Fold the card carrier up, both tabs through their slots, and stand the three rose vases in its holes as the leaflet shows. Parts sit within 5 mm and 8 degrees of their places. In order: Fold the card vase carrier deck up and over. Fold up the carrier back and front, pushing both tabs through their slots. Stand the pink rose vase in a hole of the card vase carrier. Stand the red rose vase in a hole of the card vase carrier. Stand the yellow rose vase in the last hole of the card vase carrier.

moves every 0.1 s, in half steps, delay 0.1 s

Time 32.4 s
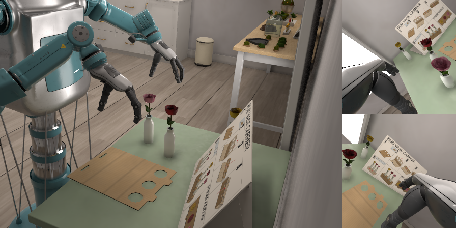C525 R473603462500600500592500461096t515488623i521606624m504606625e394585437 L503610559500600500408500539096t515512623i521394624m504394625e479587637

hold
B501495501
B503483504
B505468507
B507456510
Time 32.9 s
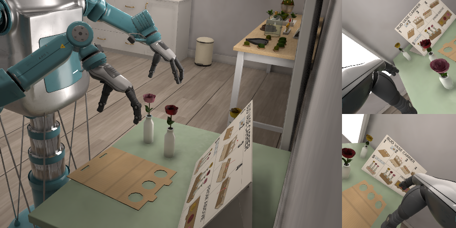C525 R473602457500600500592500462096t515488623i521606624m504606625e394585430 L502610554500600500408500538096t515512623i521394624m504394625e476587632

B508449512
B508449512
B507454510
B505465508
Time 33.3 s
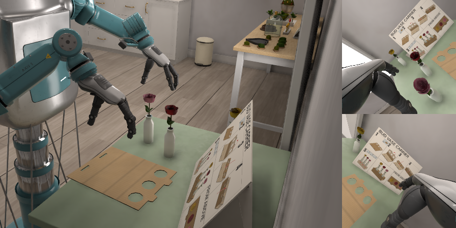C525 R471603437500600500594500465096t515488623i521606624m504606625e393585408 L496610535500600500406500535096t515512623i521394624m504394625e468587613

B503479505
hold
hold
hold
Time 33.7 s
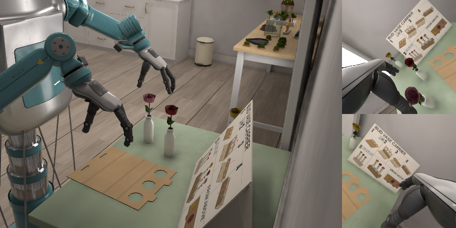C525 R470603433500600500594500466096t515488623i521606624m504606625e393585403 L495610531500600500406500534096t515512623i521394624m504394625e466587608

hold
hold
hold
hold
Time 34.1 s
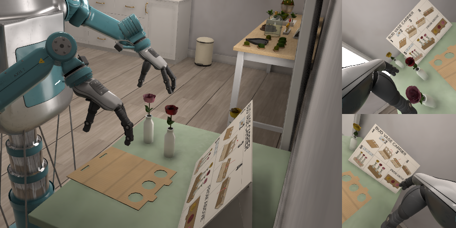C525 R470603433500600500594500466096t515488623i521606624m504606625e393585403 L495610531500600500406500534096t515512623i521394624m504394625e466587609

hold
Ri498500500m500487500
Ri496500500m500461491
Ri495500500m501443468
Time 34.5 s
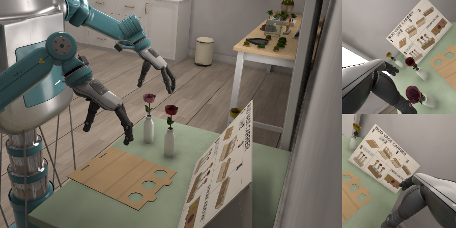C525 R470603433500600500594500466095t515488623i519606624m504590624e393585403 L495610531500600500406500534096t515512623i521394624m504394625e466587609

Rm502453454
Ri498500500m502477460
hold
Rm500499492
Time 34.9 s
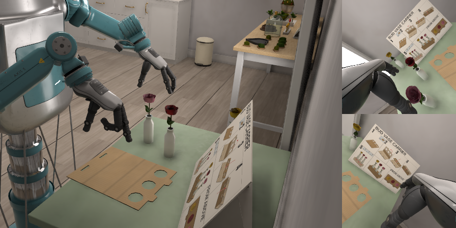C525 R470603433500600500594500466072t515488623i516605624m506544577e393585403 L495610531500600500406500534096t515512623i521394624m504394625e466587609

hold
Lt502499500i500499499
Lt527482502i501494497m500494499
Lt554452492i503477488m500480496
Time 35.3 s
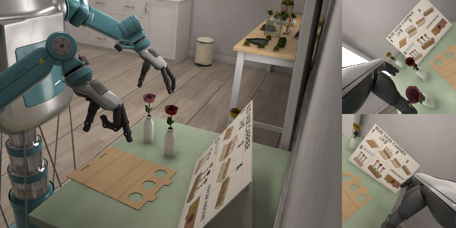C525 R470603433500600500594500466072t515488623i516605624m506544574e393585403 L495610531500600500406500534096t522509624i521393623m504393625e466587609

Lt557424473i504470481m500466487
Lt526411455i504473480m500466484
Lt489426458m500477485
hold
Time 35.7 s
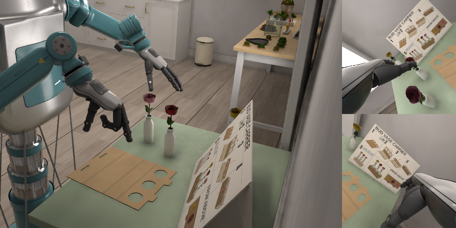C525 R470603433500600500594500466072t515488623i516605624m506544574e393585403 L495610531500600500406500534042t575415584i526361603m504354610e466587609

Li501496496m500493492
Lt491495498i501497496
R503508503500494500500 L495500493500506500500
R509526511500480500500t500508502i500492502m500500499 L486500477503520503500t498499500i500498497
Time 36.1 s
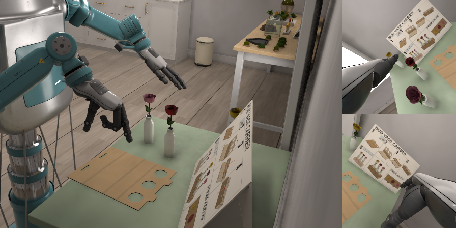C525 R471603434500600500595500467072t515488623i516605624m506544574e393586403 L495610531500600500407500536029t556397575i527358598m504347602e466587608

R517544519500468500500t500501500i500499500m501500500 L476500462504532505500t499499500i500499499
R520552522500464500500t500504501i500496501 L473500455504536505500
R520550522500462500500t500509502i500491502m500500499 L471500456505538502500
R518550523500462500500t500503501i499496501m500500501 L472502458505538502500
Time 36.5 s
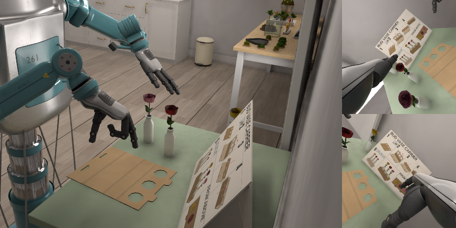C525 R474613438499600500600500492063t515493624i516599626m506544574e391589404 L489610522498600504419496558029t556396575i527356597m504347602e469587603

R518550523502462499500t500505500i500495500 L468508459504536505500t501500500
R519550520501462497500t500501499i500499499m500500501 L463518463504534505500
R519550520502462499500t500506499i500498499 L455530469504534505500
R520550522500464500500t500503500i500497500 L446546475504532505500t497499500
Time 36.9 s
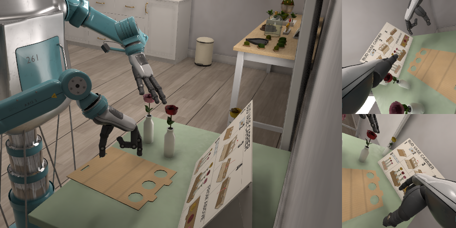C525 R478624443500600500598500521055t515499625i515594626m506543575e391591406 L481614514496600509437491577030t557397574i527356597m504347602e469589598

R520548522500464500500t500504500i500495499 L441558479503530503500
R518548523499462498500t500504498i500495497 L434570482503530503500
R518548523499462498500t500507493i500495494 L430576483503528503500t501500500
R520550522500462500500i500496492 L427580485502528504500
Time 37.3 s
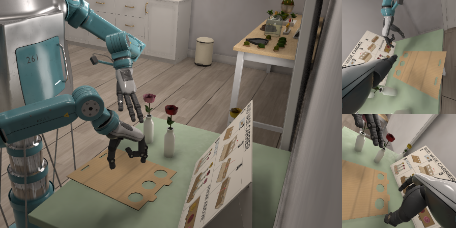C525 R483635447500600500589500546044t516506623i516587622m506543575e395594410 L467628510497599513455487589029t554396574i527356597m504347602e465595596

R520550522502462499500t500507488i500496492 L427580487502528504500
R519550520502464499500i500496493 L428582488503528503500t501500500
R519548520500464500500t500505491i500496492 L427582487503528503500
R520548522499462498500t500506494i500496493 L427580485504528505500e476528484
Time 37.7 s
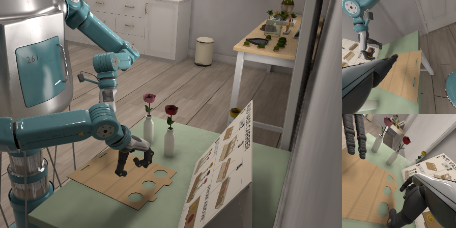C525 R487645452500600501573500569034t516513611i516581612m506543575e402595416 L452645507497599516475484596029t556396574i527356597m504347602e459603594

R520550522499462498500i500496495 L439568488503524503500t497499500e483522485
R520550522498462501500t501504498i501495498 L467538494t496499500
R517542519498468501500t501504499i501495500 Lt497499500
R509522511499482498500t500502499i500498499 Lt501501500
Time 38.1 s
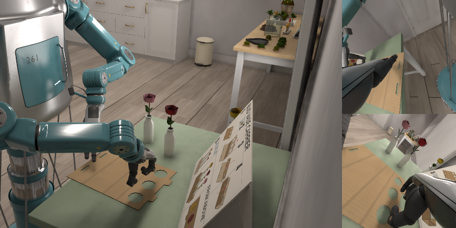C525 R491655457499600500552500586025t516519607i516575608m506543575e412596425 L444655506498598517486482597028t553395574i527356597m504347602e457607592

R501506502t500508498i501493498m500500498
Rt500501500i500498500m500500499
Rt501504499i501494499m500500498 Lt501500500
R500510500t500497501i500501501m500500501 L502510499
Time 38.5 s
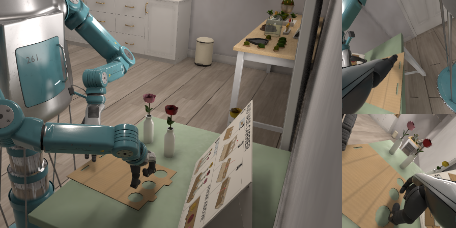C525 R491656457500600500550500587019t517523606i517571607m506544573e412596426 L444654506498598517486483597029t555396574i527356597m504347602e457607592

R500538500t500498501i500502501 L504532498
R500556500 L503542497
R500550500 L502528499
R500534500
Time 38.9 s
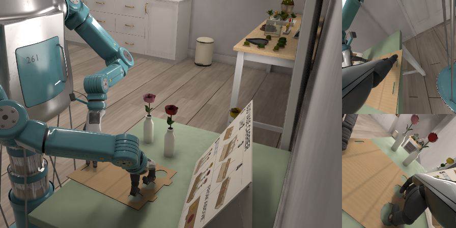C525 R491665457500600500550500587022t517521607i517572608m506544574e414598431 L444661506498598517486482597029t555396574i527356597m504347602e455608592

R500516500
hold
R500504500
Rt501505500i500496501
hold
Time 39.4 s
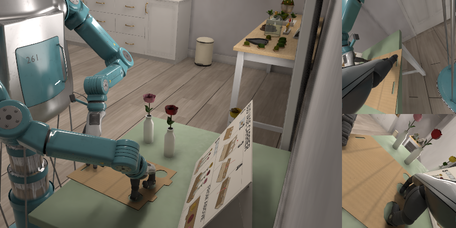C525 R491667457501600500550500587021t517522607i517571607m506544574e414599432 L444661506498598517486483597029t555396574i527356597m504347602e455608593

Ri500495501
Rt500503500i500495500
Ri501495500
Rt500502500i501495500
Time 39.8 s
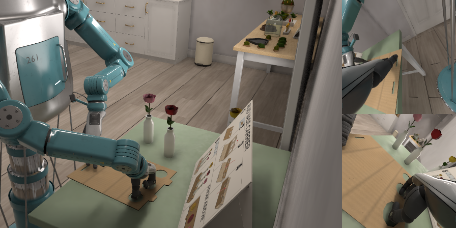C525 R491667457501600500550499587013t517527606i517566607m506544574e414599432 L444661506498598517486483597029t555396574i527356597m504347602e455608593

Rt500499500i500500501
Rt500501499i500497499m500500499
Rt500506497i501494497m500500497
Rt501510496i502490495
Ri502490496m500500497
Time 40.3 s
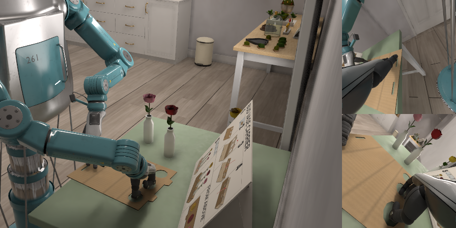C525 R491667457501600500550500587012t518527606i518565607m506544572e414599432 L444661506498598517486483597029t555396574i527356597m504347602e455608593

Rt501510496i502488495m500500497
Rt500510496m500500497
Rm500500497
hold
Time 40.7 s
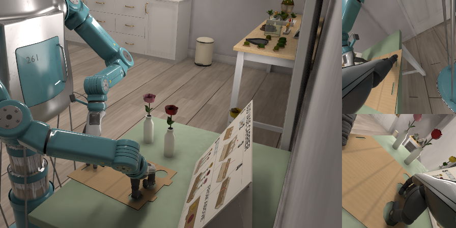C525 R491667457501600500550500587012t518527607i518565608m506544568e414599432 L444661506498598517486483597029t555396574i527356597m504347602e455608593

Rm500500497 L500506500
L499520503
R497502499m500500497 L499528507
R497496499496500495500 L499526509
R497484499493500488500 L499522507
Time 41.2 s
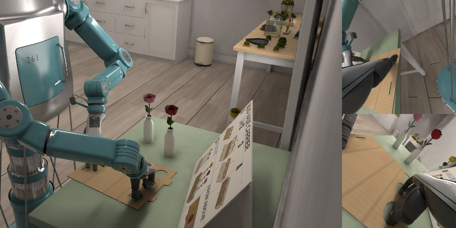C525 R491667457501600500550500587012t518527607i518565608m506544565e413599431 L444664506498599516486484598030t555396574i527356597m504345599e453609594

R496464500487500479500m500501498 Lm500503505
R493452503484500472500i502489495e449500445 L500512504i500499499m501505506
R490448506483500468500t500506497i501492497 Lm501505507
R486448508483500468500t500504497i501494497 L501510502i500501500m501504506
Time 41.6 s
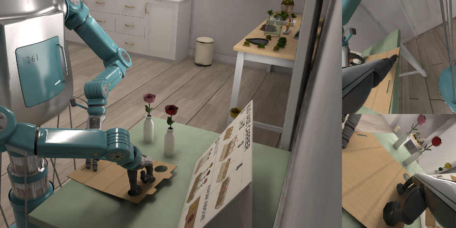C525 R491659457518598489550501587012t518527607i518565608m506545563e404599421 L444666507499599514485486598032t555396574i527356596m504343597e452609596

R482448509483500470500t500506497i501493497 Li500501501m500506507
R479450513483500470500t500504497i501494497
R477452514483500470500 Lm500506507
R476454516483498468500t500505497i501493497 Lm500506507
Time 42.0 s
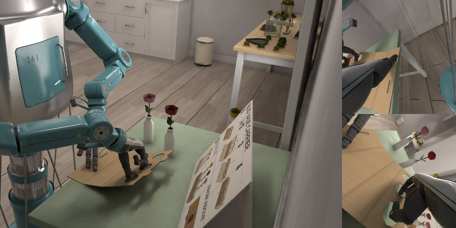C525 R488648459539589477550501586013t517527607i518565608m506545563e394600415 L444665506499599513485487598030t555396574i527356597m504344599e452609596

R473456518483498468500t500506497i501492497 Lm500507507
R471458518483500468500t500505497i501493497 Lm500505506
R469462519483500468500t500506497i501492496 Lm500507507
R467464520483500468500t501507496i502491495 Lm500505505
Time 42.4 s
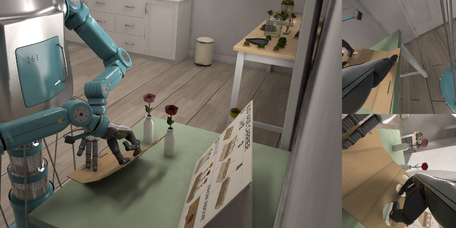C525 R482638462559574466550500587012t517527607i517565608m506545563e385605415 L444665506499599512485488598030t555396574i527356597m504345601e452609596

R463466522483500470500t501509496i502490495 Lm500507506
R462470522482500471500t501510495i502489494 Lm500506505
R460474523481500469500i502488494
R472482516488500477500 Lm500508506
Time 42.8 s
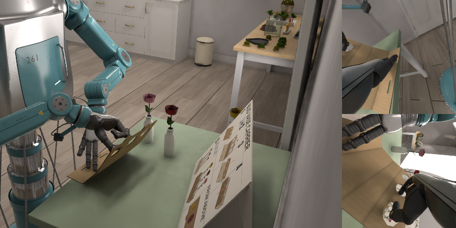C525 R475630466573554458550500587012t517527607i517565608m506545563e374610418 L444666506499599513486487598031t555396574i527356597m504344598e452609596

R505502496503500503500 L500510504510500503500m500507506
R535522479514500524500 Lm501508508
R545532473518500534500 Li500500499m501509509
R542534476519500535500 Lm501509510
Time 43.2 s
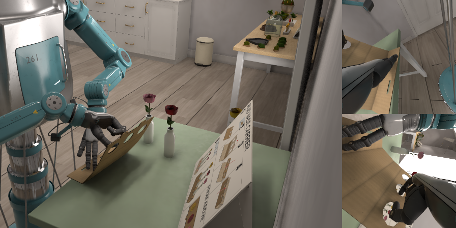C525 R477632465571558460549500587012t517527607i518565608m506545563e380607416 L444666506498599514486486598030t555396574i527356597m504344597e453609595

R538536478521500535500 Li500501500m500509511
R537540478521500535500 Li500500501m500509511
R534544482521502535500
R530546483521502535500 Lm500510511
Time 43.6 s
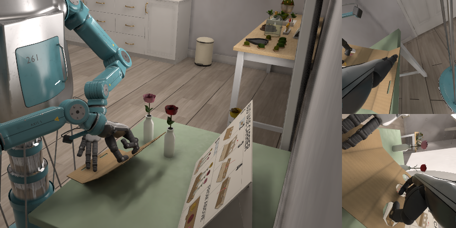C525 R484641461552580470549500587012t517527607i518565608m506545563e391601414 L444666506499599513486487598030t555396574i527356596m504345598e453609595

R528548484521500535500 Lm500510512
R523544488516500528500t500506497i501493496 Li500499499
R513524495509500516500t500501500i500499500 Li500499498m500511512
R504506498t500499500i500501500
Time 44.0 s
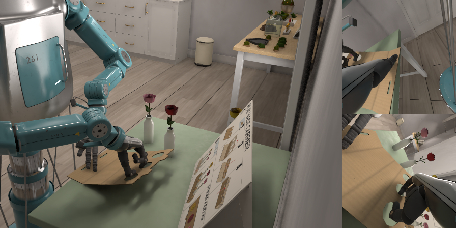C525 R489651458533592481550501587012t517527607i517565608m506545563e399598416 L444665506499599513486487598030t555396574i527356596m504345599e453609595

Rt500498500i500502500 Lm500511513
Rt500497500i500503500 Li500499498m501511513
Rt499497500i499503500 Lm501513513
Rt499494500i499507500m500499505 Lm501515515
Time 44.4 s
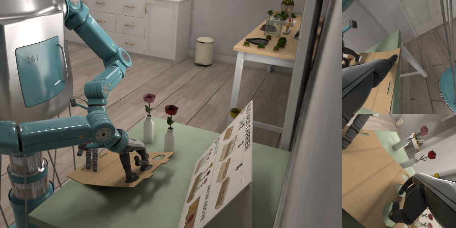C525 R489651458532593481549500587016t517525607i517567608m506545563e399598416 L444665506499599512486488598029t555396574i527358599m504345601e452609596

Rt499496499i499506499m500499506 Li500498497m500515514
Rm500501507 Lm500512511
Rm500500506
R496490502m500500505
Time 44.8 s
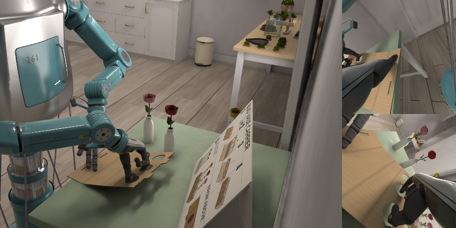C525 R489651458532593481550500587023t516520606i516573608m506544569e399598416 L444665506499599512486488598028t555396574i526359600m504346602e452609596

R488466507502502499500m500499504
R485452506503508501500
R491464499506518504500 Lm500512512
R501480493509528505500
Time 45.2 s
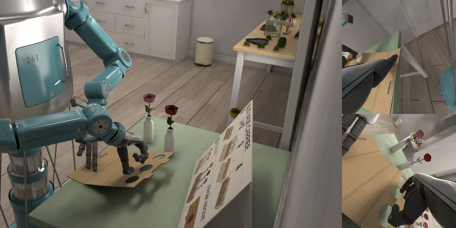C525 R487644459531593481553499585023t516520606i516573608m506543574e398597414 L444665506499599512486488598028t555396574i526359600m504346601e453609596

R504490490511534506500
R504492488512534508500
R504492488512534508500 Lm500513513
R505492487511536506500
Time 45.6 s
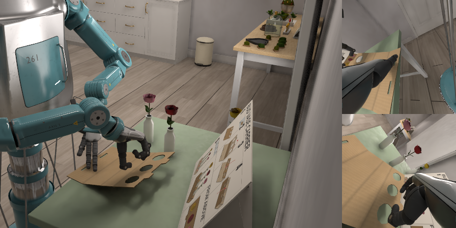C525 R487642457522596483572496569023t516520606i516573608m506543574e397598415 L444665506499599512486488598028t555396574i526359600m504346601e453609596

R505494487511536506500
R505494487511534506500
R505494487511534506500
R505492487511534506500
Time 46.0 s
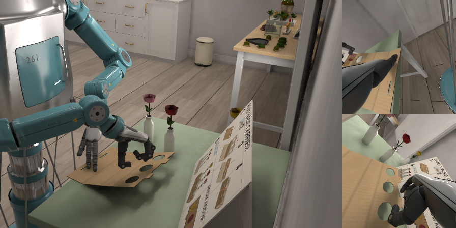C525 R487640454513598486588495548023t516520606i516573608m506543574e397601417 L444665506499599512486488598028t555396574i526359600m504346601e453609596

R505492487511534506500 Lm501513513
R504494488511534506500
R505494487511534506500
R505492487512534508500 Lm500514513
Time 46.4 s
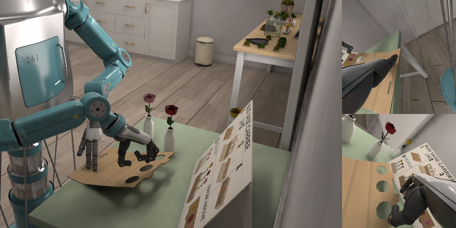C525 R488639452506600493597496524023t516520606i516573608m506543574e397602419 L444665506499599512486488598028t555396574i526359600m504346601e453609596

R505492485512536508500
R504494488509530505500
R502498495505516502500 Lm500514513
hold
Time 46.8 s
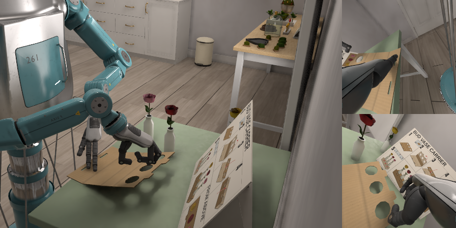C525 R489637449500600500600500501023t516520606i516573608m506543574e399603421 L444665506499599512486488598028t555396574i526359600m504347602e453609596

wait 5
Lm501513513
hold
hold
Rt502501501i500502501
R502500499t518510504i499515506m499500511
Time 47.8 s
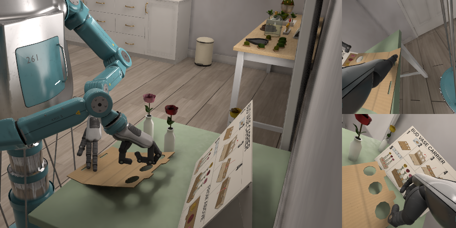C525 R489637450500600500600500500023t517520606i516574608m506543574e399603421 L444665506499599512486488598028t555396574i526359600m505346602e453609596

Rt540529500i501540506m498520541
Rt548548487i504554497m497570548 Lm500514513
Rt533560472i510549487m499603519
Rt504559465i508528486m500585491
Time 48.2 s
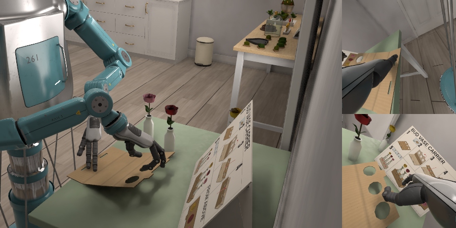C525 R489637449500600500600500500038t568564599i520629609m503606627e399603421 L444665506499599512486488598028t555396574i526359600m504347602e453609596

Rt492538474i506512491
Rt491518487i503502497
Rt494504499i501488507m500496503
Rt499498504i498465512m500473512
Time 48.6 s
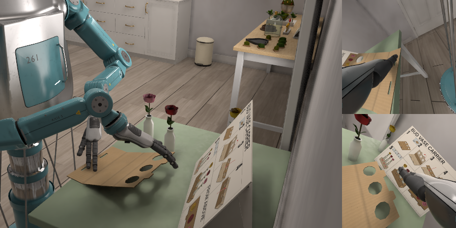C525 R489637449500600500600500500025t562602573i526636603m504646608e399603421 L444665506499599512486488598028t555396574i526359600m504347602e453609596

Rt502495505i497453508m501451510
Rt503495505i498457497m501447498
Rt503496503i499475493m500466493
hold
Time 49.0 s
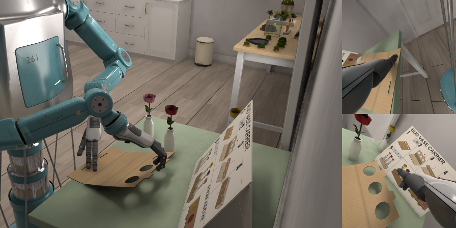C525 R489637449500600500600500500000t563597579i523584607m505589614e399603421 L444665506499599512486488598028t555396574i526359600m504347602e453609596

Ri500496498m500495497
hold
R506514498
R515544489
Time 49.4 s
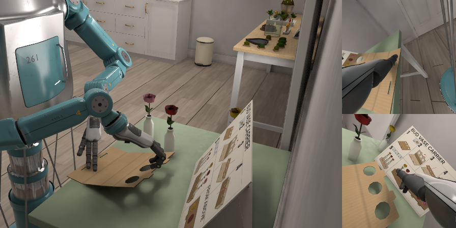C525 R489638449500600500600500500000t564596580i523580605m505584611e399603421 L444665506499599512486488598028t555396574i526359600m504347602e453609596

R521566487500502500500
R511566491
R496550502
R479526513 Lm500513512
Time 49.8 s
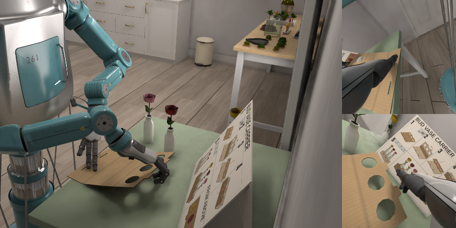C525 R491651448500600500600500499000t564596580i523580605m505584611e398606424 L444665506499599512486488598028t555396574i526359600m504347602e453609596

R474508515500502500500 L500506504
R484502509 L504482490
R496506502 L518460475
R505518496 L549448467508502503500m500508507
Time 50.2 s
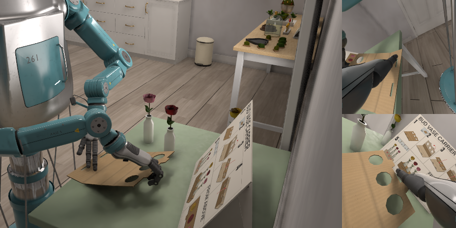C525 R488652450500600500600500498000t564596580i523580605m505584611e395608424 L446661504498599515486485598023t555396574i526359600m505357612e455608592

R507530495 L574448465m500496497
R507534497 L588462462503502501500m500491493
R507536497 L587482458m500490491
R506536498 L578504457m500493493
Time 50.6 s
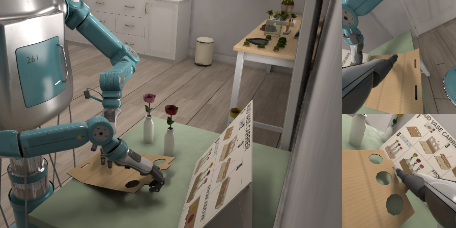C525 R489659449500600500600500498000t564596580i523580605m505584611e396609426 L463653495497598517487482598026t555396574i526359600m505351607e463602583

R503530497 L559526465m500496495
L532548483
R498502501 L512558497
R497496503 L500554506
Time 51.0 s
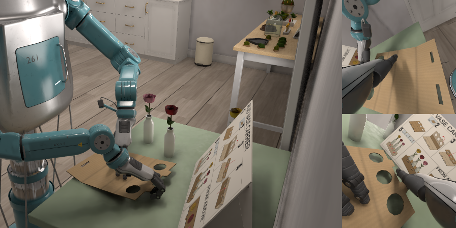C525 R489663449500600500600500498000t564596580i523580605m505584611e396610427 L471661491497598517487483598028t555396574i526359600m505346601e462603577

R490486508 L500542511
R478462515 L499528509
R463450522e476496478 Li501498497m499504505
R453452528
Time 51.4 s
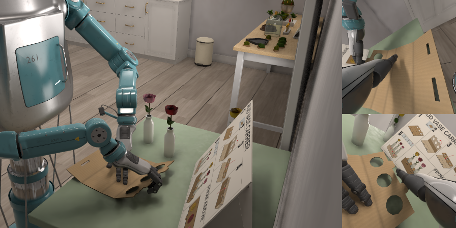C525 R485656451500600500600500498000t564596580i523582606m505584611e393609425 L471665491498599513487487598030t555396574i526358599m506342596e461604579

R453466528i501497499 Li500498497m498505506
R472484516 Lm498506507
Ri501496498 Li500497496m498506507
R498502501
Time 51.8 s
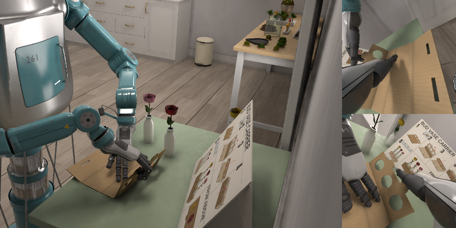C525 R479652455500600500600500498000t564596580i524582605m505584611e389610423 L471665491498599513487487598030t555396574i526358599m505343597e460604579

Ri500496499 Li501497495m498506508
Li501498495m498507508
R498500501 Li501498495m498508510
R493498505i499497499 Li501498495m498510511
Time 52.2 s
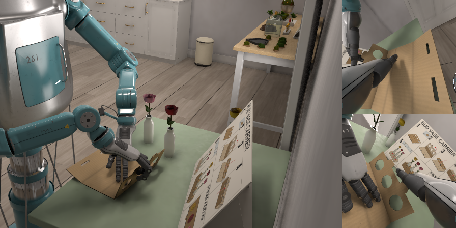C525 R479652455500600500600500498000t564596580i524581605m505584611e389610423 L471666491498599513488487598031t555396574i527356596m505343597e460604579

R490498506500502500500 Li500500501
R491498504 Li500500502m498511512
R500504500i500497500 Li500502503
R524522484 Lm498511512
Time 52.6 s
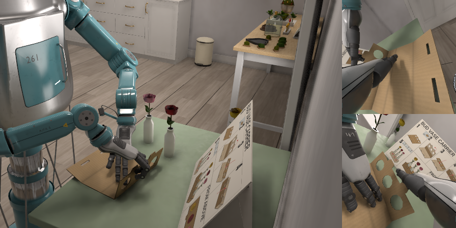C525 R478652456500600500600500497000t564596580i523580604m505584611e389610424 L471665491498599513488487598031t555396574i527356596m504344598e461604579

R546542470 L500508504i500501501
R542552472 L501488493m499512513e513486479
R526548485i500499500 L503468481m499512513
R507532495 L498466490498500505500m499510510
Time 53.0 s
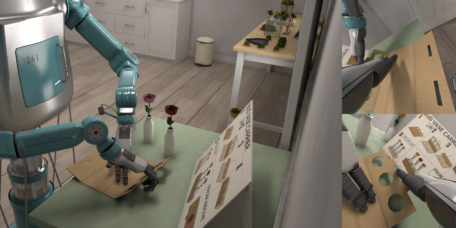C525 R486661451499600501600501497000t564596580i523578605m505584611e393610426 L471662489498599515488485598026t555396574i527357597m503353608e462602576

R496516502i500502500 L490478506487500510500m500503503
R494506502 L478494526481500512500m501495495
L467502535479500513500m501492493
L447508544486500508500m501493492
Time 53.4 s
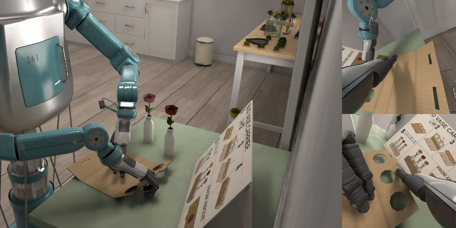C525 R485663451500600500600500497000t564596580i523580605m505584611e392611427 L467660492491600503489496599027t555396574i527357597m504351607e460604586

L430514546m501495495
L440528538m500499499
L460540525m500500499
R500500500 L481548517m500500499
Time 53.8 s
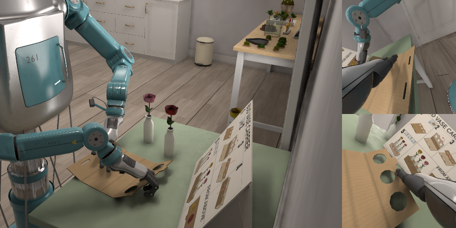C525 R485663451500600500600500497000t564596580i523580605m505584611e392611427 L455665500489599500488499599028t555396574i527357597m504348604e454608596

R498496501 L493546514m500499498
R492480506 L498532512
R483466511 L502520506m499502503
R477460514i500501500 Lm499503504
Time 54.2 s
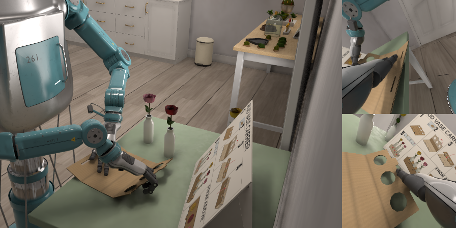C525 R483659453500600500600500497000t564596580i523580605m505584611e391611426 L454670502490599497489502599032t555396574i527356596m505341595e452609597

R476462514 L503510501i499501501m499504506
R472466516 Li499501502m498505507
R469466519 Lm498507509
R467468520i501499500 Li499502502m498510512
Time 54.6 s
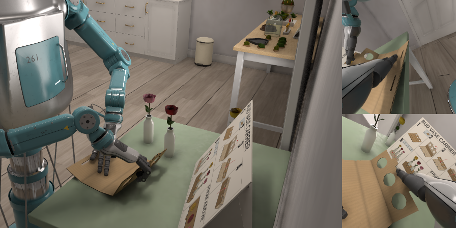C525 R477651456500600500600500497000t564596580i523582605m505584611e388611424 L454670502490599497489502599033t555396574i527355596m506341595e452609597

R463472522i501498500 Li499502502m497511513
R459474526
R458476528i500497500e484502493 Li499501501
R455482532i500496499e483504496 Lm496511512
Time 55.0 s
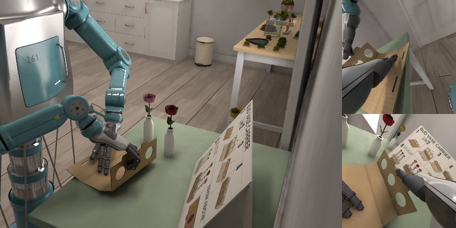C525 R469645461500600500600500497000t564596580i523583606m505584611e384611423 L455670501490599496489503599031t555396574i527357597m506342596e452609598

R454490534e479506502 Li499500500m496511513
R454498534i500495499 Lm496512513
R456504531i500496499 Lm497513513
R472506520 Lm497514514
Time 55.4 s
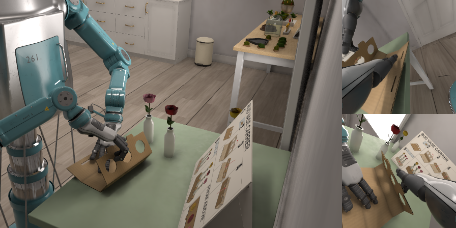C525 R459644468500600500600500497000t564596580i523580605m505584611e379613424 L454670501490599496489503599030t555396574i526357597m505344598e452609597

Ri500497499 Li501500500m497514514
Lm497513513
Lm497513514
R496502502
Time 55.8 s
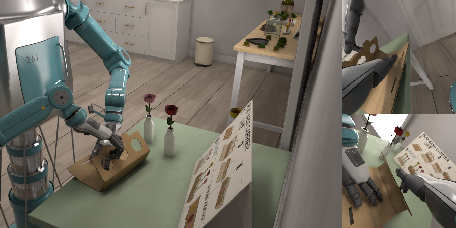C525 R458644469500600500600500497000t564596580i523580604m505584611e378613424 L455670501490599496489503599030t555396574i527357597m505344599e452609597

R484502513500502500500 L502508504
R469506526500504500500i500499500 L503504501m496515516
R463512530 L502502499m496516515
R466516529 L502500499m496515514
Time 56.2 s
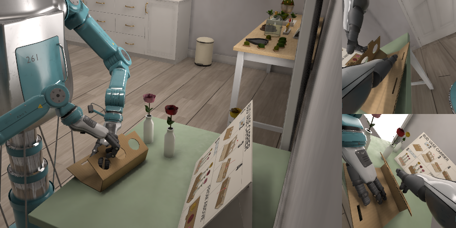C525 R452645473500600500600500495000t564596580i523579604m505584611e375615426 L455668500490599496489503599029t555396574i527357597m504347603e452609597

R477514518 L503492492m497513512
R489512509 L500482494
R493512505i500500501 L474474521507502501500
R490518508 L445466555m499509508
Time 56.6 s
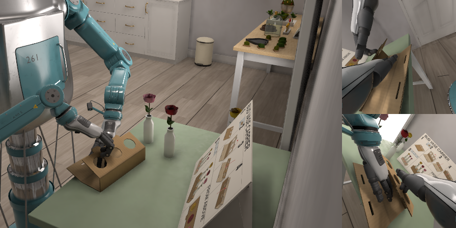C525 R449647476501600501600499495000t564596580i523579604m505584610e373617428 L453665501490599499490500599024t555396574i527357597m501357612e453608597

R489522509i500501501m500501501 L426460572504502500500m501501500
R490518508i500501500 L426458573m503492493
R495516504 L453452569m503489491
R498512501m500502502 L481450560m502490491
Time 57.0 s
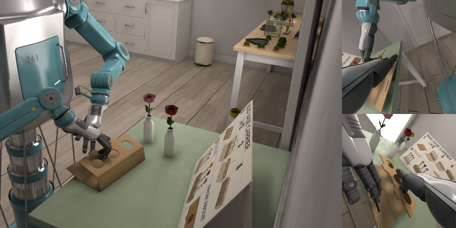C525 R447651478501600501600499495000t564596580i523580605m505583610e371617429 L439655516490600500490499600026t555396574i527357597m504352609e448605612

L497466536m501494493
L501488513
Rm500503502
hold
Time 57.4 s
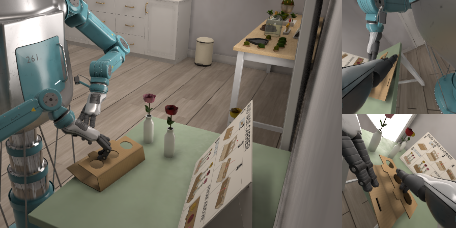C525 R447651478501600501600499496000t564596580i523580605m505583610e370617429 L438651521490599501490498600027t555396574i527357597m505349606e448601617

Rm500503502
Rm500503502 L500500500
Lt504502501i499501502
Lt519519511i498509510m500502502
Lt522547530i496520519m500516512
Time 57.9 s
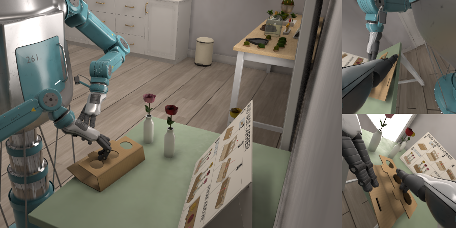C525 R447651478501600500600499496000t564596580i523580605m505584611e370617429 L438651521490599501490498600030t561400577i526359600m505350607e448601617

Lt500575544i496528521m500530517
Rm499503502 Lt458591540i496526516m500539514
Lt445573523i498519509m500528507
Lt458544505
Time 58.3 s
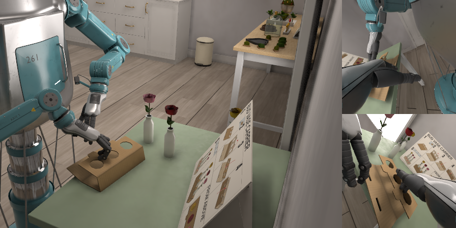C525 R447651478501600500600499496000t564596580i523580605m504584612e370617429 L438651521490599501491498600085t540492626i521393624m505390625e448601617

Lt477520497
Lt489509497
L516492498504494505500t493501499i500498499m499503500
Rm500502501 L546476492513484510500
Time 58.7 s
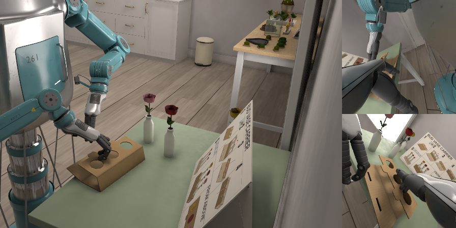C525 R447651478501600500600499496000t564596580i523580605m504584612e370617429 L439650521488599502489497599096t517511623i521399626m504394625e449601616

L566464488521476513500t498496501i500500499m500505500e549484461
Rm501502501 L573460487523472514500t499493502i500499500m500501500
L571462484523472514500t500495501i500497499m500502500
L567466474523472514500i500499499m500504500
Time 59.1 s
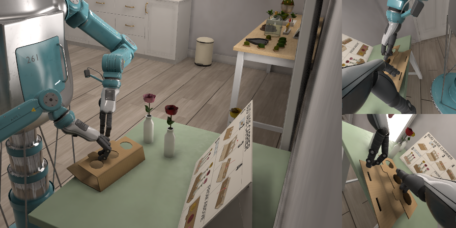C525 R447651478500600500600500496000t564596580i523580605m505584612e370618429 L454642519477596514471480594091t515505625i521401626m504397625e459598607

Rm500502501 L563474463523472514500t500497500i500500499m500505500
L559480450522472512500i500499499m500505500
Rm500502500 L553486435522472512500t500496500i500502498m500505500
L548492422522474512500t500496500i500503498m500505500
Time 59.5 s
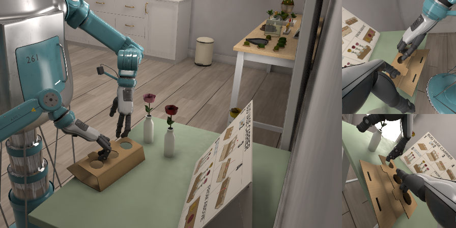C525 R447651478500600500600500495000t564596580i523580605m505585611e370618429 L466638509463590524456461581083t515502625i521404627m504403625e467596589

L544500413521474513500i500495499m500505500
Rm500501501 L543504409521472513500t500496500i501489499m500505500
L535512416520474511500t500496500m500505500
L526526433516480507500i500497499
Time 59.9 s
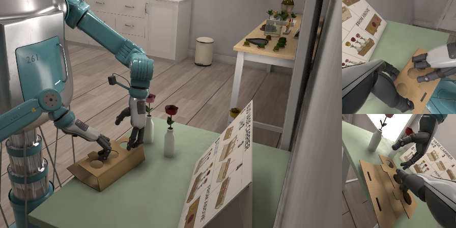C525 R447651478500600500600500495000t564596580i523580605m505585611e370618429 L474638490448581529447444564078t515497625i521397625m504410625e469592563

L516546459510488503500t500492500i500508502m500503500
L503566486t500499500i500504501m500501500
L494570502i500508500
L492556507i500509499
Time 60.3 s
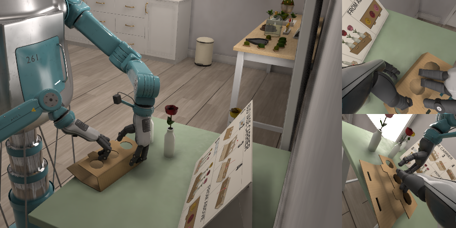C525 R447651478500600500600500496000t564596580i523580605m505585611e370618429 L475649485445578530445440558071t515494625i521403626m504412625e465593554

Rm500501501 L492540507
L495530504t501486499i500503501m500504499
R500490496498500501500 L498518501t500500499i500501500m500499500
R496470491498496501500m500499500 L498510501t500495500i500504500m500501500
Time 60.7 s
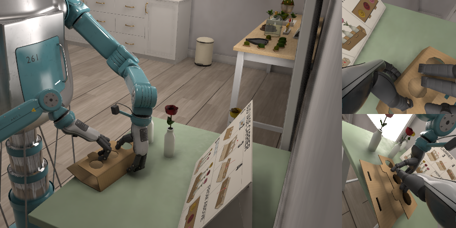C525 R447651477500600500600500496000t564596580i523580605m505585612e370617428 L474655486446579529445440558065t516493624i521410626m504414625e463596555

R494464492497488499500 Lt500496500m500501500
R496476502494478496500 Lt500493500i500504499m500504500
R499486509491470495500 L499504503i500503500
R503492512490466496500 Lt500495500i500501500m500503500
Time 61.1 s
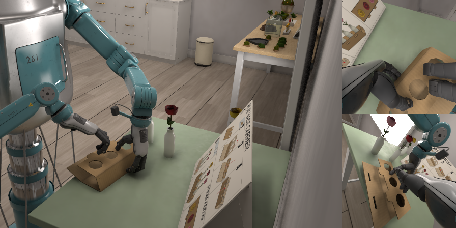C525 R446645477503600496599498510000t564596580i523580605m505584611e372615424 L474656486446579529445440558066t516494624i521413625m504413625e463596555

R501494513490466496500e516482476 Lt499496500m500502500
R497496514491466495500 Lt499497500i500499500
R492500516491466495500 Lt499498500
R487504516491466495500 Lm500501500
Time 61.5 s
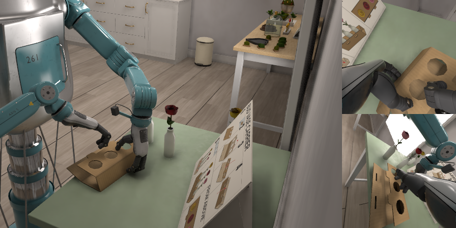C525 R446644480508599490593496535000t564596580i523580605m505584611e374612420 L474656486446579529445440558067t516495624i521412625m504413625e463596555

R483508518491466495500
R478512520490466496500
R471516523490466496500 Lt499498500
R467520524491466495500
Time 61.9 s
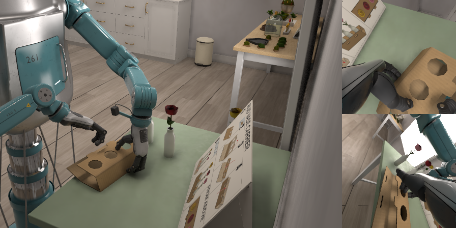C525 R441647484515598485581496558000t564596580i523580605m505584611e373610418 L474656486446579529445440558067t516495624i521412625m504413625e463596555

R463524526492466497500
R459528527492466497500
R458528528491466495500
R455528527490466496500
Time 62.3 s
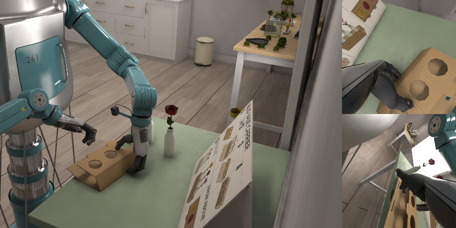C525 R433652490523596484564498577000t564596580i523580605m505584611e371609416 L474656486446579529445440558068t516496624i521412625m504413625e463596555

R465522521492474497500
R484512509497488499500
R498502501500496500500
hold
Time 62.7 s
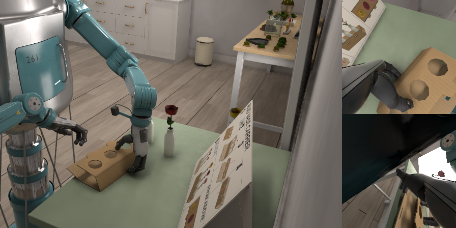C525 R429655492526595483554500584000t564596580i523580605m505584611e370609416 L474656486446579529445440558068t516496624i521412625m504413625e463596555

hold
Rt502498502i500501502
Rt511480513i499506511m500503503
Rt507449532i499516518m500506506
Rt481421542i498520516m499517512
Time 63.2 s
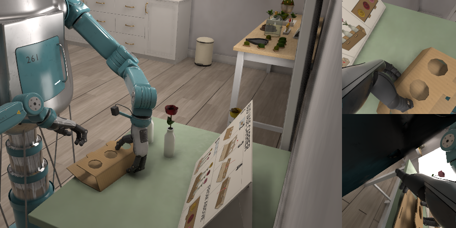C525 R429655492526595483554500584000t571586587i523585613m505586613e370609416 L474656486446579529445440558068t516496624i521412625m504413625e463596555

Rt444414531m499517510
Rt446439514m499511506
Rt467465500i500504500m500506502
hold
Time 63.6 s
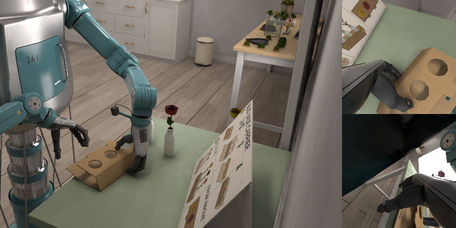C525 R429655492526595484554500584091t524497626i521603625m504604625e370609416 L474656486446579529445440558068t516496624i521412625m504413625e463596555

Rt494494498
R500502500
R504518498 L497506503497500497500
R510540494 L495508504494500492500
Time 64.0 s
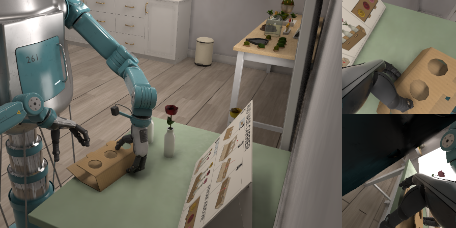C525 R429655492526595484554500584096t516488623i521606624m504606625e370609416 L474656486446579529445441558068t516496624i521412625m504413625e463596556

R521538489t499500500 L495508504494500492500
R531520481
R533494480 L499504503499500498500
R525474483
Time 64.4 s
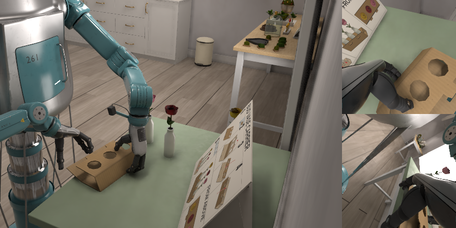C525 R434661489526595483554500584096t515487623i521606624m504606625e372608415 L473657486450582526442445560069t516497624i521412625m504413625e463598558

R525466483
R533470480
R538480476m498500500
R537490474m497500500 L499504503501500502500
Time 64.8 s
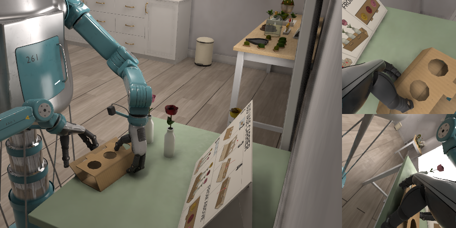C525 R439655486526595484553500585096t515487623i521606624m507607625e376605412 L473657486450583526441446560070t515497624i521412625m504412625e463598558

R533496476 L499504503502500504500
R530498479e518488491
R530498479
R530498479 L493508503502502504500
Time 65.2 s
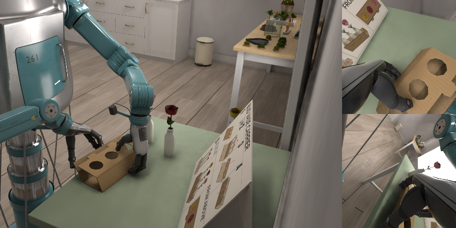C525 R444654483526595485552499586096t515487623i522606624m510607625e379602410 L474656486449582526442445560070t515495624i521409625m503409625e464597558

R525500481m492498501
Rm491498501 Lt500497501i500504500
Rm490498501 L489510505501500502500t500496501i500505500
R516504487t499501500m489497501 Lm501507500
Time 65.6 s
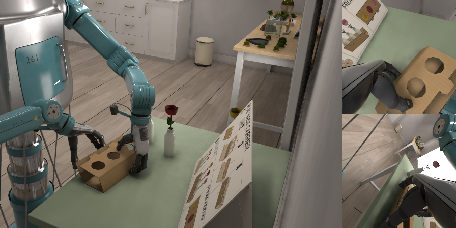C525 R446653482527595486551499586096t516487623i522606624m511607625e380601410 L475656486449582527442444560072t515495624i521408625m503408625e464597557

Rm488497501 Lt501493501i500507501
R520504485m488497501 L489512505500502500500i500508501m501508500
R524504484m487497501
R527504482496508500500 L488514507497502499500t501493500
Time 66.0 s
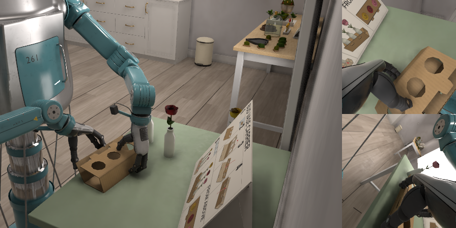C525 R446653482527595486550498586096t515488623i522606624m509607625e380601409 L475655486449582527442444559069t514494624i520409625m503409625e464596556

R528504480m486496501 L488516507
R527504480496510502500
Rm485496501 L488520507501500502500
L486520508
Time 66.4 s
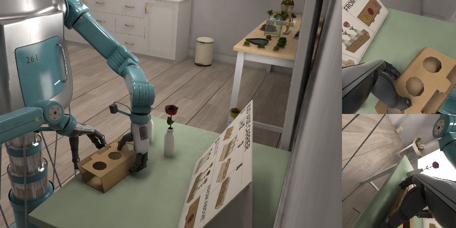C525 R447653482527595487549498587096t516488623i522606624m508606625e381600409 L475655485450582527442445560067t513492624i520410625m503410626e464596556

Rm484497501 Lt502496500i501506500
Rm484496501 Lt502498500i501505500
R523506482t499500499m484496501
Rt500499500m483496500 Lt502499501i501504501m501505500
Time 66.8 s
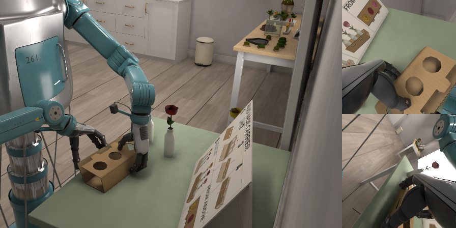C525 R447653482528595487548498588096t515488623i521606624m506606626e381600409 L475654485449582527442445560068t513492623i521409625m504410625e464596556

Rt500499500 Lt502499501
hold
Lt502496501
Lt502492500i500508500m500507499
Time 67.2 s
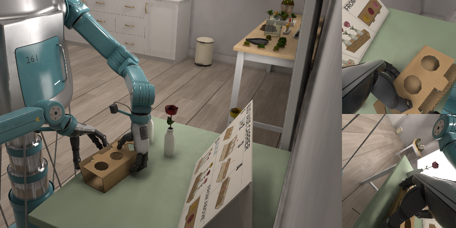C525 R447653482528595487548498587096t515487623i521606624m502606626e381600409 L475654485450582526442445560072t513495624i521408625m504409626e464596557

Rm488497500
hold
Rm489497500 Lt502492501
Lm501507500
Rm490497500
Lt502494501i501507501
Lt502495501m501506500
Rm491497500
Lt502493501i501508501m501507500
Lt502492501
Rm491498500
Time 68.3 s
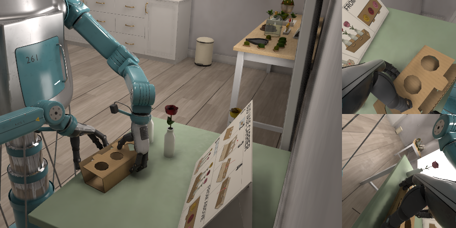C525 R448653481528595487549498587096t515487623i521606624m504607625e381600409 L475654485449582527442445559071t513495624i521408625m504409625e464596556

hold
Rm491498500
hold
hold
Rm491497501
hold
hold
Rm491497501
hold
hold
hold
hold
hold
hold
hold
Rm491497500
hold
hold
hold
hold
hold
Rm491497501
hold
hold
hold
hold
hold
hold
Rm491496501
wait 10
Rm491496500
hold
hold
hold
hold
hold
hold
hold
Rm491497501
hold
hold
hold
Rm491496501
hold
hold
R519506483 L482524509497502499500
L482526509497502497500e497512523
L482528509496500495500
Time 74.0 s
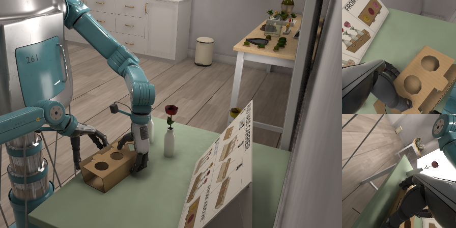C525 R448653481528595487549498587096t515487623i521606624m505606625e381600409 L475654485450583526441446560071t513495624i521408625m504409625e464596557

R521506483 L480530510496500495500
Rm489496501 L481532512495502493500
L481532512495502493500
L481534512493500494500
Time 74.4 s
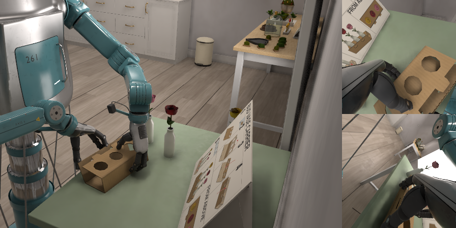C525 R447653482527595487548498587096t515487623i521606624m507607626e381600409 L475655485454585525439449561073t513498624i521409625m504410626e464596559

Rm487496500 L481536512493500494500
L481536512493502494500
R504502498500500500500 L504502498500500500500
Rt499501500m486495501
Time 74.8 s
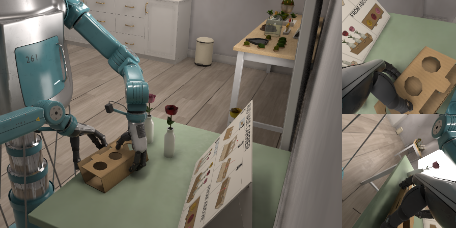C525 R447653482528595487547498588096t516487623i521606624m506606625e381600409 L475655485456586523438452562073t513498624i521410626m504411626e464596559

Rm489496500
Rm493498500
Rm494499499
Rt500499500m496500499
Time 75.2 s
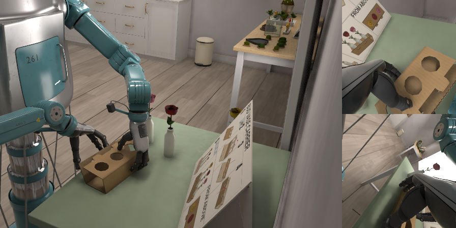C525 R447653482528595487546498589096t515488623i521606624m496603626e381600409 L476654485455586523438451562067t514494625i521411626m504412625e465596559

Rm497501499
Rm498501500
Rm498502500
R505500496m499502500
R504500498m499503499 L495512504
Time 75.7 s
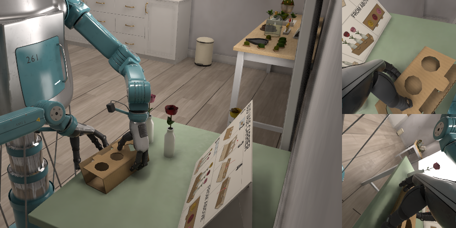C525 R447653482527595487547498589096t515487623i521606624m498604626e381600409 L476654485455586523438451562067t514494625i521411626m504413625e465596559

R502500499m500503499 Lt501493500
L495514504
R500500500m500503499
Rm501503499 L495514504
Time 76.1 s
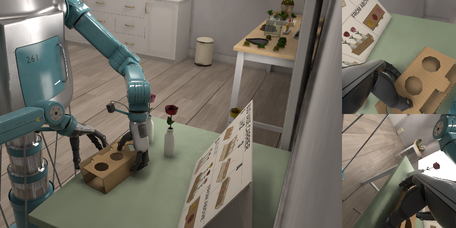C525 R447653482527595487547499588096t515487623i521606624m500605626e381600409 L476654485456587523438452562067t514495625i521412626m504414625e464596560

Rm501503499 L497514503
R501500502m502503499 L497516503
Lt500494500
L495514504t500495500i500501500m500501500
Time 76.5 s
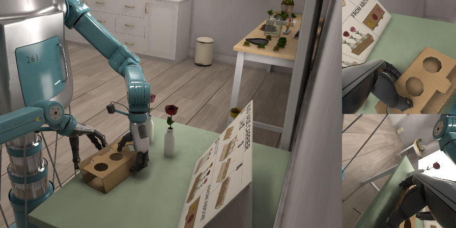C525 R446654482527595487548499588096t515487623i521606624m504607625e381600409 L476655484456587523438452562066t515495625i521413626m505414625e464597559

R502498499 L495514504t500496500
R504498498m499502500 Lt500496500i499500500
Rm499501500 Lt500496500m499500500
Rm498501500
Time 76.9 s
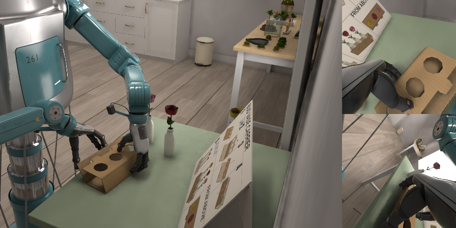C525 R446653482527595487548499588096t515487623i521606624m506607625e381600409 L476655484456587523438452562068t515497624i521413626m504414625e464597559

Lt500496500i501500500
Rm497501500
hold
Rm496500500
L495512504500500500500t500496501
Rm496500500 L495512504499500498500
Rm496500500 L493514505498500496500
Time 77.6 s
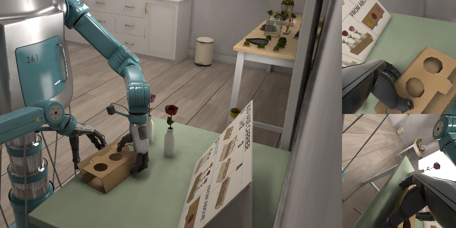C525 R446654482527595487547499588096t515487623i521606624m505607625e381600409 L476656484456587522438452562070t515498624i521412626m504414625e464597559

R506498498m495500500 Lt500494500i500501500
R508498494 Lt500490500i500503500m501502500
R512498493 Lt500489500i499504500
R512498493
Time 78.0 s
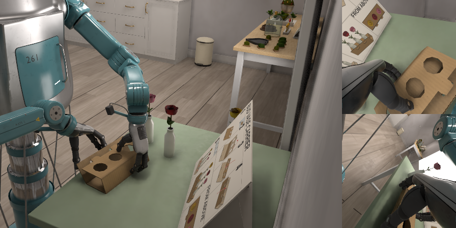C525 R446654482527595487547499588096t515487623i521606624m505607625e381600409 L476656484457587522437453562070t515498624i521412625m504414625e464597560

R512498493m494500500 Lt500490501i500503500
Lt501492501i500502500m500502500
Lt501493501
Rt499501500 Lt501494500i500501500m500501500
Rm493500499
R508498494 Lt501495500i500501500
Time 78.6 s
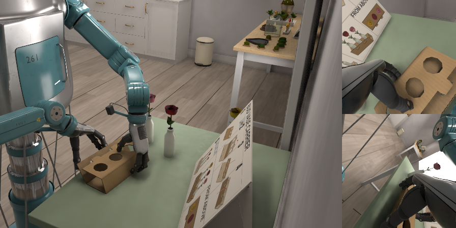C525 R447654482527595487546499589096t516488623i521606624m505606626e381600409 L476656484457587522437453562070t515498624i521412625m504413625e464597559

R505498496
R503498497m493500500 Li500501500
R502498499 Lt500496501
Rm494500500
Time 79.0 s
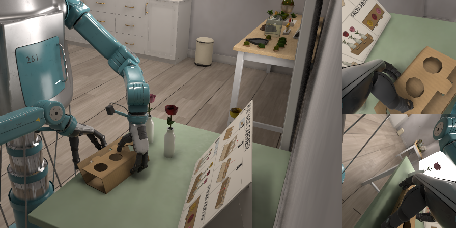C525 R446654482527595487546499589096t515488623i521606624m503606625e381600409 L476656484457587522437453562070t515497624i521411625m504413625e464597559

R504498498
R504498498t500499500
R502496499m496500500 Lt501494500
Lt501492500i500503500m500502500
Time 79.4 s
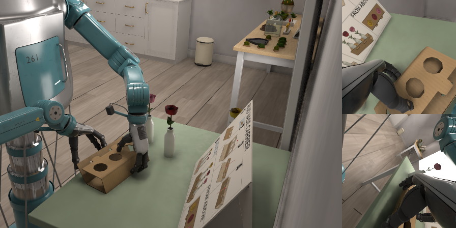C525 R446654483527595487547499588096t515487623i521606624m502606625e381600410 L476656484457587522437453562071t515498624i521412625m504413625e464597560

hold
Rm497500499 Li500502500
Lt500493500m500501500
Rm498500499 Li500501500
R504498498502504499500 L498510505501500502500t500494500
R505498496502506499500m498501500 L501508502502500506500t500495501
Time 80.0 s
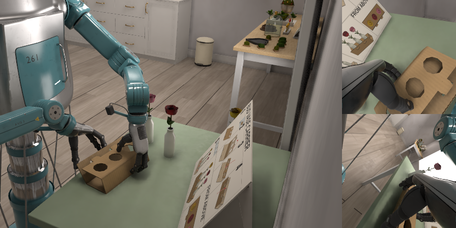C525 R445654483526595486548499588096t515487623i521606624m503606625e381601410 L476656484456587522438453562070t515498624i521412625m504413625e464597560

R507500495503508501500m498501500 L503504501506500508500
R508500493503508501500m499500500 L503502501506500508500
R511502491501508502500 L502502499505500507500i500501500
R513502490501508502500m499499501 L502502499506500508500t500494500i500502500
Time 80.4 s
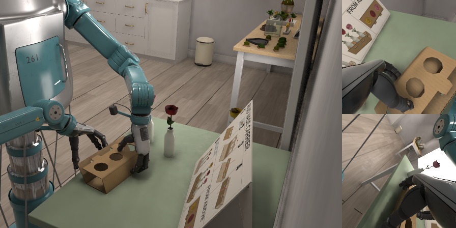C525 R446654482525596487551499586096t515487623i521606624m504607625e381601410 L477655484452584525440447560070t515497624i521411625m504413625e464596556

R514502488501508502500 L502502499506500508500t500491500i500504500m500503500
R515504485500508504500 L502502499505500507500t500490500m500504500
R515506485500508504500 L501504502505500507500t500492500
R516506487m496496501 L501504502503502507500t501495500m500503500
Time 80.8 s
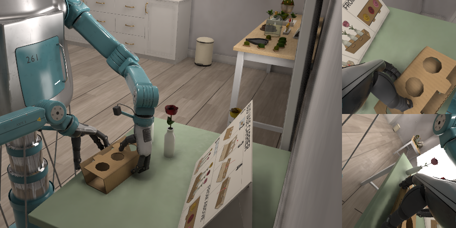C525 R448653481523596488553498585096t515487623i521606624m506609625e381600410 L477655484447580528443442558067t515494624i521411625m504412625e464594552

R514508488 L500506500502500506500t501497500i500503500
R514508488m495495501 L498506501504500505500
R514508486 Lt500498500i500502500
Rm494495501 Lt500499500m500502500
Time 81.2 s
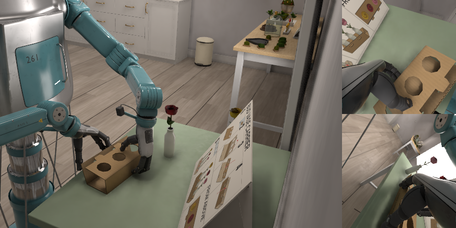C525 R450654480523596488553498585096t515487623i521606624m506607625e382600409 L478655483445578529445440558067t515493624i521411625m504412625e464592550

R507504491496506502500 L495506504
R508504493 Li500502501
Rm493496501 Lt500500501
R511504489m493496501
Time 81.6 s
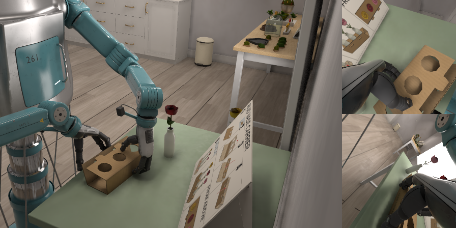C525 R450654480523596487553499585096t515487623i521606624m506606625e382600410 L478655483445578529445440558067t515493624i521410625m504412625e464592550

R517502484498504501500 L495506504
R520502481
R521504483 L493506505t500497500i500507500m500505500
R519504483498506501500m493497501 Lt500493500
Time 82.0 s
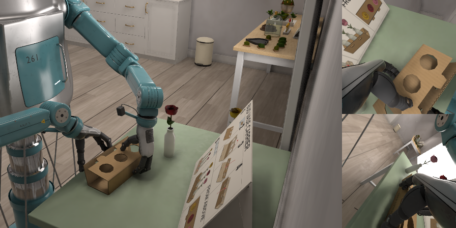C525 R452653479523596487552499585096t515487623i521606624m506605625e383599409 L478654483445579529444440557069t515493625i521408625m504410625e464592550

R519504483 L492506506
R519504483m491498500
R519504483 Lt500495500
R519504483
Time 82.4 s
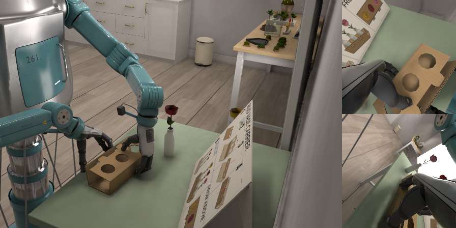C525 R453654478523597488551498586096t515487623i521606624m506605625e384598409 L479654483445579529444440557068t515491624i520406625m503409625e464592550

Rm490499500 L489508505
Rm489499501 Lt500498500i501509501m501507500
Lt500499500i501508501m501506500
Rm488499501 Lt500501500
R515504485 Li501507501
R517504484m488500500 Lt500502500
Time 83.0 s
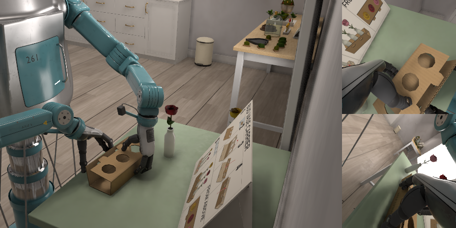C525 R453653478523597489551498586096t515487623i521606624m506605626e384598409 L479654483446579529444440557069t515491624i520405625m503408625e464592550

R519504483m488500500 Lt500501500
R519504483m487500500 Lt500497500i501510501m501507500
R514504486496508500500 L488510503t500495500i500512501m501508500
R506504489496506500500 L490512502499502503500
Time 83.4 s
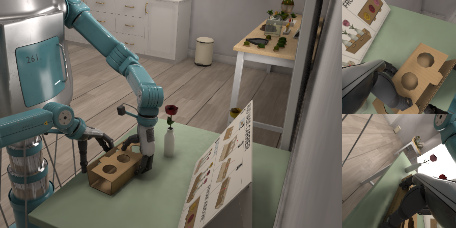C525 R453653478523597489551498586096t515487623i521606624m505606626e384598408 L479654483446579529444441557071t515493624i520405625m503408625e464592550

R501504491m487499499 L492514501498502501500
R498502494m489499499 L494516500499502498500
R496502495 L492518501499502498500i501509501
R498500496m492497500 L493516503
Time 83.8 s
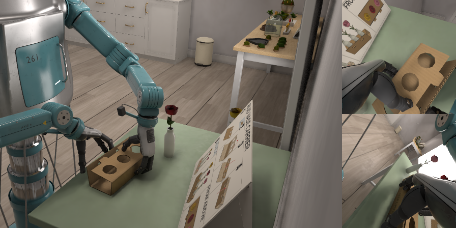C525 R452654478523597487551499586096t515487623i521606624m499608625e383598409 L480655483447580528443442558069t515495624i520409625m504412625e464592550

R500500496 L493516505500500500500t500494501i501506501
R503500497m495497500 L493514505500500500500t500496500i500504500m500502500
Rm498497500 L493512505500502500500t500497500m500501500
R503500497m499497500 L493512505500502500500i500502500
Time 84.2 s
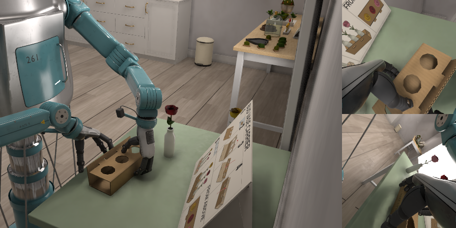C525 R451654478523597487552500586096t515487623i521606624m496607625e383599409 L480656482448581527442444559068t516495624i521411625m504414625e463593551

R502500495m500497500 L493512505t499497500
R504500494500502500500m500498501 Li501501500
Rm500498501
Rm501498501 Lm500501500
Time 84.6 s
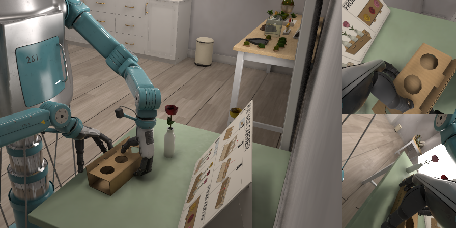C525 R451654478522597487552500586096t515487623i521606624m499606625e383599409 L479656483449582527442444559070t516497624i521411625m504413625e463594551

hold
Rm501499500
Rm501499500 Lt499496500
R503500497m502499500
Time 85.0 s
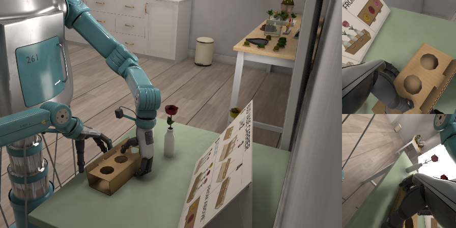C525 R451654478522597487552500586096t515487623i521606624m502606626e383599409 L479657483449582527442444559070t516497624i521410625m504413625e463594551

R504502494 L499506503502500504500
R506502493m501500500 L499504503504500505500
R508502493 L498502501505500507500
R511502491 Lt499497501
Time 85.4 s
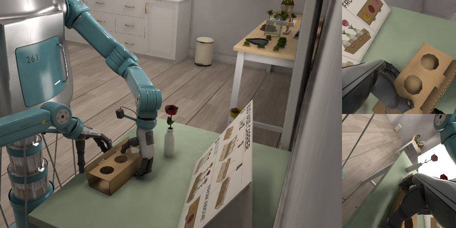C525 R452654477523597487552500585096t515487623i521606624m505606625e383598408 L479657483448580528443442558070t516497624i521410625m504413625e463593550

R515504489
R519504488 L497504503501502502500i500502501
R521502487
R520502485m496500500 Lt499493500i499505501
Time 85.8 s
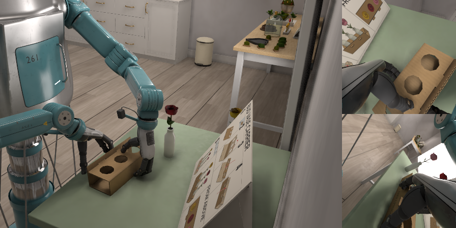C525 R454654476523597488551499586096t515487623i521606624m509606625e385597408 L480656483447580528443442558071t516496624i521409625m504412625e463592549

R520502485 Lt500491500i499508500m501505500
R518502486m493499500
Lt500493500
R497502499m491499501 Lt500494500
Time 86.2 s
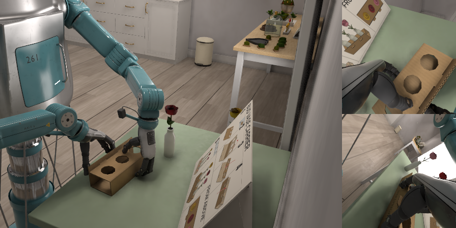C525 R456654475522597488550499587096t515487623i522606624m510607624e386597408 L480656482447580528443442558070t515494624i520408625m504410625e463592549

R470504512m490499501
R448502526m491498501
R438502532m493498500 Lt500493500
R450500527m500500501 Li500504501m500502500
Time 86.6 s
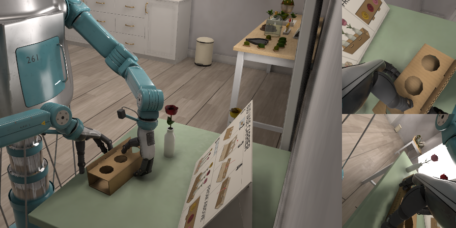C525 R448654479523596487552499585096t515487623i521606624m500606625e380600409 L479656483447579529444441558068t515496624i520412625m504414625e463593549

R477500514500502500500m504501500 Lt500494501i500502501
Rm505501500 Lt500495500m500501500
Lt500496500i500501500
hold
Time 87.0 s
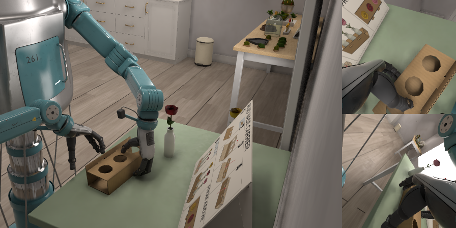C525 R444654482523596486553500585096t515487623i521606624m503606626e379601410 L479656483446579529444441558068t516496624i521412626m504414625e463593549

R502484499499496498500t500502501i500496502m500499500 L499502503t500498500
R507456501500492496500t500509503i500492503m500497501 L501498502t500500501i500500501m500501500
R524440496499484492500t500505501i500492501m500495500 L500494500i500500501m500499500
R549448488497476486500t500505501i500497500 L500492500t500501500i500499500
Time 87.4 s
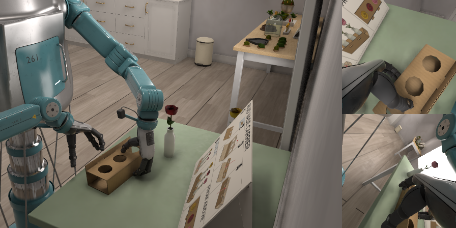C525 R445648482526596487549498587095t515492624i521600626m504604626e381598407 L479656483446579529444441558068t516496625i521411626m504414625e463592549

R568460481497470482500t500507500i500495499m500492499 L504476498
R571464479499468481500t500510500m500489500 L509448496t500503500i500497500m500495500
R556470484498476486500t500506500m500489500 L512426493499502498500t500506500i500494500m500491500
R529484490t500503500i500496500m500495500 L511414495498506496500t500505500
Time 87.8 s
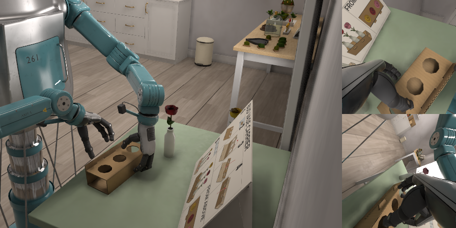C525 R459639478540591492529495596077t515501625i521594625m504594625e389590404 L480648482446579529444441558073t515498625i521409626m504411625e466589550

Rt500503500 L507406501495514493500t500501500i500498500m500497500e528464516
Rt501517500i500489501m500496500 L502396506490522487500
Rt500500499i500499500m500499500 L498398512489528483500t500501500i500498500m499500500
Rt500511500i500491500m500494500 L489408515491530482500t500491501i500504501m500503500
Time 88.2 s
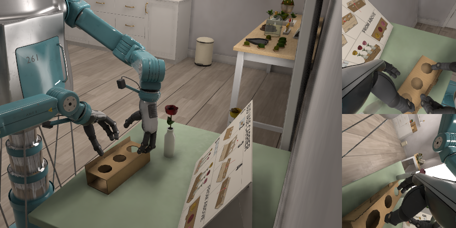C525 R461638477541591493527495596062t516511625i521587626m504589625e389589404 L482628483457585530447449568080t515501625i521405626m504406625e472582555

Rt499493499i500503499m500501500 L474432521491530482500t500499500i500500499m500502500
R500500500t500495500 L457460526489530483500t500498500i500502500m500502500
L438492534489528483500t500500499i500500499m500502500
L423522540489528483500t500499500m500501500
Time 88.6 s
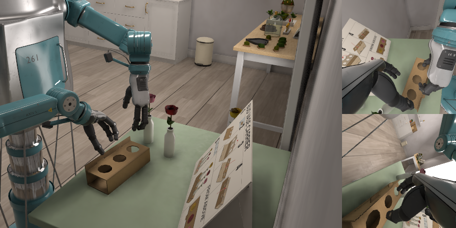C525 R461638478541591493527495596067t515506624i521588625m504589625e389589404 L476616488476592530458462582076t515498625i521406626m504408625e474583564

Ri500501500 L412540543491528484500t500488500i500508500m500505499
L406546545491528484500t500499500i500503500m500502500
L426536535493522488500t500491500i500506501m500504500
L464518517496512495500t500504499i500499499m500499500
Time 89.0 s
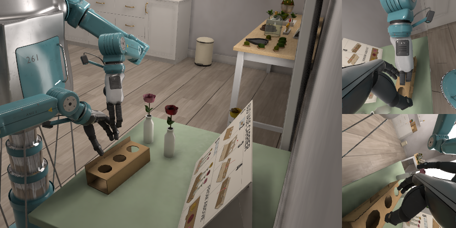C525 R461638478541591493527495596070t515504625i521589625m504589625e389589404 L459624496495596526470474592066t515492625i520411625m504411625e471591575

L483510505i502501500
hold
Li503503501
Lt500501500i503504501m500502500 B501504495
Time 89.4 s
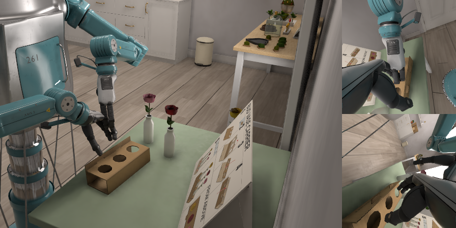C525 R460638478543590493525496597070t515504625i521589625m504590625e388590404 L457624497496597524471476593071t515495624i518408625m504409625e471592576

Li504505501 B503516481
B506530464
Li504506501 B509540452
Li504506501 B510541450
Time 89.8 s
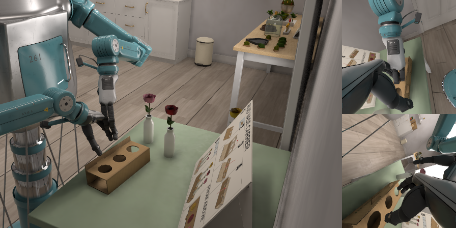C525 R461638479543590489533496594070t515504625i521589625m504590625e383590413 L459624499497597524478476595072t515496624i519408625m504409625e481592576

Li505506501m501503500 B508534458
Li505506501m501503501 B504520475
Li505506501
hold
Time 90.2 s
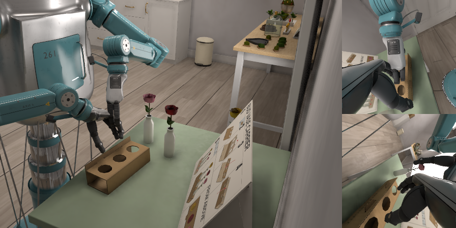C525 R463638482541590485543496590070t515504625i521589625m504590625e379590422 L464624501500597524488476596070t515496624i521410625m504410625e491592576

Li504506501
hold
hold
hold
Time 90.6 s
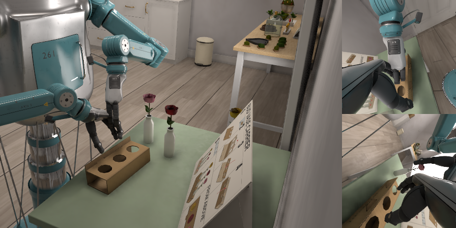C525 R462638481542590485542496591070t515504625i521589625m504590625e379590421 L463624501500597524488476596070t515496624i522411625m505411626e491592575

Rm499499500 Li503505501
hold
Lm500501499
Li502505501
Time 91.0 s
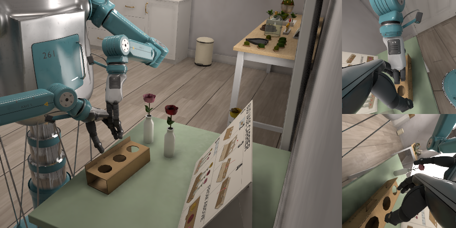C525 R462638481542590485542496591070t515504625i521589625m504590625e379590421 L463624501500597524488476596070t515496624i522411625m505411626e491592575

R500498496500498500500m500499500 L502500504500500500500
R511488469500486496500 L521502535499502498500m499501500
R523474434500474494500 L541504574498508494500
R535464406501470491500 L556510598500510494500
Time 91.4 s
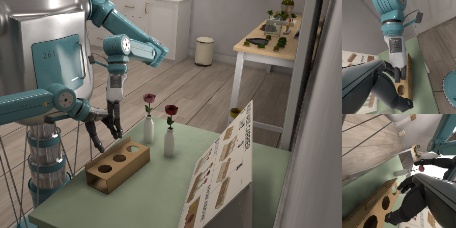C525 R463637480546588487534496594073t515504625i521589625m505595624e379585419 L466623503500598521488479597078t515496624i525401624m505405625e492591583

R536462392502470488500m498490501 L554516610502512495500i497527505
R524462395505470485500m497482503 L548522606506514493500i495545513
R499474434507466486500m499496500 L539508573496516491500i497509500m500499500
R477486453505466485500m500501500 L528508553493518488500i498496499
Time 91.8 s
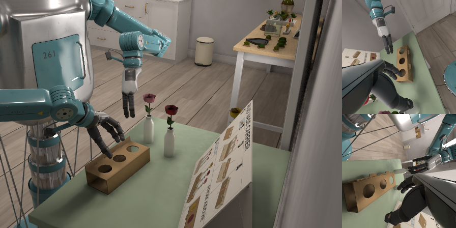C525 R469629461556583498510496599069t515504625i521589625m505587625e376577415 L476625523507598519496481598066t515496624i523417626m504411625e492587608

R455496469501466487500 L520510539490522487500i499493499
R429508486499468487500m500502500 L512510525488524486500
R410518498499470487500 L505512517487526484500
R398524505498470490500 L501514513487528484500
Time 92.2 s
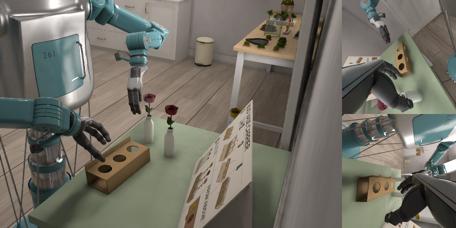C525 R457629456562577512486496599070t515504625i521589625m504589625e364577414 L481627530520598509511489599070t515496624i522411625m504410625e489583621

R393524509498470490500 L500514511487530484500
R392524510499470487500 L502514510486530482500
R396524510499470487500 L502514510486530482500
R433516506500480494500 L500514511484530483500
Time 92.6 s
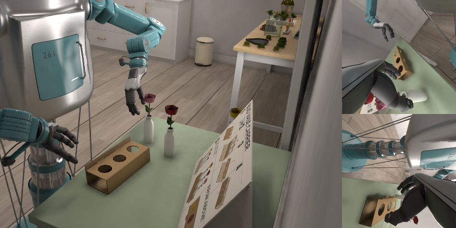C525 R435634458565572525465499594070t515504625i521589625m504589625e348572415 L481630532532594493531496595070t515496624i522411625m504410625e485580630

R475506502499492498500 L502514510484528483500
L505514511487528484500
L502516510487530484500
L500516511484530483500
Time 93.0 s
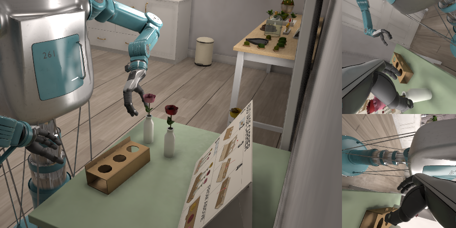C525 R429635459565570529459500591070t515504625i521589625m504589625e346571415 L482633534540588475551501586070t515496624i522411625m504410625e482577636

L502516510484530483500
L503514512487530484500
L503514512487530484500
L503514514488526486500
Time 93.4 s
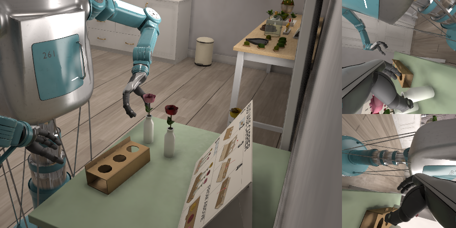C525 R429635458565571529459500591070t515504625i521589625m504589625e346571415 L482636535543579457569502572070t515496624i522411625m504410625e480572640

L509512518488522487500
L512508519491518489500
L510506513494512492500e502484504
hold
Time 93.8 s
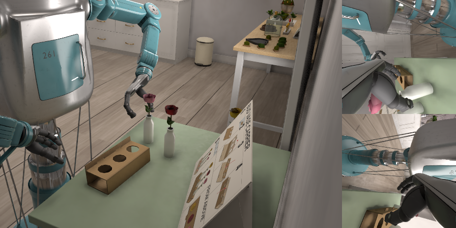C525 R429635458565571529459500591070t515504625i521589625m504589625e346571415 L484638539543572445579500561070t515496624i522411625m504410625e480568641

L501500502499502498500
L500500500
hold
hold
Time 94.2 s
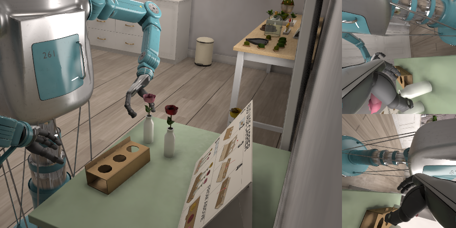C525 R429635458565571529459500591070t515504625i521589625m504589625e346571415 L484638539542571443580500560070t515496624i522411625m504410625e481568641

hold
hold
hold
R499500498
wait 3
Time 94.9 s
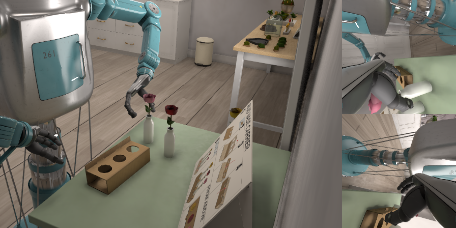C525 R429635458565571529459500591070t515504625i521589625m504589625e346571415 L484638539542571443580500560070t515496624i522411625m504410625e481568641

L511516489t500498500i500502500
L521530478t500493500i499505500m501502500
L522534474t500497500i500504500
L519530477t500496500i500505500m500505500
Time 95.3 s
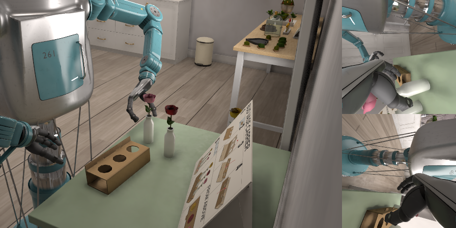C525 R429635458565571529459500591070t515504625i521589625m504589625e346571415 L488643535542571443580500560063t515492624i521414625m504412625e483572637

L518526480m500505500
L515524483t500496500m500501500
L509514490t500490500i500506500m500502500
L505504496t500499500i500500501
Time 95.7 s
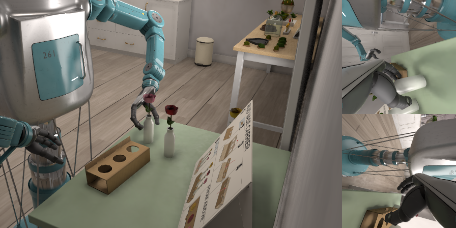C525 R429635458565571529459500591070t515504625i521589625m504589625e346571415 L491648531542571443580500560055t516487624i521418625m504415625e484576633

Li500499500
L500500500t500501500i500501500m500502500
Lt500497500m500501500
Lt500490500i500506500m500502500
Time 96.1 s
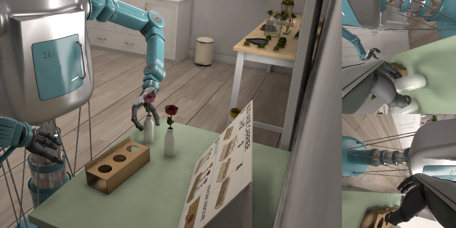C525 R429635458565571529459500591070t515504625i521589625m504589625e346571415 L491648531542571443580500560052t516486624i521420625m504417625e484576633

Lt500499500i500501500m500501500
Lt500494500i500505500m500504500
Lt500502500i500501500m500502500
Lt500498500i500503500m500505500
Lm500505500
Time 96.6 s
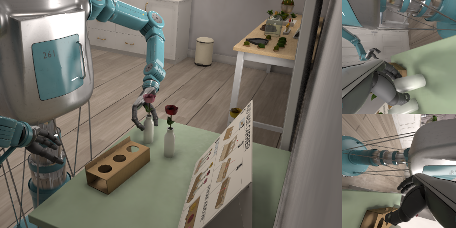C525 R429635458565571529459500591070t515504625i521589625m504589625e346571415 L491648531542571443580500560044t516481624i521424625m504420625e484576633

Lm500505500
Lt500496500i500503500m500501500
Lt500490498i500507499m500501499
Lt501484497i499511498m500503499
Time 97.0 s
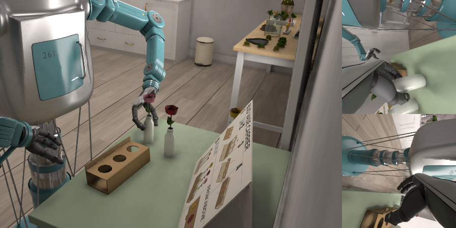C525 R429635458565571529459500591070t515504625i521589625m504589625e346571415 L491648531542571443580500560038t516479624i521426625m504425625e484576633

Lt501483496i499512498m500505499
Li499512497
Lt501484496i500515496m500504499
Lt502484496i500516496m500504499
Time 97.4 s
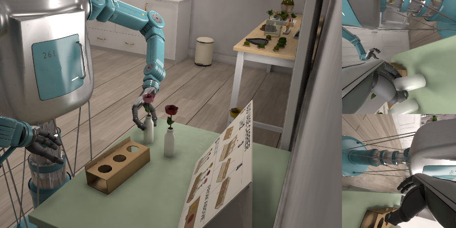C525 R429635458565571529459500591070t515504625i521589625m504589625e346571415 L491648531542571443580500560031t515474624i521427625m504429624e484576633

hold
Lt502483496i499515497
hold
hold
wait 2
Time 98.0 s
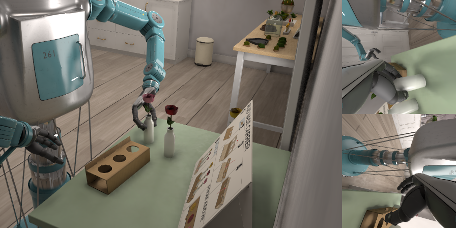C525 R429635458565571529459500591070t515504625i521589625m504589625e346571415 L491648531542571443580500560030t515475624i521428625m504430624e484576633

L499470498
L498442494500498500500
R498500501 L489434479500496500500
L479440459500494500500
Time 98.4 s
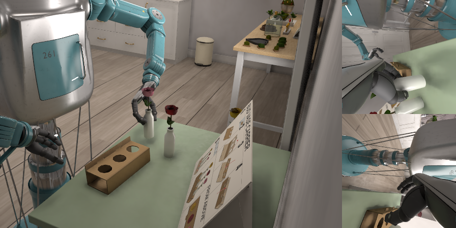C525 R429635458565571529459500591070t515504625i521589625m504589625e346571415 L490638529543571444579500561030t515475624i521428625m504430624e486572634

L470448437501490502500
L466454423501486502500
L463458416498484501500
L462460414498484501500
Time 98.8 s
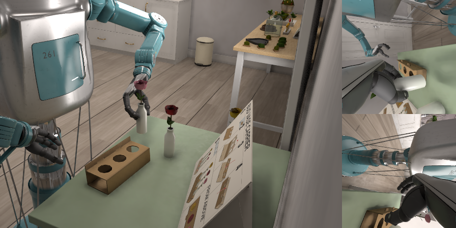C525 R429635458565571529459500591070t515504625i521589625m504589625e346571415 L483628514547571448574500568030t515475624i521428625m504430624e488581624

L460466413498484501500
L459474411498484501500
L458484409498484501500
L458494409499484503500
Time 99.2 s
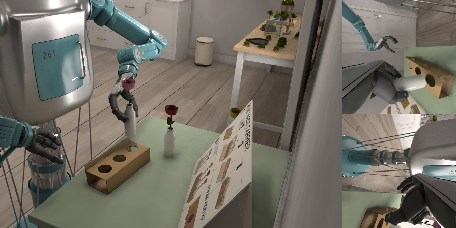C525 R429635458565571529459500591070t515504625i521589625m504589625e346571415 L475623495553571454565501576030t515475624i521428625m504430624e488595602

L456504408501484502500
L457512405500484500500t503483495
L456518408500484500500
L457522412500486500500
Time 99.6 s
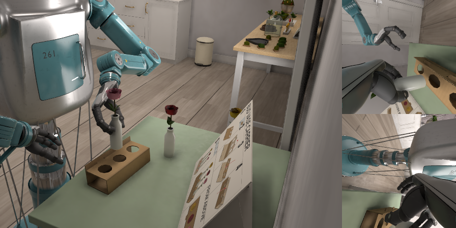C525 R429635458565571529459500591070t515504625i521589625m504589625e346571415 L466625476557572461555502584030t515474624i521428625m504430624e480605578

L470532437500490500500
L482546466
L493536488
L498514496498500501500
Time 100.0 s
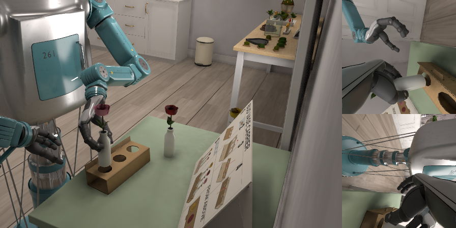C525 R429635458565571529459500591070t515504625i521589625m504589625e346571415 L462632466559572464551501586030t516474624i521428626m504430624e473609569

hold
hold
L500506500
L502514499503500501500
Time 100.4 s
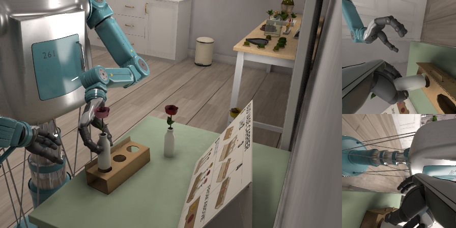C525 R429635458565571529459500591070t515504625i521589625m504589625e346571415 L461633466559572464551502586030t516474624i521428626m504430624e473609569

L502524499
L500532500
L500546500
L502554499
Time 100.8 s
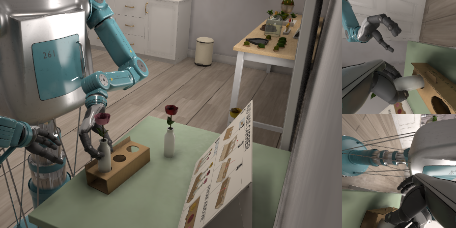C525 R429635458565571529459500591070t515504625i521589625m504589625e346571415 L462640466559573465550501586030t516474624i521428626m504430624e471611570

L502546499
L502532499
L500518500
Lt502488497i499512497m500501500
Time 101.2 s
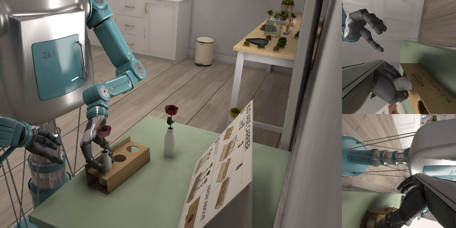C525 R429635458565571529459500591070t515504625i521589625m504589625e346571415 L462647466559573464551502586030t515474624i521428625m504430624e469613571

Lt501496499i500504499
Lt501500500i500499500m500499500
Lt501501500i500498500
Lt501501500i500498500m500498500
Lt501502500i500498500m500497500
Lt501502500i500498500m500497500
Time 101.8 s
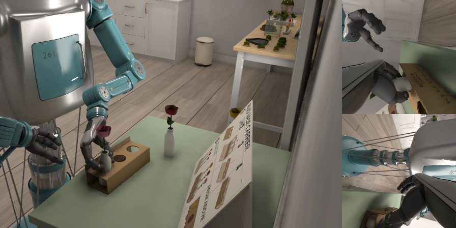C525 R429635458565571529459500591070t515504625i521589625m504589625e346571415 L462648466559573464551501586036t515477624i521425625m504427624e469613571

Lt500502500m500499500
Lt500504500m500499500
Lt500506501i500498500m500497501
Lm500496501
hold
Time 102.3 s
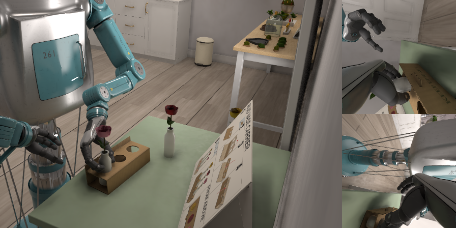C525 R429635458565571529459500591070t515504625i521589625m504589625e346571415 L462648466559573465551501586043t516482624i521423625m504424625e469613571

Lt500501500
hold
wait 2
Le494506502
Le474518506
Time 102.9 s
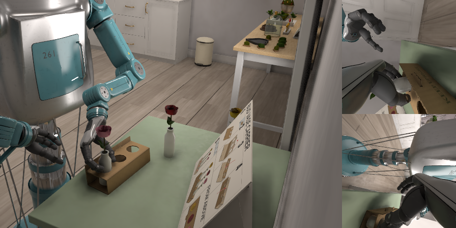C525 R429635458565571529459500591070t515504625i521589625m504589625e346571415 L462647466559573464551501586047t516484625i521422625m504422625e468613572

Le456528509
Le445532509
Le445530508
hold
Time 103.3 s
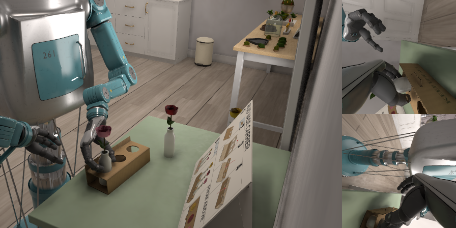C525 R429635458565571529459500591070t515504625i521589625m504589625e346571415 L462648466558573464551502586047t516484625i521422625m504422625e458619573

Le484506502
hold
hold
hold
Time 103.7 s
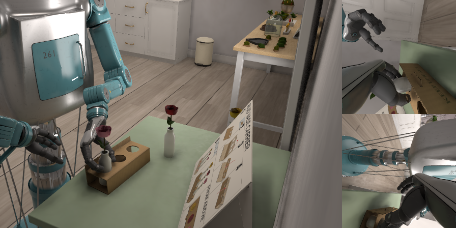C525 R429635458565571529459500591070t515504625i521589625m504589625e346571415 L462647466559573464551501586047t516484625i521422625m504422625e456620573

L481476512
L461452527t500501500i500499500m500499500
R500500500 L460452545500504500500
L472464559500506500500t500503500i500498500m500498500
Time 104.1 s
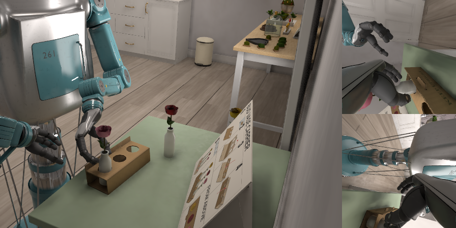C525 R429635458565571529459500591070t515504625i521589625m504589625e346571415 L456640471558573464552502586048t515485625i521422625m504421625e455621576

L489482583500510500500i500498500m500498500
L501494601499514498500i500498500m500498500
L509502607501516497500t500503500i500497500m500497500
L516502602501516497500
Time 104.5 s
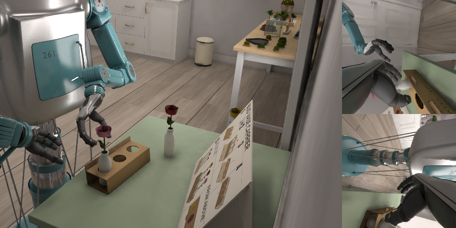C525 R429635458565571529459500591070t515504625i521589625m504589625e346571415 L455637491555572458559501580053t515487625i521419625m504419625e460619596

L530502589500516500500t500503500i500497500m500497500
L545502579500516500500
L564502562499514498500t500503500i500497500m500497500
L578504548499514498500
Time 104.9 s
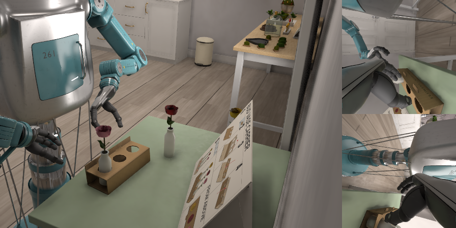C525 R429635458565571529459500591070t515504625i521589625m504589625e346571415 L464638507551571452568501573059t515490625i521416625m504416625e471607617

L594502535502514499500t500503500i500497500m500497500
L604502527502512499500
L608500521500512500500t500503500i500497500m500497500
L608502521500512500500t500503500
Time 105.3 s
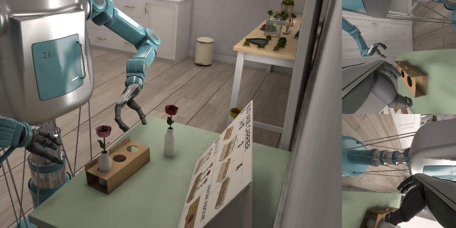C525 R429635458565571529459500591070t515504625i521589625m504589625e346571415 L484638513546571447575500566065t515493625i521413625m504413625e484589623

L608500521500510500500t500503500i500498500m500498500e529450503
L601500519499510498500e509484501
L564498513500508500500i500499500m500499500
L523498503500504500500
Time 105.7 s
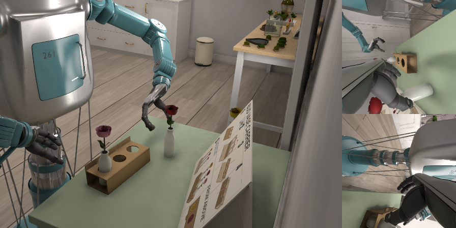C525 R429635458565571529459500591070t515504625i521589625m504589625e346571415 L504638517543571444579500561069t515496625i521411625m504411625e488583623

hold
hold
hold
hold
L508516488t500497500i500502500m500502500
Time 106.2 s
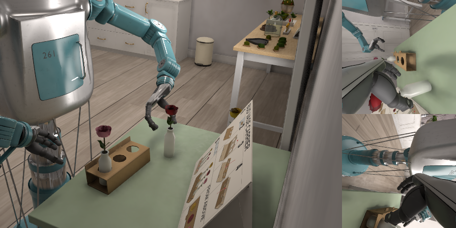C525 R429635458565571529459500591070t515504625i521589625m504589625e346571415 L505638517543571444580500560070t515496625i521411625m504411625e488583623

L516530476i500503500
L519534473t500499500i500502500
L518530475t500496500i500505500m500505500
L515528479i500504500
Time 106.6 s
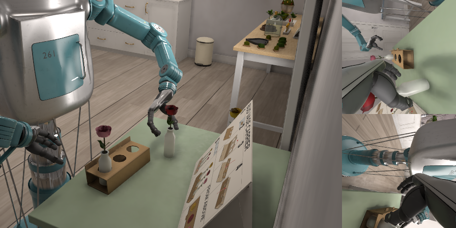C525 R429635458565571529459500591070t515504625i521589625m504589625e346571415 L508644512543571444580500560065t515494625i521413625m504413625e488588617

L514524481
L510514487t500496500i500503500
Lt500490499i500507499m500503499
Lt500499500i500501500m500501500
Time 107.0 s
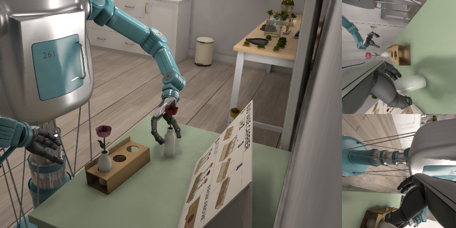C525 R429635458565571529459500591070t515504625i521589625m504589625e346571415 L510648509543571444580500560056t515489625i521418625m504417625e488590613

Lt499500500i500501500m500502500
Lt500501500
Lt500498500i500503500m500502500
Lt500499500i500501500m500500501
Lt500492500i500505500m500503500
Lt500499500i500501500m501500500
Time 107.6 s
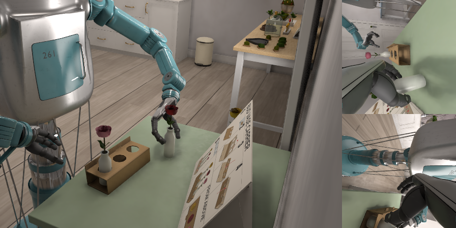C525 R429635458565571529459500591070t515504625i521589625m504589625e346571415 L510648509543571444580500560048t515484624i521422625m504420626e488590613

Lt500492499i500505499m500503499
Lt500501500i500499500m500502500
Lt500499500i500502500
Li500500501m500500501
Lt500493499i500505500m500501500
Lt500499500i500501500
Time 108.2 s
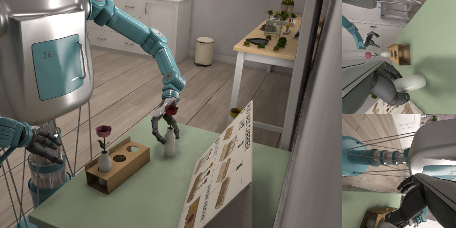C525 R429635458565571529459500591070t515504625i521589625m504589625e346571415 L510648509543571444580500560040t515480624i521426626m504422626e488590613

Lt500494499i500504499m500503499
Lt501489498i500508498m500505499
Lt501482496i500512498m500507499
Li499512498
Lt501484496i499514497m500505499
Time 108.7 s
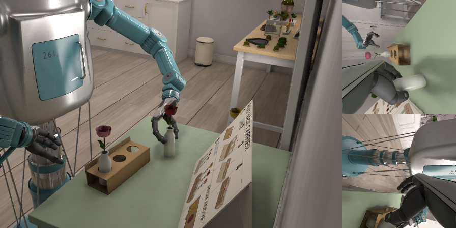C525 R429635458565571529459500591070t515504625i521589625m504589625e346571415 L510648509543571444580500560031t515474624i522427625m504428624e488590613

Lt502484496i499516496
Lt502483496m500504499
hold
hold
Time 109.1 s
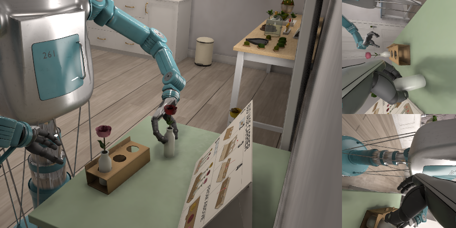C525 R429635458565571529459500591070t515504625i521589625m504589625e346571415 L510648509543571444580500560031t515475624i521428625m504430624e488590613

hold
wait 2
L498468501
L493438499
L474428494
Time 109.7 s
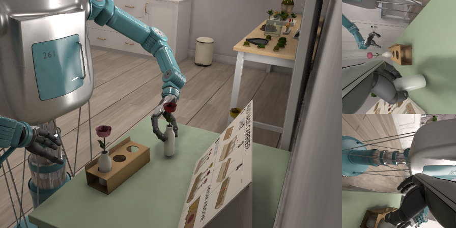C525 R429635458565571529459500591070t515504625i521589625m504589625e346571415 L510641509543571444580500561031t515475624i521428625m504430624e490587614

L447436487500498500500
L425442481499496503500
L410446476499494503500
L404452472501494502500
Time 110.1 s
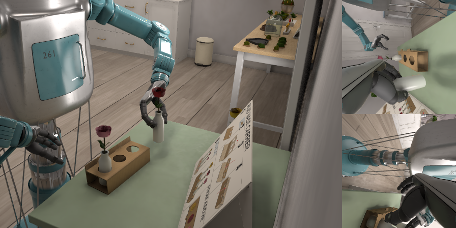C525 R429635458565571529459500591070t515504625i521589625m504589625e346571415 L495629505544571445578500563031t515475624i521428625m504430624e491583616

L408458466501494502500
L422474452499492503500
L432492435499492503500
L443510420499492503500
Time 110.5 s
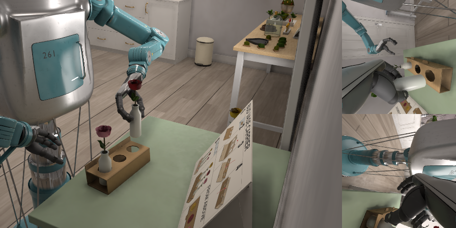C525 R429635458565571529459500591070t515504625i521589625m504589625e346571415 L478623495546572447575501567031t515475624i521428625m504430624e490592605

L452524416501492502500
L467540436500494500500
L482550462
L492536486
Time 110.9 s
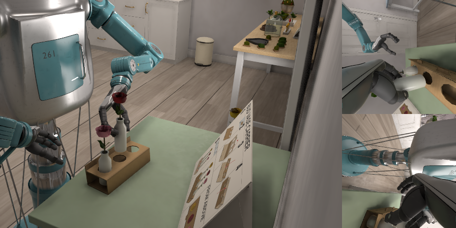C525 R429635458565571529459500591070t515504625i521589625m504589625e346571415 L471631482548572450572501570031t515475624i521428625m504430624e484602590

L499514498500500500500
hold
hold
L500506500
L502514499
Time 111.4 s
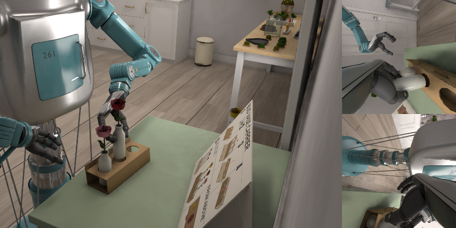C525 R429635458565571529459500591070t515504625i521589625m504589625e346571415 L470632481548572450571501570031t515475624i521428625m504430624e483603590

L502524499
L502532499
L502544499
L502552499
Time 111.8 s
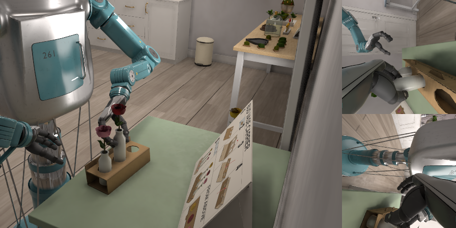C525 R429635458565571529459500591070t515504625i521589625m504589625e346571415 L471638481548572450572501570031t515475624i521428625m504430624e482605591

L500546500
L500534500
L500518500
L500506500t502487497i500511498
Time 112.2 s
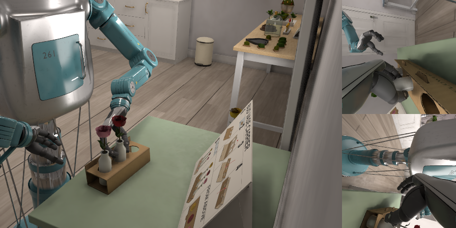C525 R429635458565571529459500591070t515504625i521589625m504589625e346571415 L471647481548572449572502570031t514475624i521428625m504430624e480607591

Lt501496500i500504500m500501500
Lt501500500i500499500m500499500
Lt501501500i500499500m500498500
Lt501501500i500498500m500498500
Lt501502500i500498500m500497500
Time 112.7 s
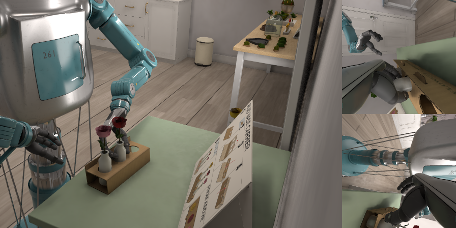C525 R429635458565571529459500591070t515504625i521589625m504589625e346571415 L471647481548572449572502570034t514477624i521426625m504428624e479607591

Lt500502500i500497500m500498500
Li500498500m500499500
Lt500503500i500500499
Li500501500m500499501
Lt500504500i500499500m500497501
Lt500505500i500498500m500496500
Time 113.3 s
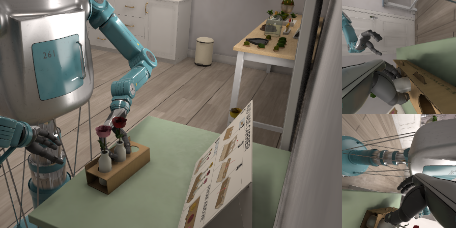C525 R429635458565571529459500591070t515504625i521589625m504589625e346571415 L471648481548572450572501570041t515481624i521424625m504425625e479607591

Li500498500m500497500
hold
hold
hold
L485476517
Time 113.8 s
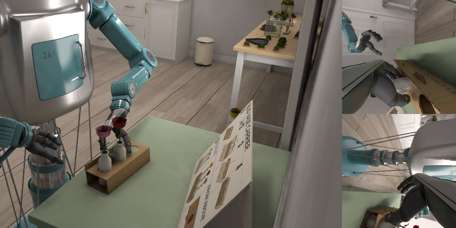C525 R429635458565571529459500591070t515504625i521589625m504589625e346571415 L471648481548572450572501570047t514485624i521422625m504422625e479607591

L469454534t501502500i500498500m500498500
L461452548500496500500
L465464558501494502500i500498500m500498500
L494480559500490500500t500503500i500497500m500497500
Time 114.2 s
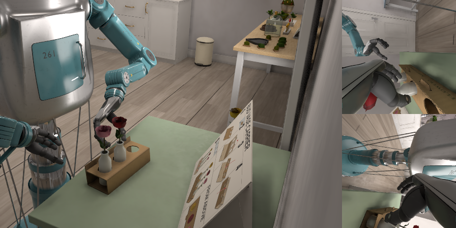C525 R429635458565571529459500591070t515504625i521589625m504589625e346571415 L464639491549572451570502571051t515486624i521420625m504420625e478607599

L528494553500486500500
L563500543500484500500i500497500
L587502533501484497500t500502500m500498500
L600500528501484497500
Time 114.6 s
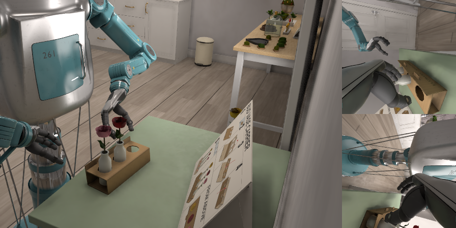C525 R429635458565571529459500591070t515504625i521589625m504589625e346571415 L476638500554572456562501579056t515489624i521417625m504418625e479604610

L601500525500482500500i500499500
L601500525500482500500t500501500
L602500527499482498500t500501500i500499500m500499500
L602500527499484498500
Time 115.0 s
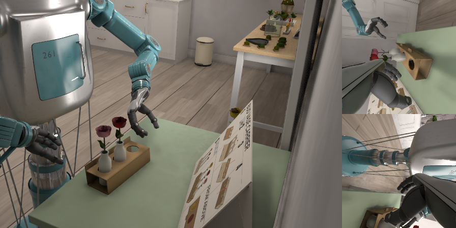C525 R429635458565571529459500591070t515504625i521589625m504589625e346571415 L498638506560571464551501586058t515490624i521416625m504417625e483597615

L600502528500484500500t500501500i500499500m500498500
L599500526502482499500t500501500
L599500526501482497500t500502500i500498500
L601500525499484498500i500499500
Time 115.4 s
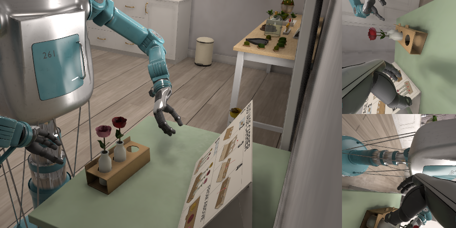C525 R429635458565571529459500591070t515504625i521589625m504589625e346571415 L519638512564571472540500592061t515491624i521415625m504415625e486591617

L602500523499484498500t500502500i500498500m501498500
L600500513500486500500t500502500i500498500
L600500500500488500500t500502500i500498500m500498500
L601502489501490497500t500503500i500497500m500497500
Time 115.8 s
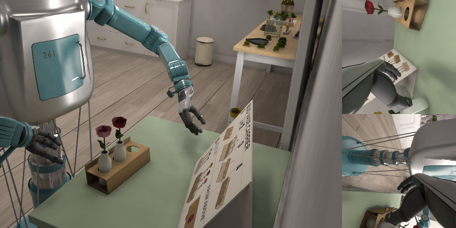C525 R429635458565571529459500591070t515504625i521589625m504589625e346571415 L541638516567571478530501595065t515493624i521413625m504413625e491587612

L596502480501492497500t500503500
L560498484
L521498493500498500500
hold
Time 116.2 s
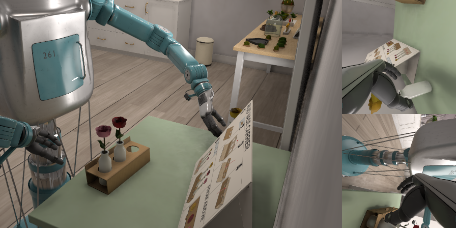C525 R429635458565571529459500591070t515504625i521589625m504589625e346571415 L555638513568571481527500596069t515496624i521411625m504411625e495584604

hold
L516516496t500498500i500502500m500502500
L531530492t500495500i500504500
L535532490t500497500i500503500
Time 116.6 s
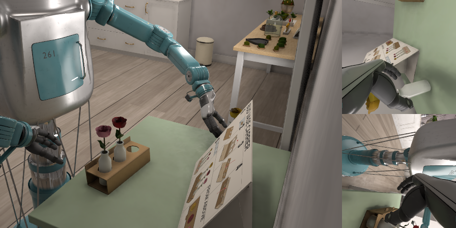C525 R429635458565571529459500591070t515504625i521589625m504589625e346571415 L558641512568571481527500596066t515494624i521413625m504412625e495585600

L531530492t500497500i500502500m500501500
L527528493t500491500i500506500m500504500
L524526495t500497500i500503500
L516516496t500493500i500505500
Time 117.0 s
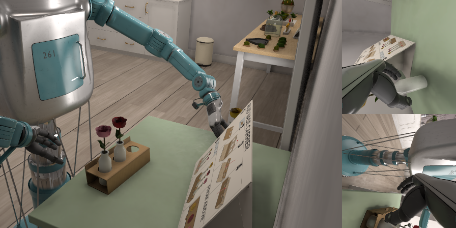C525 R429635458565571529459500591070t515504625i521589625m504589625e346571415 L564647510568571481527500596055t515487624i521418625m504415625e494588592

Lt500502500i500499500m500502500
hold
Lt500501500i500501500m500502500
Lt500497500m500501500
L500500500t501490500i500507500m500502500
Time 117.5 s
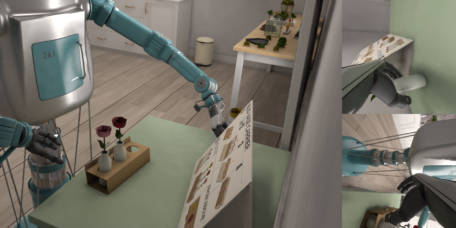C525 R429635458565571529459500591070t515504625i521589625m504589625e346571415 L565648510568571481527500596055t515488624i521418625m504418625e494588591

Lt500498500i500501500m500501500
Lt500493499i500505499m500504499
Lt500501500i500501500m500502500
Lt500498500i500504500m500505500
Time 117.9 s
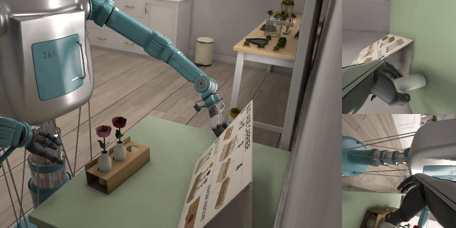C525 R429635458565571529459500591070t515504625i521589625m504589625e346571415 L565648510568571481527500596044t515481624i521423625m504420625e494588591

hold
Lm500505500
Lt500496500i500502500m500501500
Lt500499500m500501500
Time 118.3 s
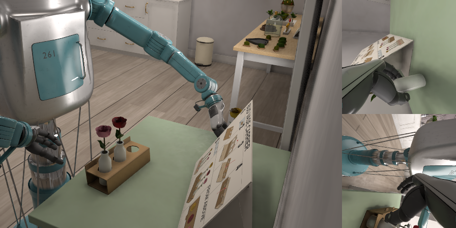C525 R429635458565571529459500591070t515504625i521589625m504589625e346571415 L565648510568571481527500596040t515481624i521426625m504424625e494588591

Li499500500
Lt500495499i500504500m500502500
Lt501487497i500509498m500505499
Lt501481495i500513497m500507498
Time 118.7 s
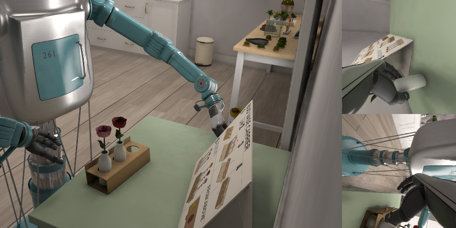C525 R429635458565571529459500591070t515504625i521589625m504589625e346571415 L565648510568571481527500596034t516476624i521428625m504427625e494588591

Lt501484496
Lt501484496i499513497m500505499
hold
Lt501484496
hold
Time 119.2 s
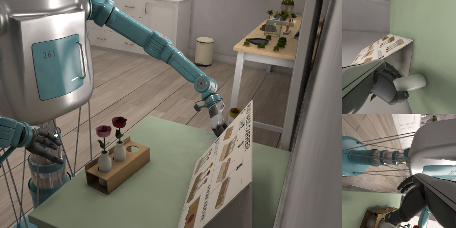C525 R429635458565571529459500591070t515504625i521589625m504589625e346571415 L565648510568571481527500596031t515475624i521429625m504430624e494588591

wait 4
L498468501
L494438500
L472434501500504500500e517454547
L446446501500508500500
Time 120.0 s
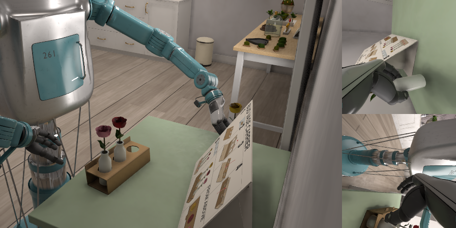C525 R429635458565571529459500591070t515504625i521589625m504589625e346571415 L564640510568570481527500596031t515475624i521429625m504430624e497582597

L423456501500512500500
L405464500499514503500
L394470500499514503500
L394470500501516502500
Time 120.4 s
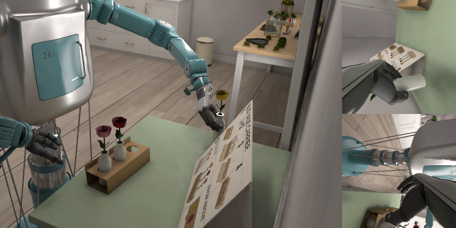C525 R429635458565571529459500591070t515504625i521589625m504589625e346571415 L546631510566571475535500594031t515475624i521429625m504430624e496579609

L396470499501516502500
L397470497498516501500
L396476493498516501500
L397482491501516502500
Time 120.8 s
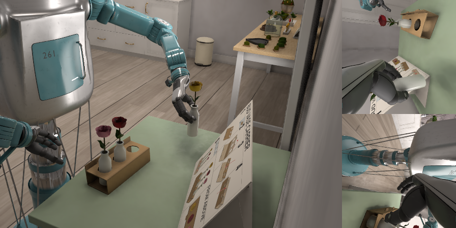C525 R429635458565571529459500591070t515504625i521589625m504589625e346571415 L524624510563571467545501589031t515475624i521429625m504430624e493579616

L400488483501518502500
L400498478501520502500
L402506471501522502500
L401514465499524503500
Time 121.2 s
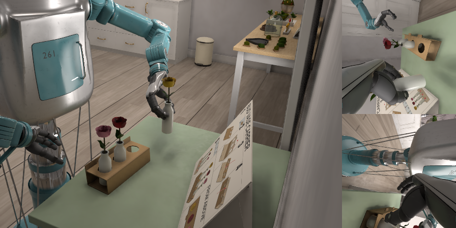C525 R429635458565571529459500591070t515504625i521589625m504589625e346571415 L502623505557571460557501582031t515475624i521429625m504430624e492583614

L404518462499524503500
L411522463499522503500
L435534473500516500500
L464544487500508500500
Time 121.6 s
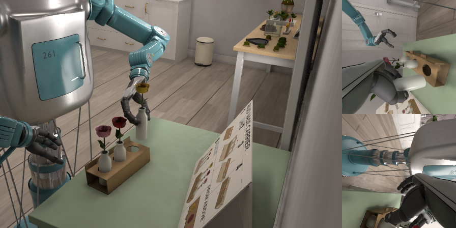C525 R429635458565571529459500591070t515504625i521589625m504589625e346571415 L482627497549572451570502572031t515475624i521429625m504430624e491590606

L485532495
L496512500
Lt502483496
hold
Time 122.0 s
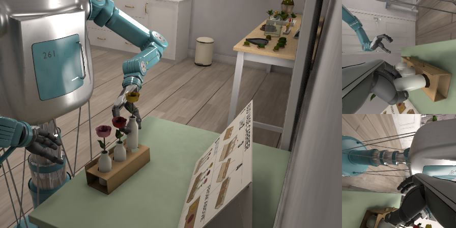C525 R429635458565571529459500591070t515504625i521589625m504589625e346571415 L479633496548572450571502570031t515475624i521429625m504430624e489593606

hold
L502504499
L504512498502500499500
L502522499
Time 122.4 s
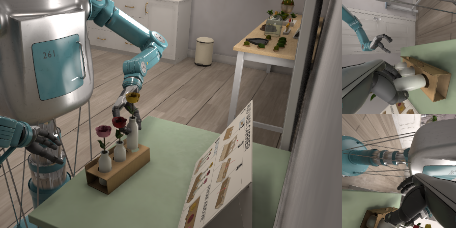C525 R429635458565571529459500591070t515504625i521589625m504589625e346571415 L479634496548572450571502570030t515475624i521429625m504430624e489593606

L500532500
L500546500
L502552499
L502546499
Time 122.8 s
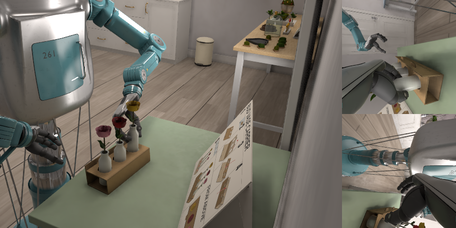C525 R429635458565571529459500591070t515504625i521589625m504589625e346571415 L480643496548572450571501570030t515475624i521429625m504430624e487596605

L500534500
L500518500
Lt502487497i500510498m500503499
Lt501496500i500503500m500501500
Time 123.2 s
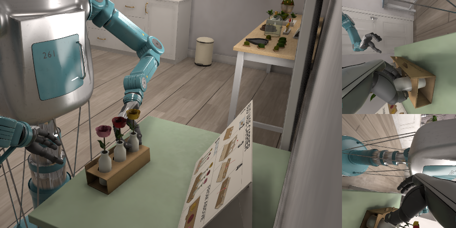C525 R429635458565571529459500591070t515504625i521589625m504589625e346571415 L480647496548572450571501570031t515475624i521428625m504430624e486598605

L500504500500500500500t501501500i500499500m500499500
Lt501501500i500499500m500499500
Lt501502500i500498500m500498500
Lt500502500i500498500m500497500
Lt500502500i500498500
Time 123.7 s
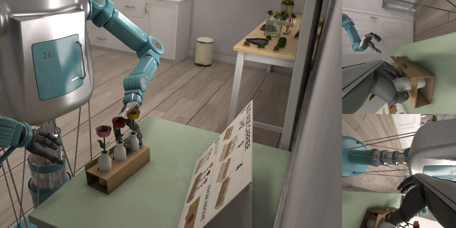C525 R429635458565571529459500591070t515504625i521589625m504589625e346571415 L480648496548572450571501570037t515478624i521425625m504427624e486598605

Lt500502500m500499500
Lt500504500i500498500m500498500
Lt500505500i500497500m500496500
hold
Lt500503500m500497501
hold
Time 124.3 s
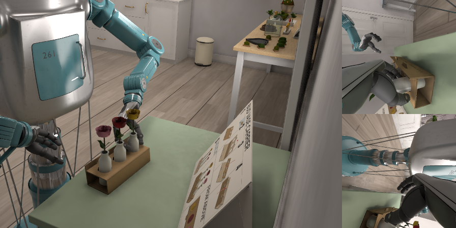C525 R429635458565571529459500591070t515504625i521589625m504589625e346571415 L480648496548572450571501570047t515484624i521422625m504422625e486598605

hold
hold
L487478516
L472456531t500503500i500497500m500498500
L464444539t500504500m500497500
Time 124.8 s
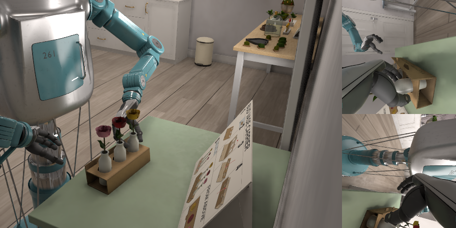C525 R429635458565571529459500591070t515504625i521589625m504589625e346571415 L477643499548572450571501570048t515485624i521421625m504421625e485597608

L460440540t500502500m500498500
L456436546t500506500i500494500m500493500
L458436545t500507500i500493500m500492500
L473458528i500494500
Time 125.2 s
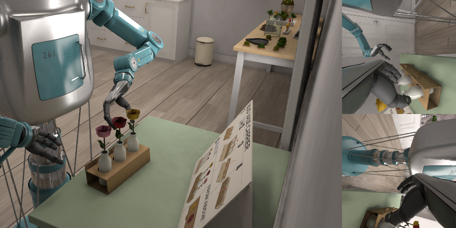C525 R429635458565571529459500591070t515504625i521589625m504589625e346571415 L469631507548572450571501570057t515489624i521417625m504416625e485595615

Lm500497500
L498500501
hold
L500500500
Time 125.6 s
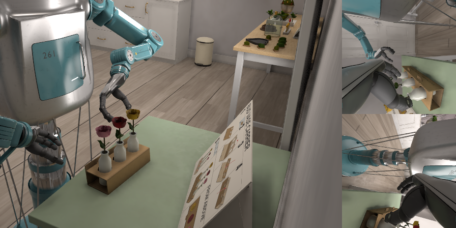C525 R429635458565571529459500591070t515504625i521589625m504589625e346571415 L467628510548572450571501570066t515494624i521412625m504412625e484593617

hold
hold
hold
hold
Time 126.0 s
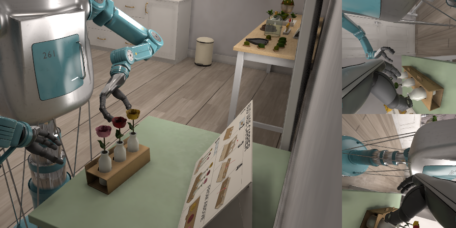C525 R429635458565571529459500591070t515504625i521589625m504589625e346571415 L467628510548572450571501570067t515494624i521412625m504412625e484593617

hold
hold
hold
hold
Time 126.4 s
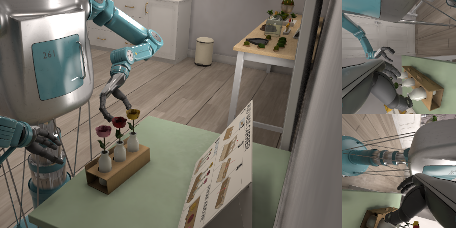C525 R429635458565571529459500591070t515504625i521589625m504589625e346571415 L467628510548572450571501570067t515494624i521412625m504412625e484593617

done
